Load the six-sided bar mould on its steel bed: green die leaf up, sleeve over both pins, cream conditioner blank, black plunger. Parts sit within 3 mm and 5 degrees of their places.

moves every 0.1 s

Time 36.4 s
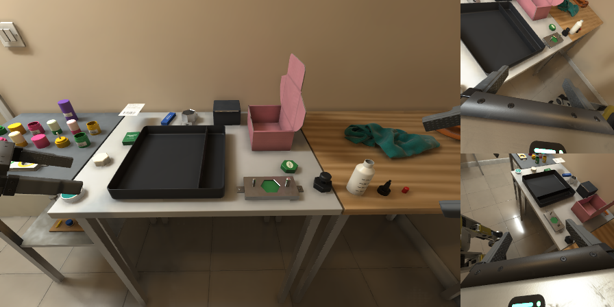C538 R559541301433559545532469590110e630533218 L430566322567559545566482427110e386578241 E511538

hold
B503500503
B512500510
B525500520
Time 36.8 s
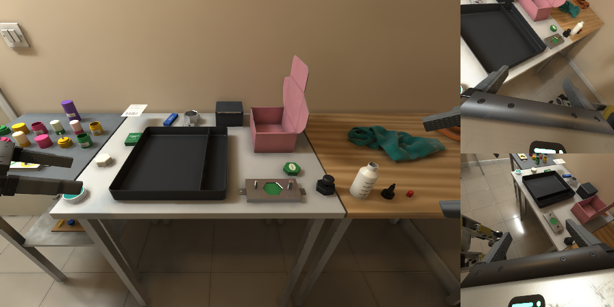C538 R559541301433559545532469589110e629533216 L430566322567559545566482427110e386578241 E511538

L500501502 B537501529
B547502537
B555502544
R499500501 L499501500 B560503549
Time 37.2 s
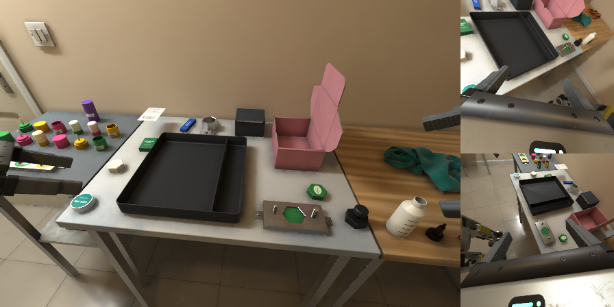C538 R559541301433559545532469589110e629533212 L430566322567559545566482427110e386578240 E511538

B563503552
R499500501 B563503552
B562503550
B557503546
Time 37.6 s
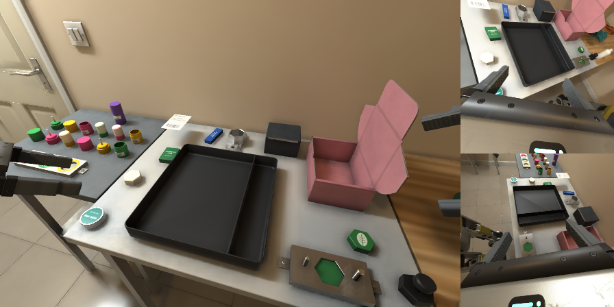C538 R559541301433559544532469590110e629533212 L430566321567560545566482427110e386578239 E511538

B550502541
B541501534
L500499499 B531501526
B520501516
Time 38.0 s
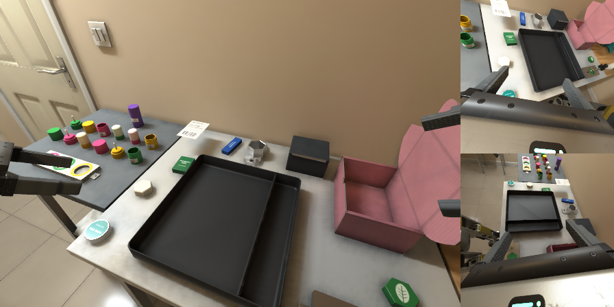C538 R559541301433559544532469590110e629533216 L430566321567560545566481427110e386578240 E511538

R500499498 L500499500
L501499499 B501500495
B499499482
B500499469
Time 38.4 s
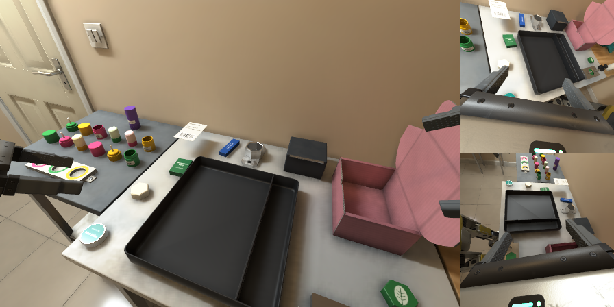C538 R559541301433559545532469590110e630533219 L430566322567559545566482427110e386578240 E511538

R501501500 B500500457
R501500499 L501500500 B500500447
L500500500 B500500439
L501500501 B501500432
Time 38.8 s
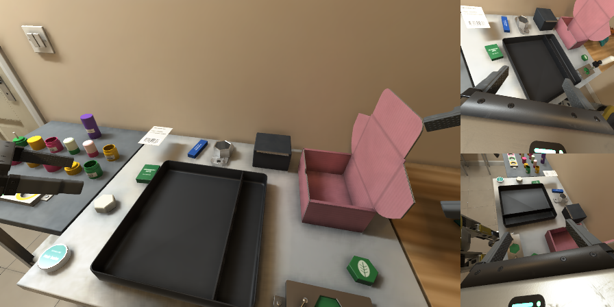C538 R559541301433559545532469589110e630533221 L430566322567560545566482427110e385578238 E511538

B501500427
R500500500 B500500425
B500500425
B500500426
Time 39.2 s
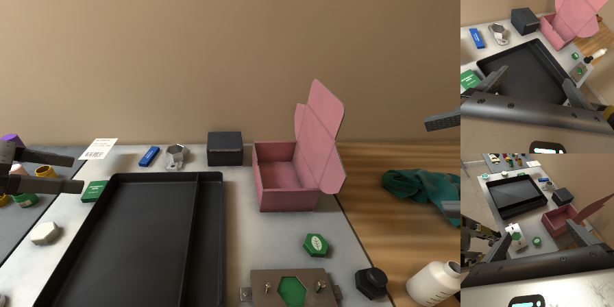C538 R560541301433559545532469589110e630532221 L430566322567560545566482427110e385578238 E511538

B500500430
B500500437
B500500445
B500500455
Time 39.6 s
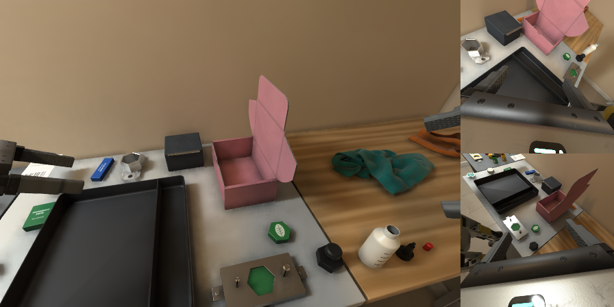C538 R560541301433559545532469589110e630532219 L430566322567560545566481427110e385578239 E511538

L499500500 B500500466
L499500499 B500500478
R499500501
L499500499
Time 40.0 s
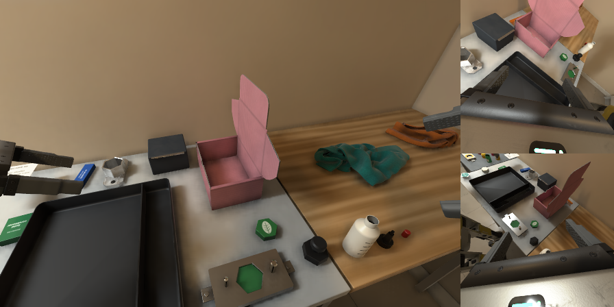C538 R559541301433559545532469590110e630533217 L430566322567560545566482427110e386578241 E511538

hold
hold
hold
E501501
E516514
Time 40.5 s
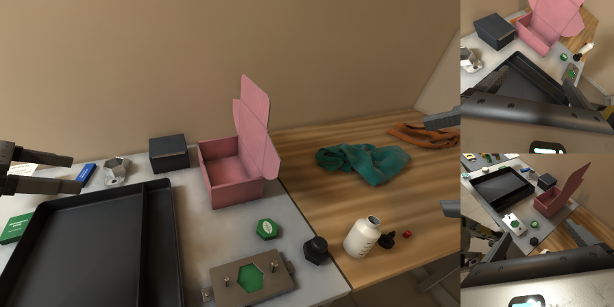C538 R560541301433559545532469589110e630533217 L430566322567560545565482427110e386578241 E511538

E540535
E562554
E566557
E548542
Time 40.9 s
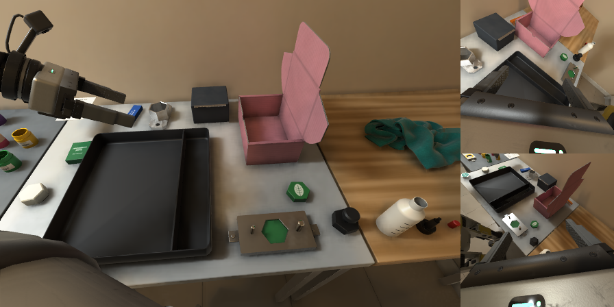C550 R574537287445559559552469579110e622529189 L454562338575560528546481413110e391575270 E525550

hold
hold
hold
hold
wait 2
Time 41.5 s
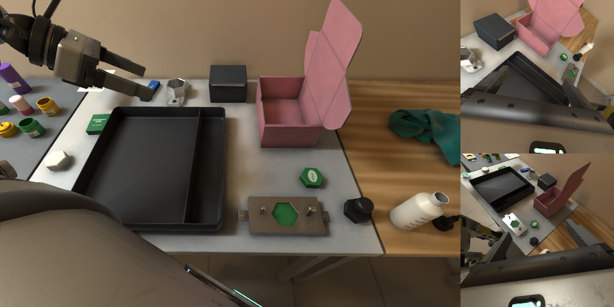C553 R577536283449559562557469576110e620528182 L460561341577560523541482411110e394574277 E528553

L518503506496499496500
L538505511492497493495
L548507513490496491500
L550507512489496490496
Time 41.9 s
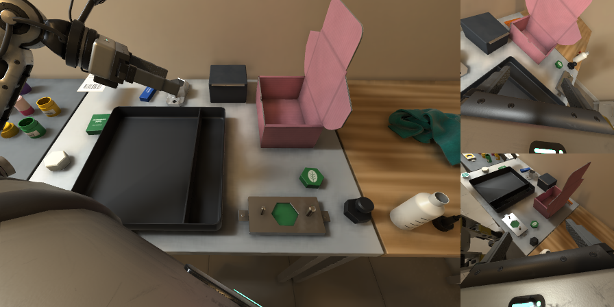C553 R577536283449559562557469576110e619528182 L473564345581555520542469415105e394572283 E528553

L551508509489496489500
L552509507490496489496
L553510503489496489500e520510521
L553510500489496490497e526516519
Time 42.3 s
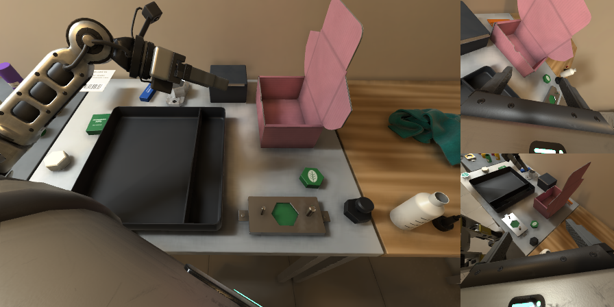C553 R577536283449559563557469576110e620528182 L496568348588545517540449424097e400573293 E528553

L552512496491496493500e528518517
L550514491494495499496e531517517
L548517486498495509500e535513522
L545520482501494518497e543509528
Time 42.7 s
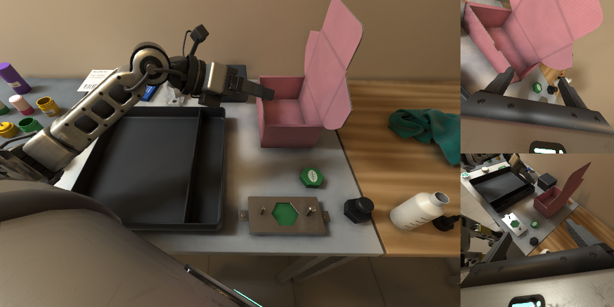C553 R577536283449559562557469576110e620528182 L517574345587546518545443431090e413580302 E528553

L541521477503494522500e552509528
L537520474504494523496
L535519472504494523500
L534519472504494523496
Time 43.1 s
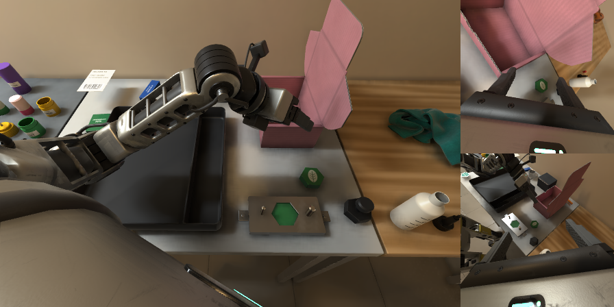C553 R577536283449559562557469576110e620528183 L534583334564571528567465434083e438583313 E528553

L533521471503494523500e567488518
L532521471503494523500e563476519
L527522475504495520500e554473514
L521522479503496516500e542478507
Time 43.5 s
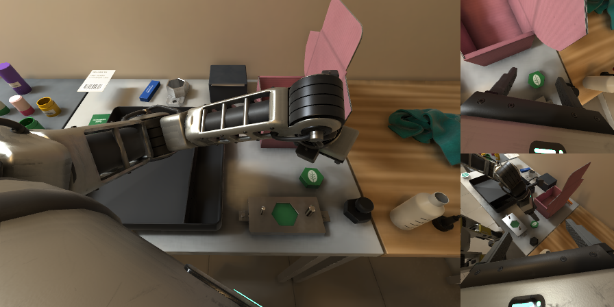C553 R577536283449559562557469576110e619528182 L548592322535586537580493440079e466575320 E528553

L511522488501498509500e521486505
L503518496e503491506
L499511500
hold
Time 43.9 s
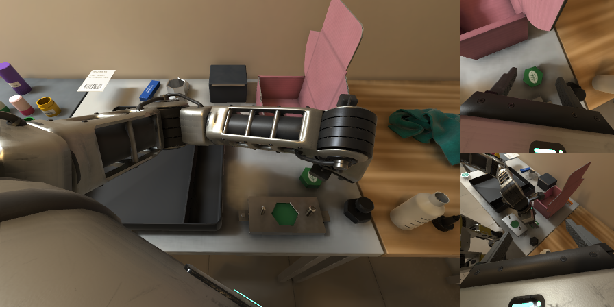C553 R577536283449559562557469576110e620528182 L551599319527588539581501442079e471570322 E528553

hold
hold
L498516502499500500492e494497504
L496532503499500500484e489499504
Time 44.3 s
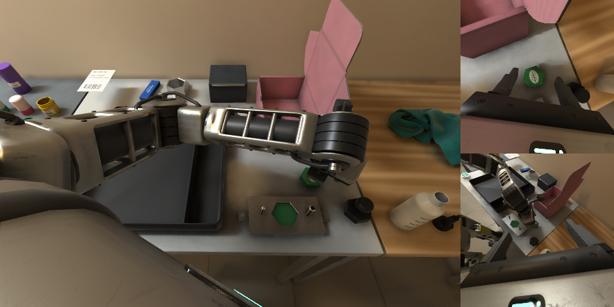C553 R577536283449559563557469576110e620528183 L550604320527588538581500442063e470570322 E528553

L497531503
L499521500
L500510499
hold
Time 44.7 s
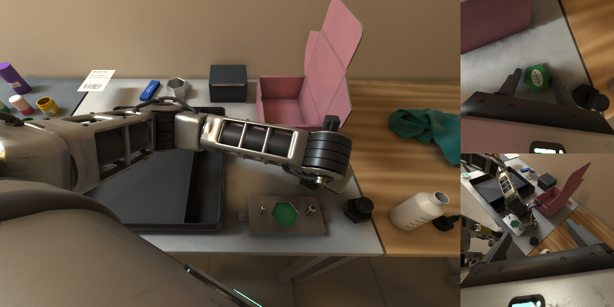C553 R577536283449559562557469576110e620528182 L550612320528588538581500441063e467572322 E528553

hold
L500500500500500500480
hold
hold
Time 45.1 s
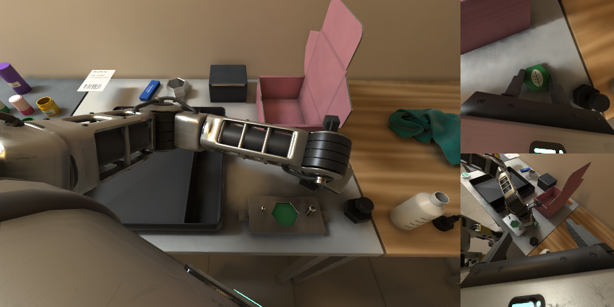C553 R577536283449559562557469576110e620528182 L550612320528588538581500441048e467572322 E528553

hold
hold
L500500500500500500493
L500500500500500500504
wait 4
L500488500
L500475499500502500500e503484510
L499466496500512500500e497473517
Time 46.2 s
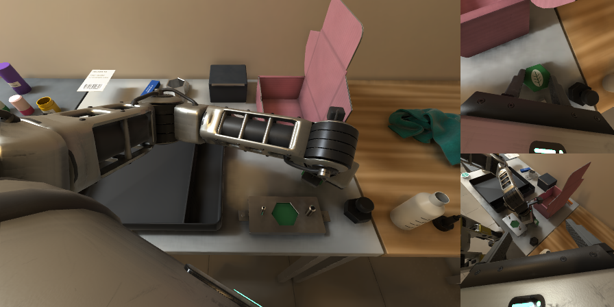C553 R577536283449559562557469576110e620528182 L550605319529588537579500439048e467569324 E528553

L496465493500521500500e489473517
L492467488500525500500
L487471482500526500500
L482480476500526500500
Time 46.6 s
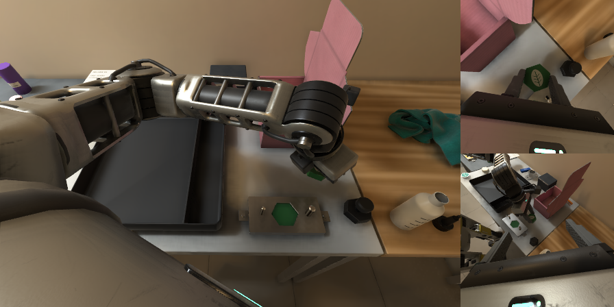C553 R577536283449559562557469576110e619528182 L545592313541588524551500414048e461559330 E528553

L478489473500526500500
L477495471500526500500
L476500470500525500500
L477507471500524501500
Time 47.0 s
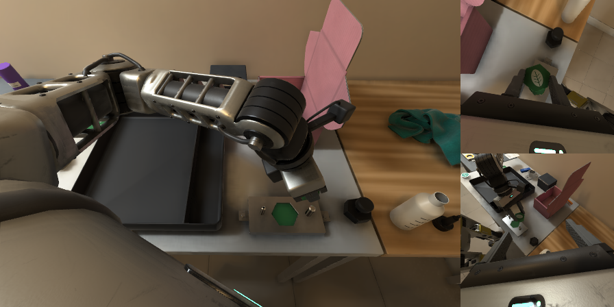C553 R577536283449559562557469576110e620528182 L535590300547588507514500401048e450557331 E528553

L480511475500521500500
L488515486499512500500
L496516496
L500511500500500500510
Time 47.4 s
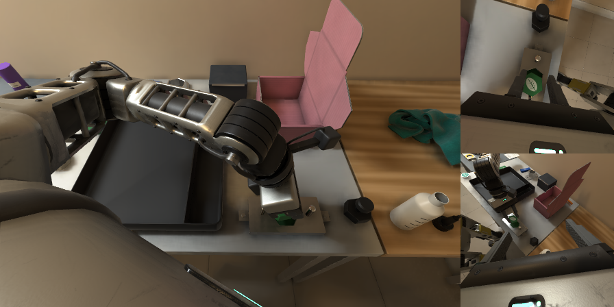C553 R577536283449559562557469576110e620528182 L531596295547588499499500400042e443560330 E528553

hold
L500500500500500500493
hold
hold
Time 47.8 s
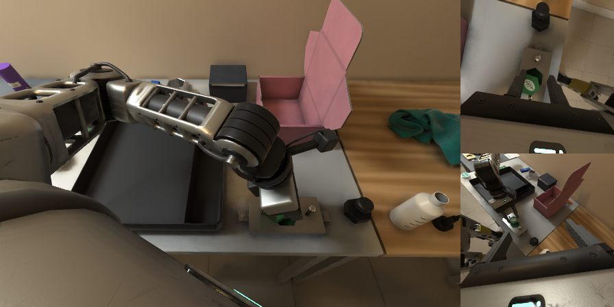C553 R577536283449559562557469576110e620528182 L531597295547588499499500400043e443560330 E528553

L500500500
L500500500500500500536
hold
hold
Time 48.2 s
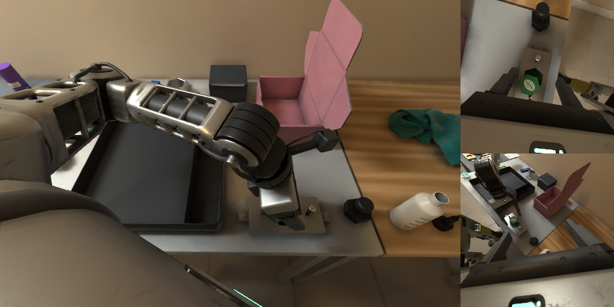C553 R577536283449559562557469576110e620528182 L531597295547588499499500400079e443560330 E528553

hold
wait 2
L497503502500494502500
L493507504500488503496
L492508504499486503500
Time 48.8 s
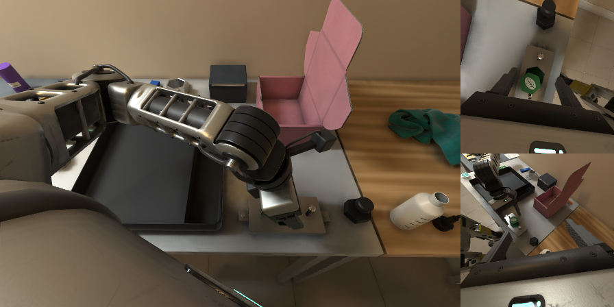C553 R577536283449559562557469576110e619528182 L530598296545589503508500400075e443561329 E528553

L492508504499486504500
L492508504499486504500
L493509504500486504496
L495511502500487504500
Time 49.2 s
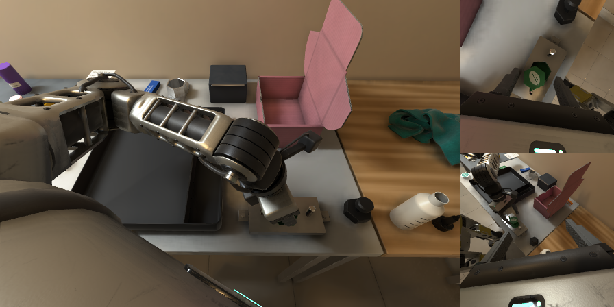C553 R577536283449559562557469576110e620528182 L526602297538592511529500404071e444564328 E528553

L497513502500489503492
L499514501
L500514500
L500509500500500500500
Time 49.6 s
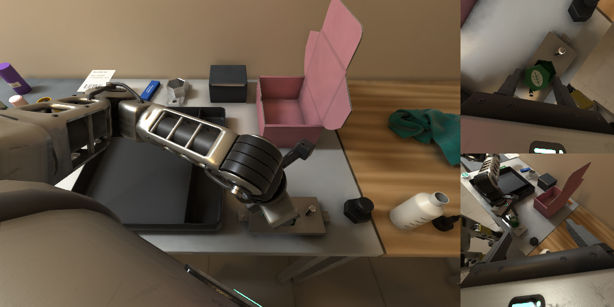C553 R577536283449559562557469576110e620528182 L526608298535593515538500407063e445568326 E528553

hold
hold
L500500500500500500480
hold
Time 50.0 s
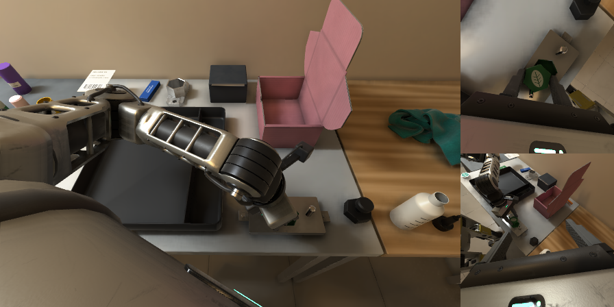C553 R577536283449559562557469576110e620528182 L526608298535593515538500408048e445568326 E528553

hold
hold
hold
L500500500500500500493
L500500500500500500504
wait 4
L501495499500502500500
L502490499500504500500
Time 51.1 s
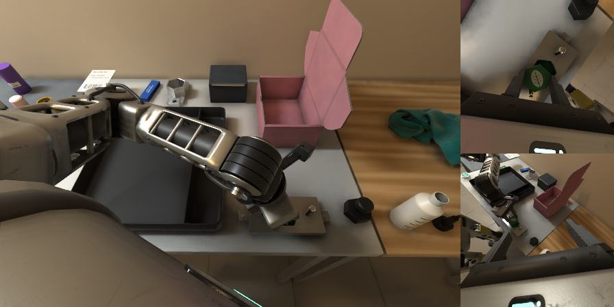C553 R577536283449559562557469576110e620528182 L526607298535593514536500407048e445568326 E528553

L504489498500509500500
L506492497499514500500
L507494497499517500500
L507496497500518500500
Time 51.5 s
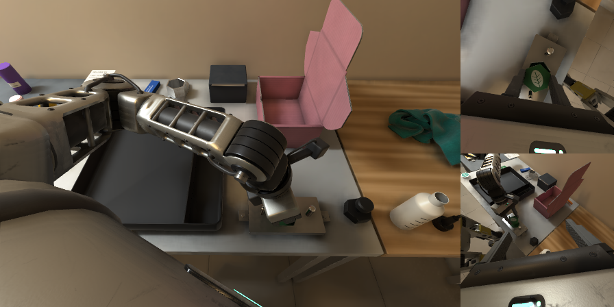C553 R577536283449559562557469576110e620528182 L528604296537593506516500401048e446564328 E528553

L507498498500516500500
L505501498500513500500
L503504498500507499500
L501507499
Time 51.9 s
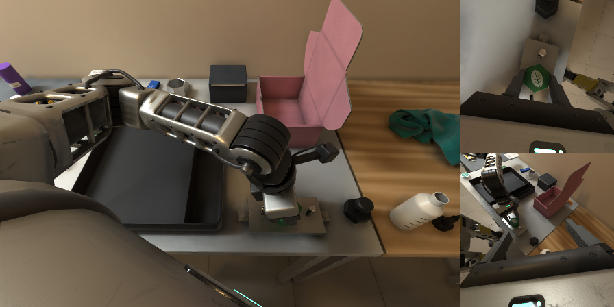C553 R577536283449559562557469576110e620528182 L530605296538593500500500400048e446563329 E528553

L500505500500500500500
hold
hold
L500503500
L500507500
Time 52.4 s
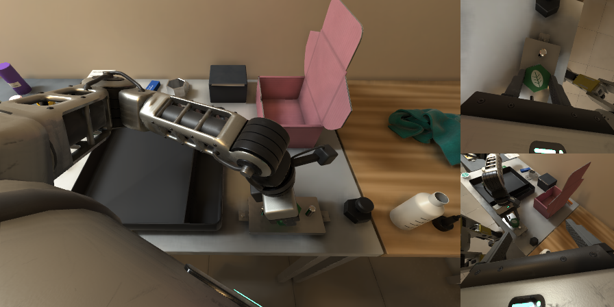C553 R577536283449559562557469576110e620528182 L530606296538593500500500400048e446563328 E528553

L500507500
L500505500
L500505500
L500506500
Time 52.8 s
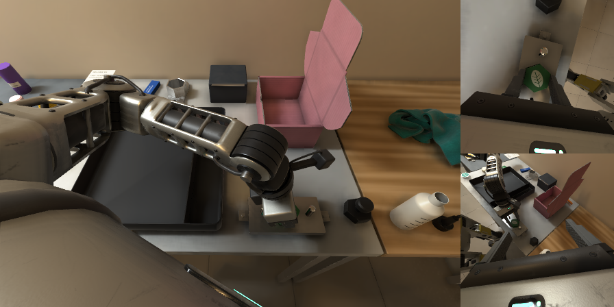C553 R577536283449559562557469576110e620528182 L530609296537593500500500400048e445565328 E528553

hold
L500501500
hold
hold
L500501500500500500510
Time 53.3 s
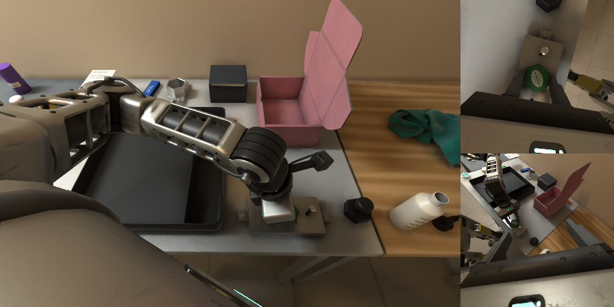C553 R577536283449559562557469576110e620528182 L530610296538593500500500400050e445565327 E528553

L500501500500500500508
hold
hold
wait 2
L500486500e503490505
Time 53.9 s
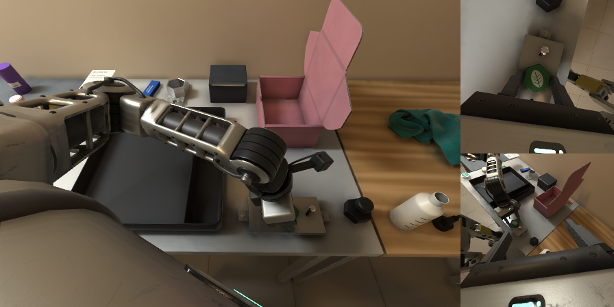C553 R577536283449559562557469576110e620528182 L530610296538593500500500400056e445565327 E528553

L499472502
L495463508500499501500
L489463516500498502504
L481470528500496502500
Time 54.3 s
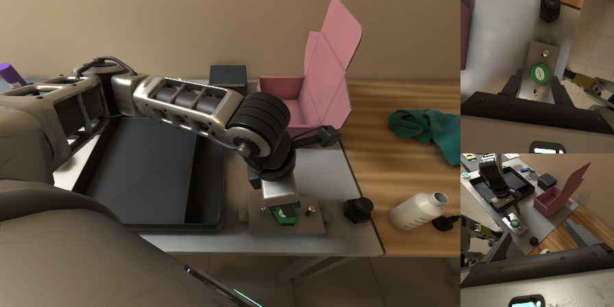C553 R577537283449559562557469576110e619528182 L528596299537593501502500400060e444557331 E528553

L474480537500495503503
L470489543500495503500
L470495545500495502503
L469499545500494502500
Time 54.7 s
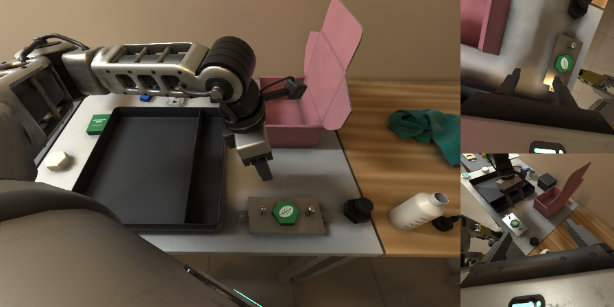C553 R577536283449559562557469576110e619528182 L516590317533594503509500400066e428549330 E528553

L469500545500494503503
L469500546500495503500
L469501546499495502503
L469501545499495502500
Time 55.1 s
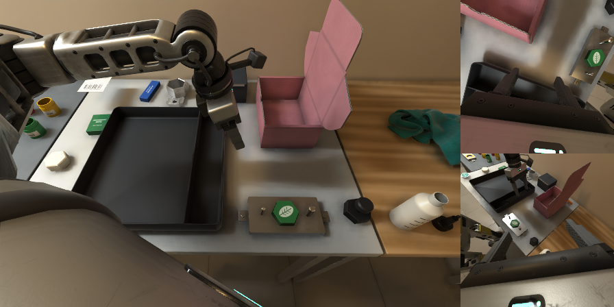C553 R577536283449559563557469576110e619528182 L502590337529595505518499402072e414545325 E528553

L469500544500495503503
L469500545500494503500
L469500545500494503503
L469500545500495503500
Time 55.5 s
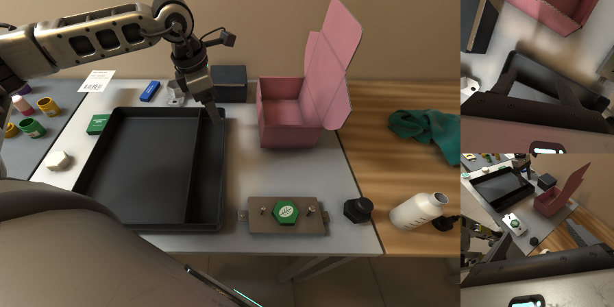C553 R577536283449559563557469576110e619528182 L488590356525597506526500403078e409542322 E528553

L470500545500495502503
L469500545500494502500
L469500544500494503503
L470501544500495503500
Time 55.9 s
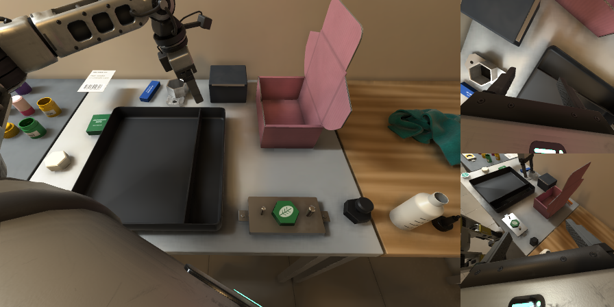C553 R577536283449559563557469576110e620528182 L474590376521597507534500406084e410542323 E528553

L470501545499495502503
L469501545499495502500
L470503544500495503500
L474506539500495503500
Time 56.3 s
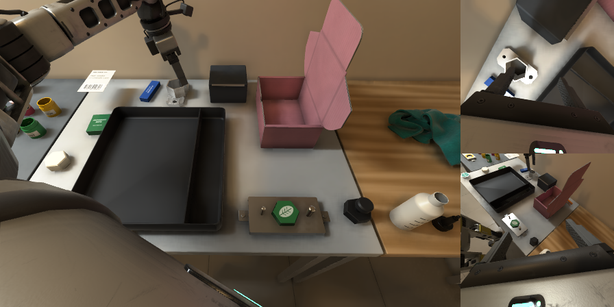C553 R577536283449559563557469576110e620528182 L461591395518598507540499408087e418541327 E528553

L479510532500496502500
L488514518
L496516506501499501500
L499511501
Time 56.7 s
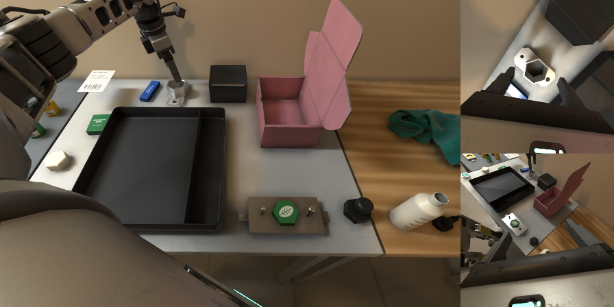C553 R577536283449559563557469576110e619528182 L455596404516598507544499410087e425542331 E528553

L500504501
hold
hold
L500516500500500500493
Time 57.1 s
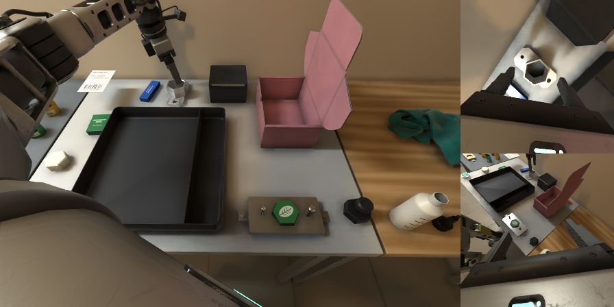C553 R577536283449559562557469576110e619528182 L455597404516598508544500410087e426543331 E528553

L500532501500500500485
L501532501
L501521501
L500510500
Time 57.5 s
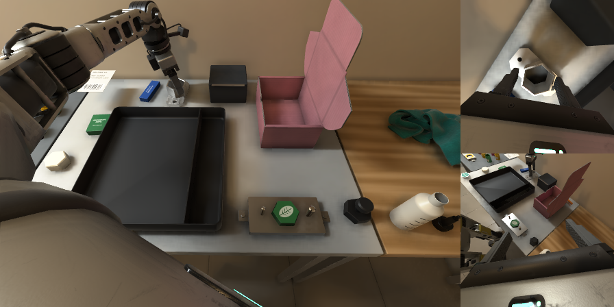C553 R577536283449559562557469576110e619528182 L455609404516598507544500410072e429547331 E528553

hold
hold
L500499500500500500478
hold
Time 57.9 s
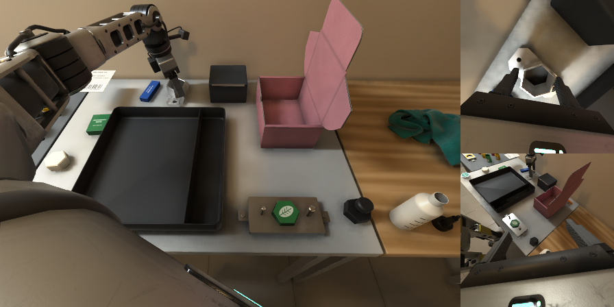C553 R577536283449559562557469576110e619528182 L455610404516598507544500410070e429547331 E528553

L500500500
hold
hold
hold
L500486500501499500490
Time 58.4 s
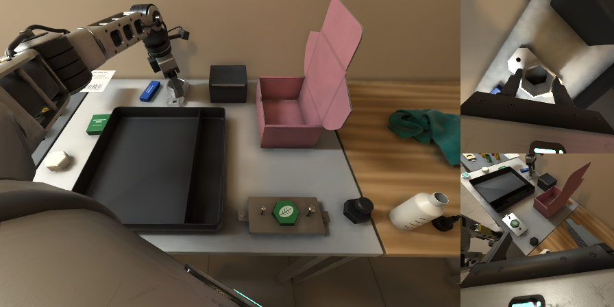C553 R577536283449559562557469576110e619528182 L455609404516599507544500410057e429547331 E528553

L501471498500497500500
L505460493500492500500
L511458485500487500500
L518464474500483500500e474485491
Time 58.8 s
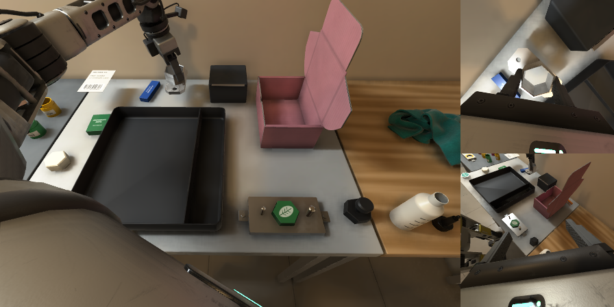C553 R577536283449559562557469576110e620528182 L458593400514598510557501418057e422542329 E528553

L525473464500482500500e476490490
L529484457499482500500e481496490
L530492456499481499500
L531497455500481499500
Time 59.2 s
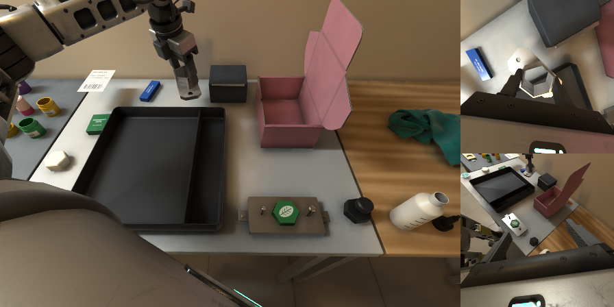C553 R577536283449559562557469576110e620528182 L470587382511598514577501437057e413539325 E528553

L532500455500481500500
L532501454499481500500
L532500455499482499500
L531500455499482500500
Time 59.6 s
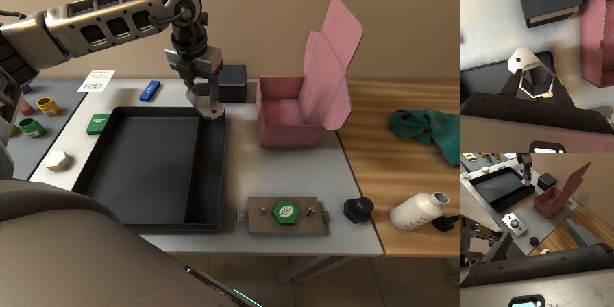C553 R577536283449559562557469576110e620528182 L484587362507598516592500460057e414541325 E528553

L531500454499481500500
L531500455500481500500
L531500455500481500500
L531500455499481500500
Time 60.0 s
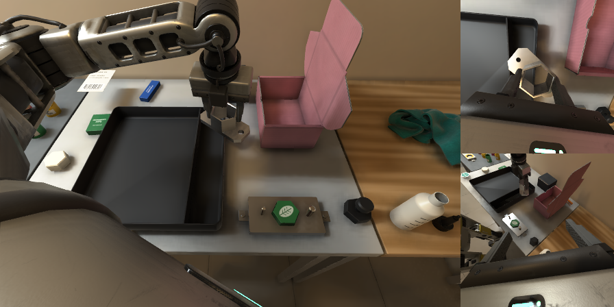C553 R577536283449559562557469576110e620528182 L498587342502598518599501488057e424544330 E528553

L531499455499481499500e537504512
L531499455500481499500e541495512
L530499454500481500500e547486511
L531499454500481500500e551480509
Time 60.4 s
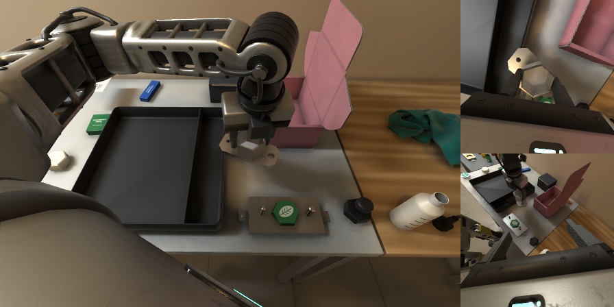C553 R577536283449559562557469576110e620528182 L511587322497598518599500516057e443543335 E528553

L531500455500481500500e552475506
L530501455499481500500e555474500
L529502456499482499500e553486494
L526505461500484499500
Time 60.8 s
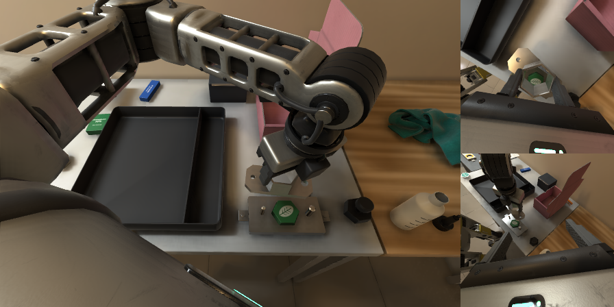C553 R577536283449559562557469576110e619528182 L525588303493598516591500541057e466534335 E528553

L522509468500487500500
L513514481500492500500
L504515494
L500510500
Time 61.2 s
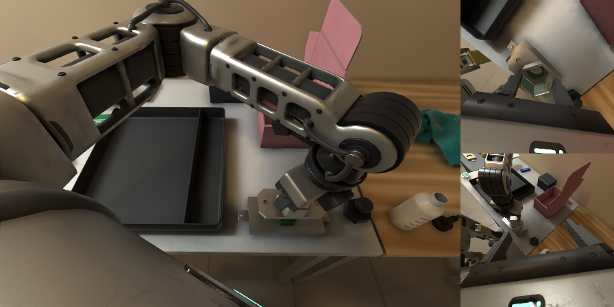C553 R577536283449559562557469576110e619528182 L529594296491598516586500550057e477538332 E528553

hold
hold
hold
L499504500
L499508500499500500500
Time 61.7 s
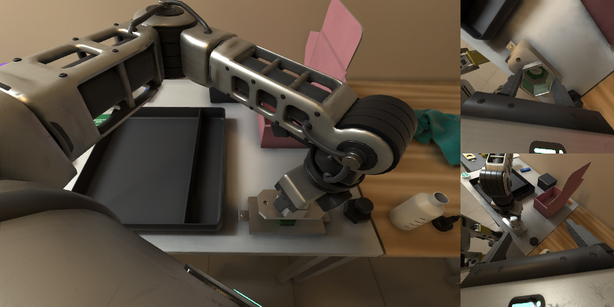C553 R577536283449559562557469576110e619528182 L529595296491598515587500550057e477539332 E528553

L500509500
L500508501
L500509500
L500510500
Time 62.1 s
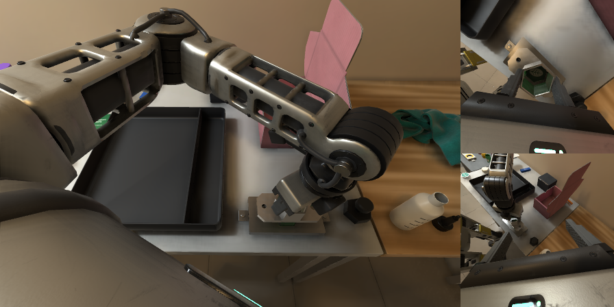C553 R577536283449559562557469576110e619528182 L529599296491599514587500550057e476541332 E528553

L500511500
L500511500
L500511500
L500510500
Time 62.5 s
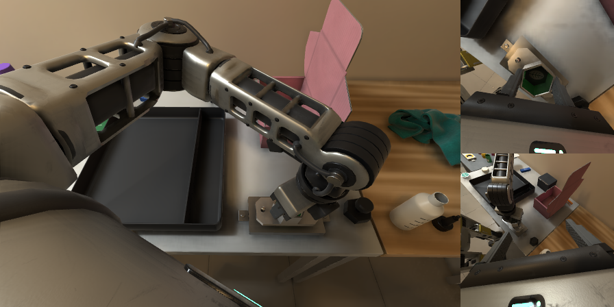C553 R577536283449559562557469576110e619528182 L529604296491599515587500550057e476544331 E528553

L500506500
hold
hold
L500501500500501500510
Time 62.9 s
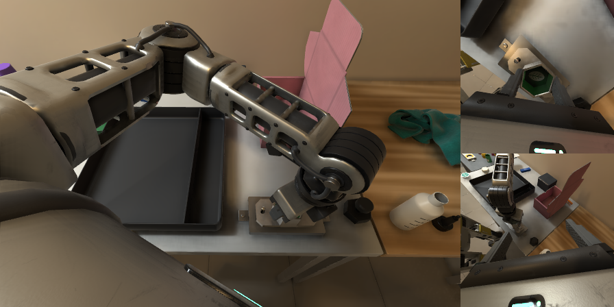C553 R577536283449559562557469576110e619528182 L529605296491599515587500550057e476545331 E528553

L500501500500501500508
hold
hold
hold
hold
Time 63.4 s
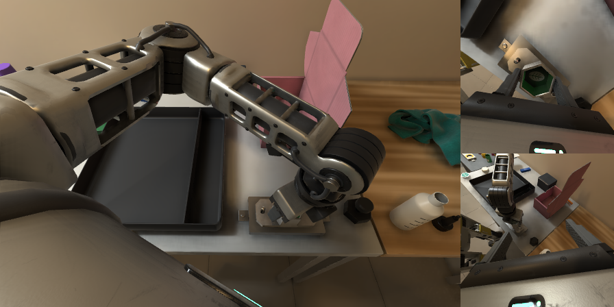C553 R577536283449559562557469576110e619528182 L529606296491599515587500549065e476545331 E528553

L500486500
L497473501500499500500
L485470507500495500500
L471474513501492500500
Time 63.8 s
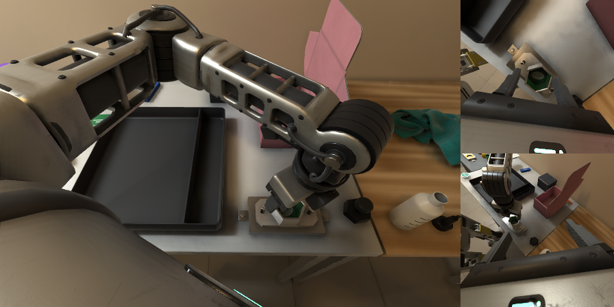C553 R577536283449559563557469576110e619528182 L525595298491599515584500554065e473540333 E528553

L459483518501489501500
L453491521501488501503
L451496522501487501500e446493505
L450499522501487502500e443493501
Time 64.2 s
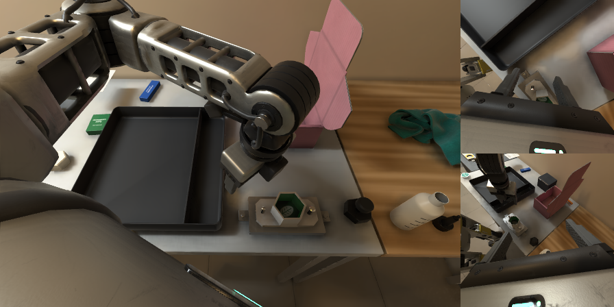C553 R577536283449559562557469576110e620528182 L504591307487598514573499568068e452536336 E528553

L450500521501487502500
L450500521501487502500
L450500520501487502500
L449500519501487502503
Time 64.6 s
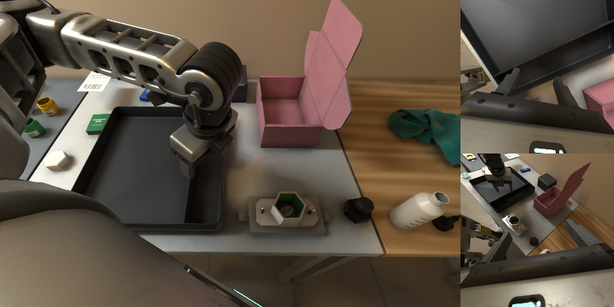C553 R577536283449559563557469576110e620528182 L482591316483598512558500581068e426535332 E528553

L448500518501487501500
L448500517501487501500
L448500515501487502500
L448500513501487502500
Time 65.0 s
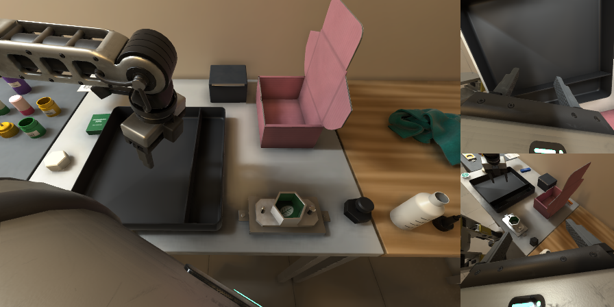C553 R577536283449559562557469576110e620528182 L459591323479597510541500591071e402533317 E528553

L447500512501487502500
L446499510500486502503
L446499509500486502500
L446500507501487502500
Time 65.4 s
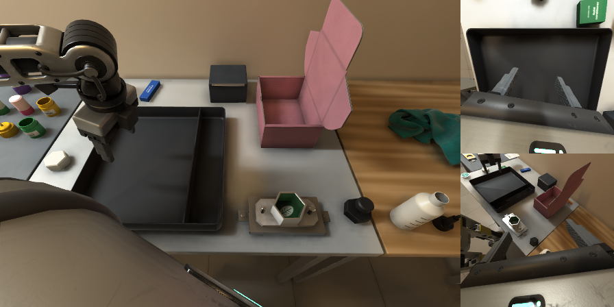C553 R577536283449559562557469576110e620528182 L436591327475597505522500598074e386530296 E528553

L446500506501487502500e481496456
L446500505500487502500e485497459
L447500504500487502500e489498463
L447500503500487502503e492497467
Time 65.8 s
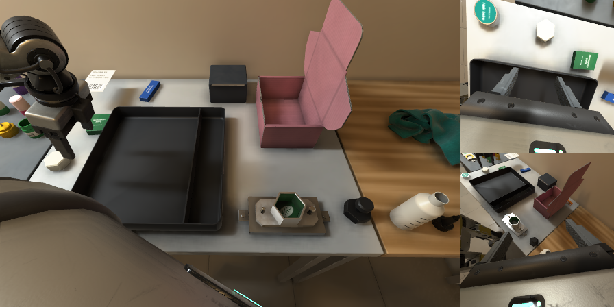C553 R577536283449559562557469576110e620528182 L412591329472596500502500600075e379528278 E528553

L447501503500487502500e495499473
L448502504500488502500
L453506504500489502500
L462510502500491502500
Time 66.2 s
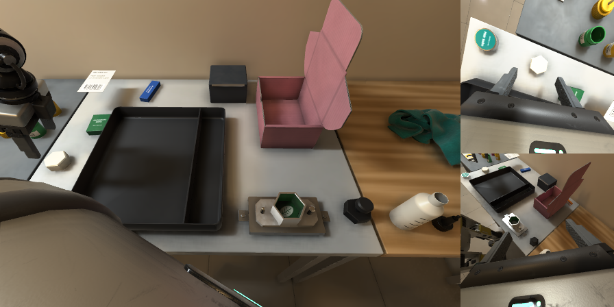C553 R577536283449559562557469576110e620528182 L391593330470595495484501599077e378527269 E528553

L479514501501495501500
L493515501
L499510500
L501503500
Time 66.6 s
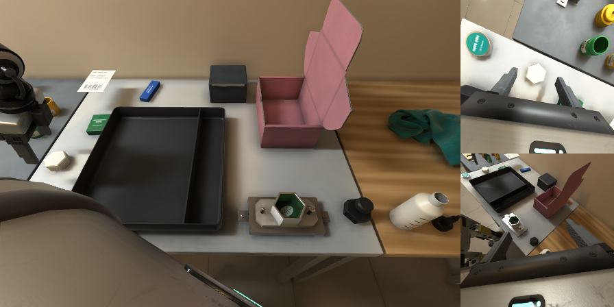C553 R577536283449559562557469576110e619528182 L387598330470595495482500598077e378527268 E528553

L501500500
hold
L500503500500500500493
L500516500
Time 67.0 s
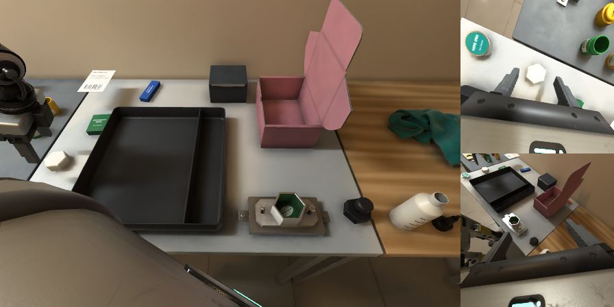C553 R577536283449559563557469576110e619528182 L387600330470595495482499598070e378527269 E528553

L500530501499501500491
L500529501e501504511
L500521500500501500500
L500510500
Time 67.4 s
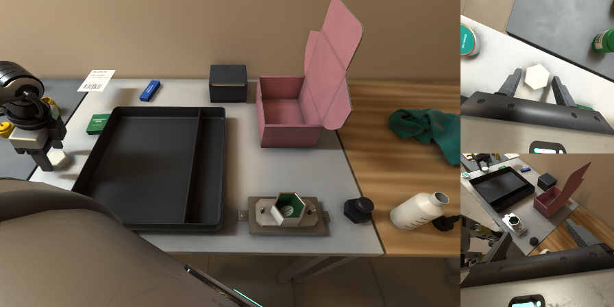C553 R577536283449559562557469576110e620528182 L387610330470595494483500599062e378527273 E528553

hold
L500500500
L500500500500500500482
hold
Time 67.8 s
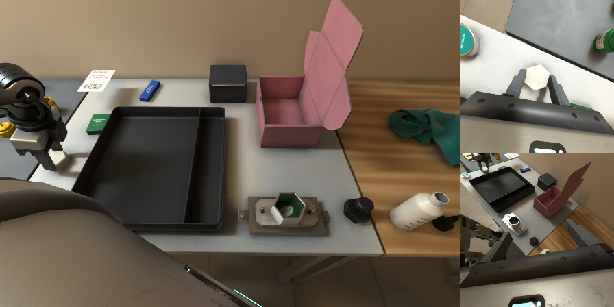C553 R577536283449559563557469576110e620528182 L387611330470595495483500599047e378527273 E528553

L500500500
hold
L500500500500500500496
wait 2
L500487500
L501472501500503500500
L505462502500512500500
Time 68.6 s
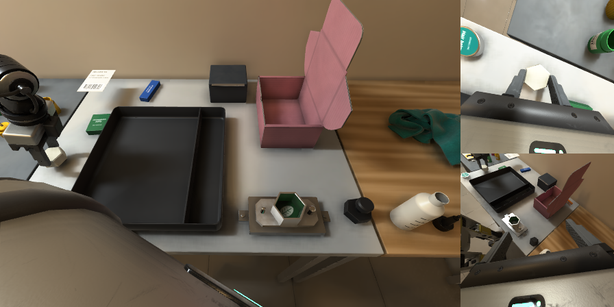C553 R577536283449559562557469576110e620528182 L387605331470595495485500599047e378527271 E528553

L510458505500521500500e499499486
L519460510500526500500e499501492
L529466514500528500500e500500503
L538477517500528500500e502502517
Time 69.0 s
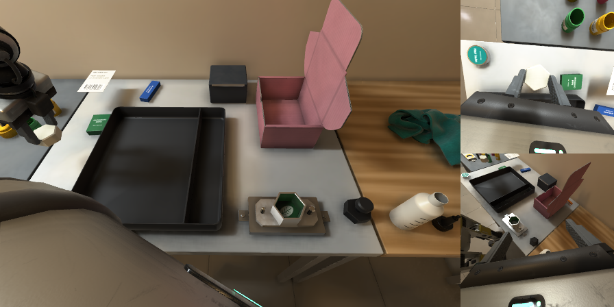C553 R577536283449559562557469576110e620528182 L395588335470595507521500598047e378526268 E528553

L543487519499528500500
L546494520500528500500
L548499518500527500500
L549500515500527500500
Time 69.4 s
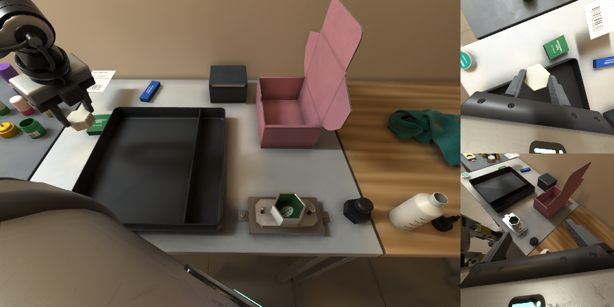C553 R577537283449559562557469576110e619528182 L415585343475595518559501580047e380528280 E528553

L549500512500528499500
L550500508500528499500
L551500505500527500500
L551500502500527500500
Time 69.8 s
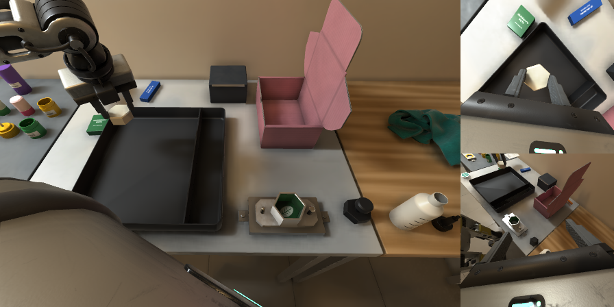C553 R577537283449559562557469576110e619528182 L437585347484595526587501549047e385529294 E528553

L551500499500528499500
L550500496500528499500
L550500493500527500500
L550500490500527500500
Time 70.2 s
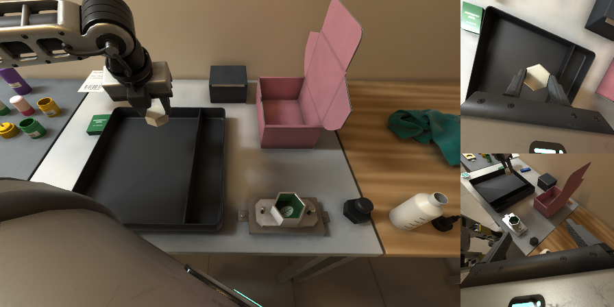C553 R577537283449559563557469576110e620528182 L459585345497595530600501509047e392531307 E528553

L550500487500528499500
L549500484500528499500e524502526
L548500481500527500500
L546499479500527500500
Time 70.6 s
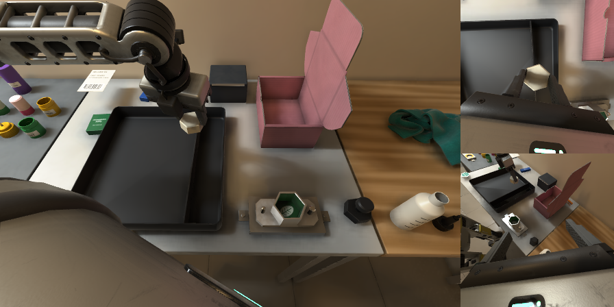C553 R577536283449559562557469576110e620528182 L481584339509595529595501467047e404532319 E528553

L545500476500527499500
L544500474500528499500
L543500472500528500500
L541500469500527500500e537501518
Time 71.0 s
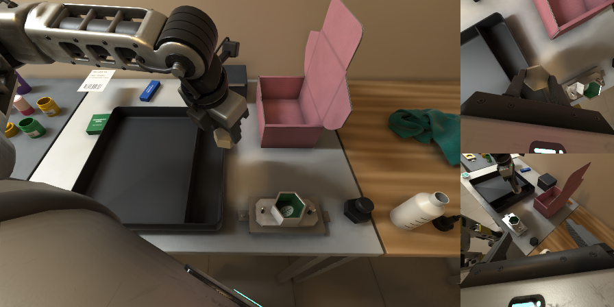C553 R577536283449559563557469576110e620528182 L500584328520595523573501431047e418534328 E528553

Re500500500 L539500467499527500500e537499516
L537500465499528499500e538499513
L535500463500528499500
L533500462500527500500
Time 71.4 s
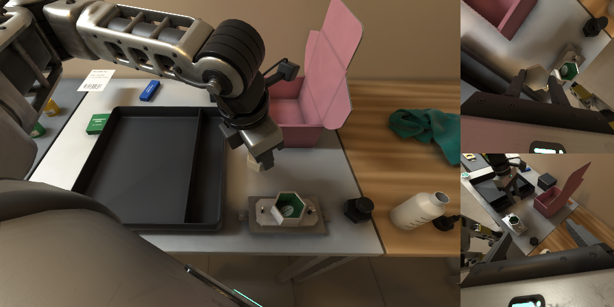C553 R577536283449559562557469576110e620528182 L517584312528595512538500408047e435534335 E528553

L531502461500526500500
L528506464499524500500
L524510470499520500500
L514514483500511500500
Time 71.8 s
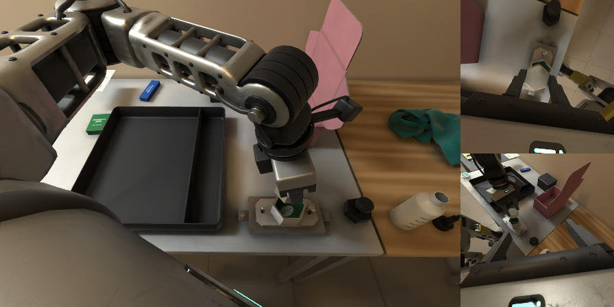C553 R577536283449559562557469576110e620528183 L529587297530595501503500400047e453536336 E528553

L504516495500504499500
L500510500
hold
hold
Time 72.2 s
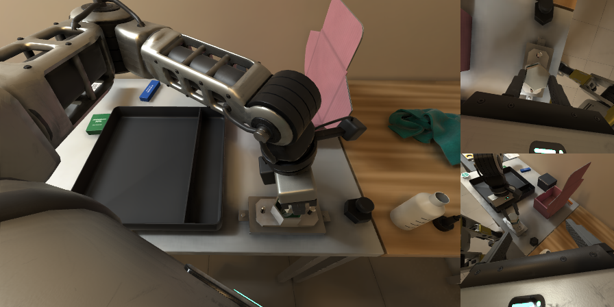C553 R577536283449559562557469576110e620528182 L530591296531595500499500400047e454539336 E528553

L499505500
L499511500
L499512500
L500510500
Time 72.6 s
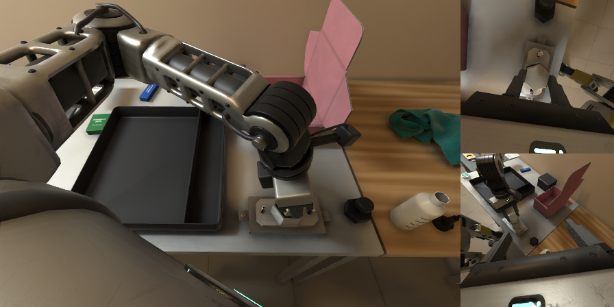C553 R577536283449559562557469576110e620528182 L530595296531595500500500400047e453541336 E528553

L500510500
L500511500
L500508500
hold
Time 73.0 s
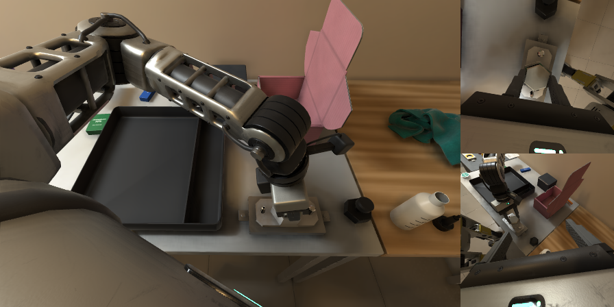C553 R577536283449559562557469576110e620528182 L530599296531595500500500400047e453544335 E528553

hold
hold
L500499500500500500510
L500499500500500500508
L500500500
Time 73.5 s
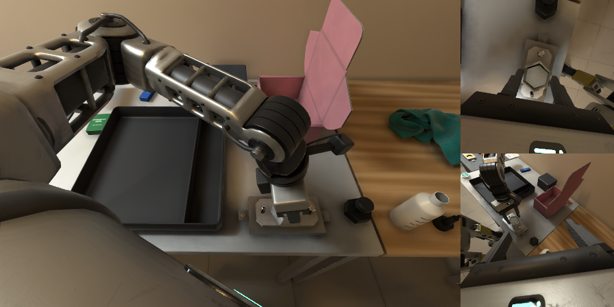C553 R577536283449559562557469576110e620528182 L530599296531595500500500400055e453544335 E528553

hold
hold
hold
L503488500e504488502
L509476501500499500503e511483502
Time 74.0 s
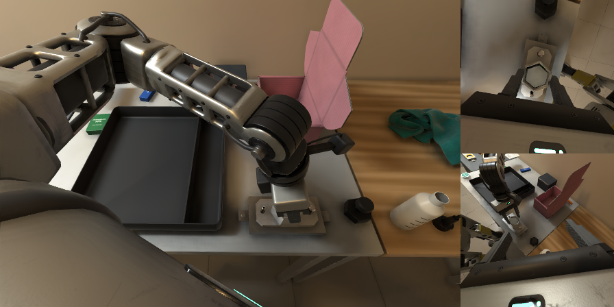C553 R577536283449559562557469576110e620528182 L531597296530595500500500400055e454542336 E528553

L523475501500497500500
L536482502500496500500
L545489502500495499500
L549495502500495499504
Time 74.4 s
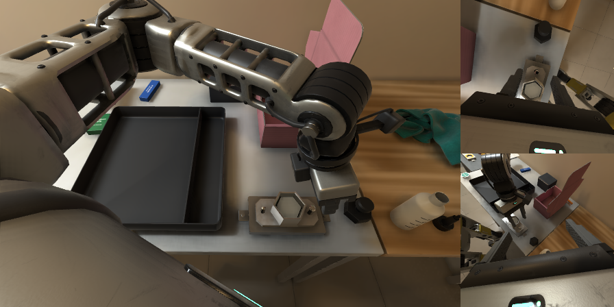C553 R577536283449559562557469576110e620528182 L545589297531595501505500400058e467538335 E528553

L551498503500495499500
L551501503501495499500
L545506502501495498500
L536511502500496498500
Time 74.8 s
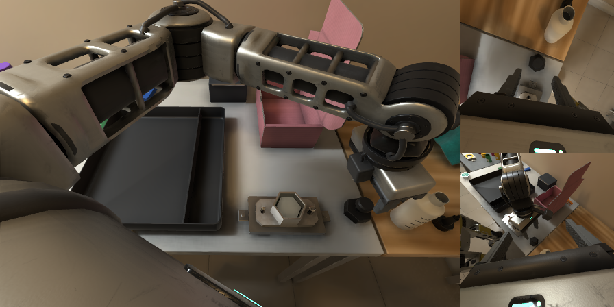C553 R577536283449559562557469576110e619528183 L566589298532595504513500401062e484538329 E528553

L520515502500498499500
L507516501
L501511500
hold
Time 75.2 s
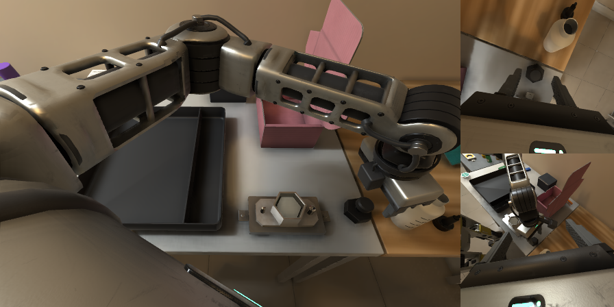C553 R577536283449559562557469576110e620528182 L571595298532595505515500401062e488541326 E528553

hold
hold
L499516501500499500492
L499531501500499500484
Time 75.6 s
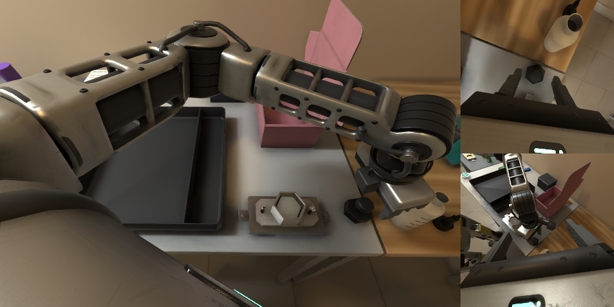C553 R577536283449559563557469576110e620528183 L571600298532595505515500401048e488543326 E528553

L499531501
L500521500
L500511500
hold
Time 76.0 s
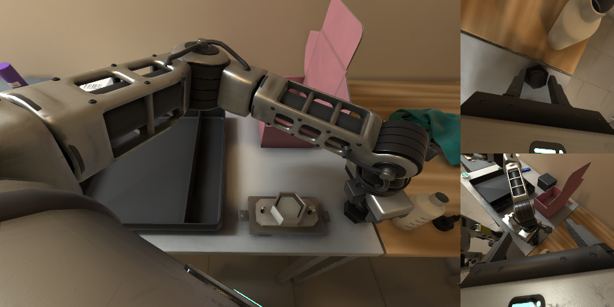C553 R577536283449559562557469576110e620528182 L571608298532595505515500401046e488548325 E528553

hold
L500500500500500500479
hold
hold
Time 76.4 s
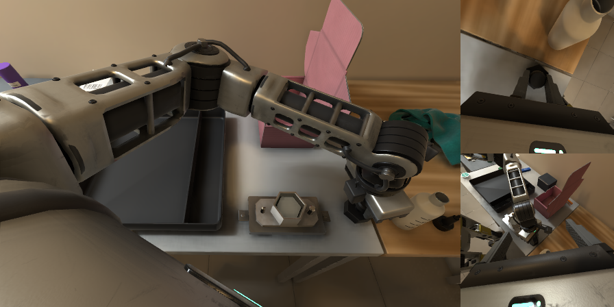C553 R577536283449559562557469576110e620528182 L571608298532595505515500401031e488548325 E528553

hold
hold
L500500500500500500492
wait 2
L500487500
L499473500
L495462500500502500500
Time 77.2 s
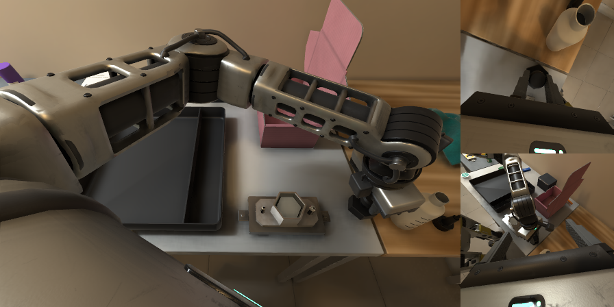C553 R577536283449559562557469576110e620528182 L570600298532595505515500401031e488545326 E528553

L489458499500504500500
L479458498500504500500
L469463498500504500500
L459475498500505500500
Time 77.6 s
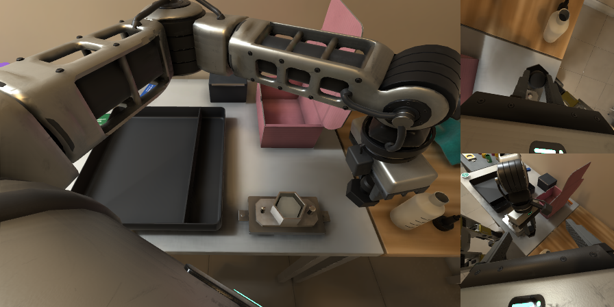C553 R577536283449559562557469576110e620528182 L560583298533594503509500400031e481536331 E528553

L452487497500505501500e462491514
L448496497500505501500e456495513
L449501497500505500500
L454507497499504501500
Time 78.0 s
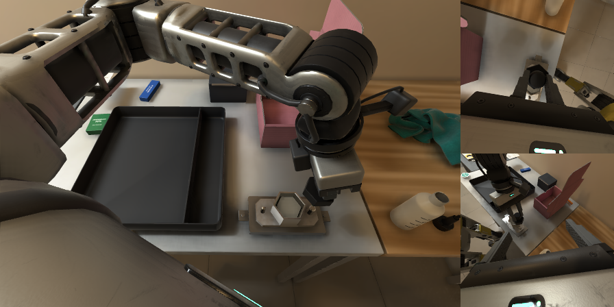C553 R577536283449559562557469576110e620528182 L538581296533594501501501400031e463534336 E528553

L463511498499503501500
L479516499
L493517499
L500511499
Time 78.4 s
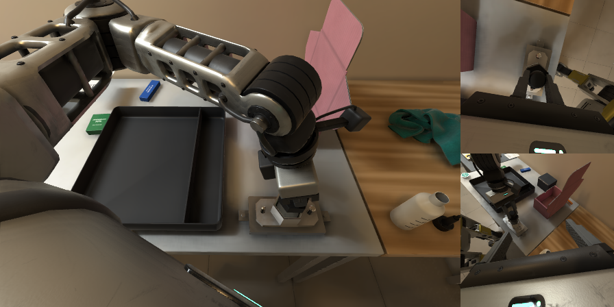C553 R577536283449559562557469576110e620528182 L530588296533595500499500400031e453538336 E528553

hold
hold
hold
L500505500
L500510500
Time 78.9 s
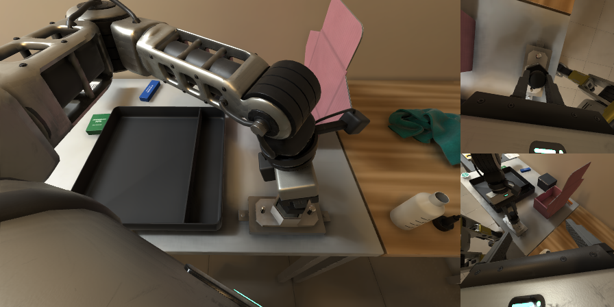C553 R577536283449559562557469576110e620528182 L531589296532595500499500400031e453539336 E528553

L500511500
L500509500
L500507500
L500507500
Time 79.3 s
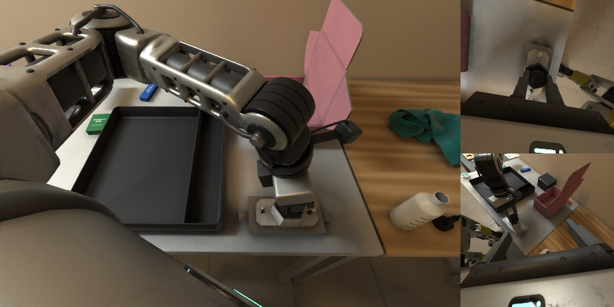C553 R577536283449559562557469576110e620528182 L531593295532595500499500400031e453542336 E528553

hold
hold
hold
L500500500500500500515
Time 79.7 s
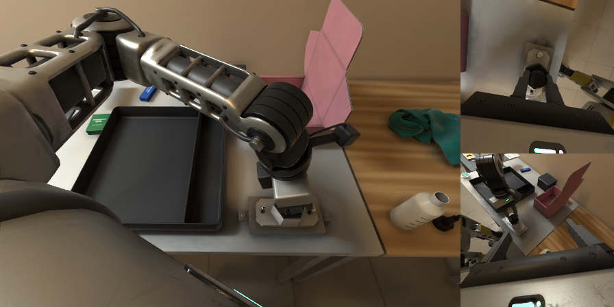C553 R577536283449559562557469576110e620528182 L531594296533595500499500400031e452542336 E528553

hold
hold
hold
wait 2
L500487500
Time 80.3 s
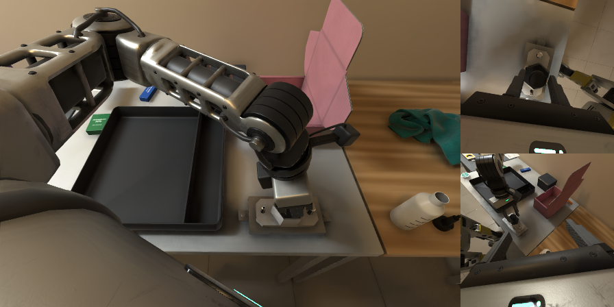C553 R577536283449559562557469576110e620528182 L530594296532595500499500400046e452542336 E528553

L500471501500500500525
L499460503
L497456507500500500540e496471502
L493457515500500500539
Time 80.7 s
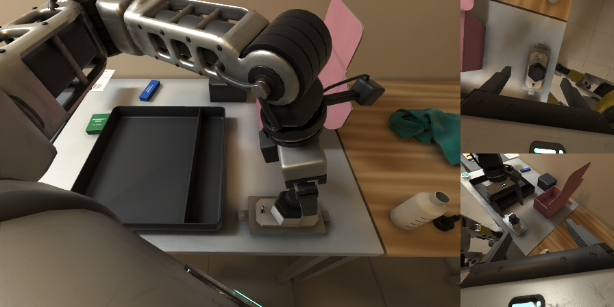C553 R577536283449559562557469576110e620528183 L530576298533594500499500400110e452532337 E528553

L490462523
L488476527
L488489527
L493496517
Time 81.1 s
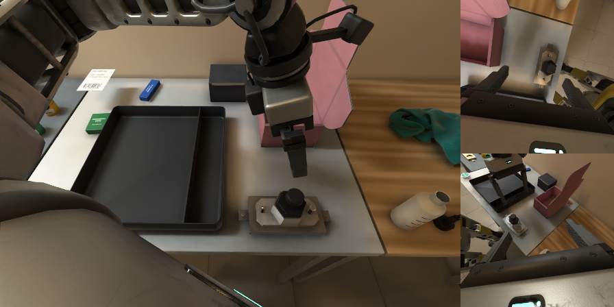C553 R577535283449559562557469576110e620528183 L525566309533594500499500400110e442527336 E528553

L498499506
hold
hold
hold
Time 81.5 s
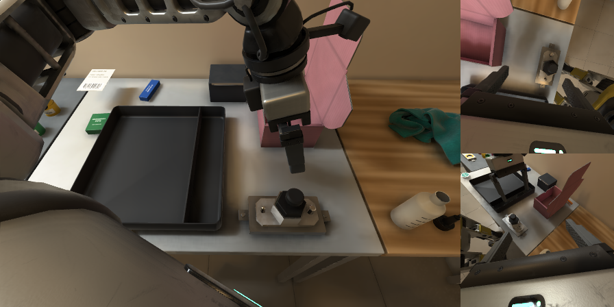C553 R577535283449559562557469576110e620528183 L525566309533594500499500400110e441527336 E528553

hold
hold
hold
hold
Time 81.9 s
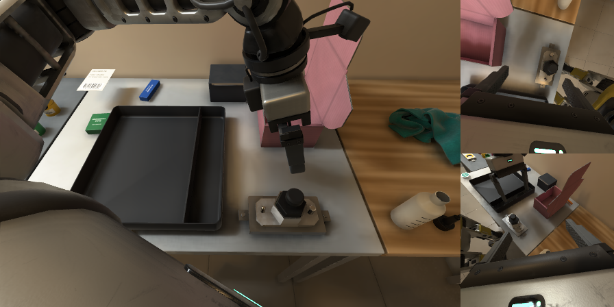C553 R577536283449559562557469576110e620528183 L525566309533594500499500400110e441527336 E528553

hold
hold
hold
hold
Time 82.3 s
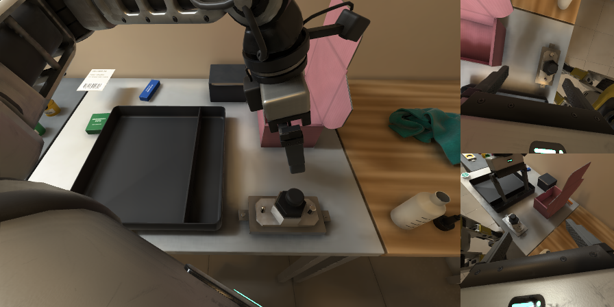C553 R577536283449559562557469576110e620528183 L525566309533594500499500400110e441527336 E528553

done
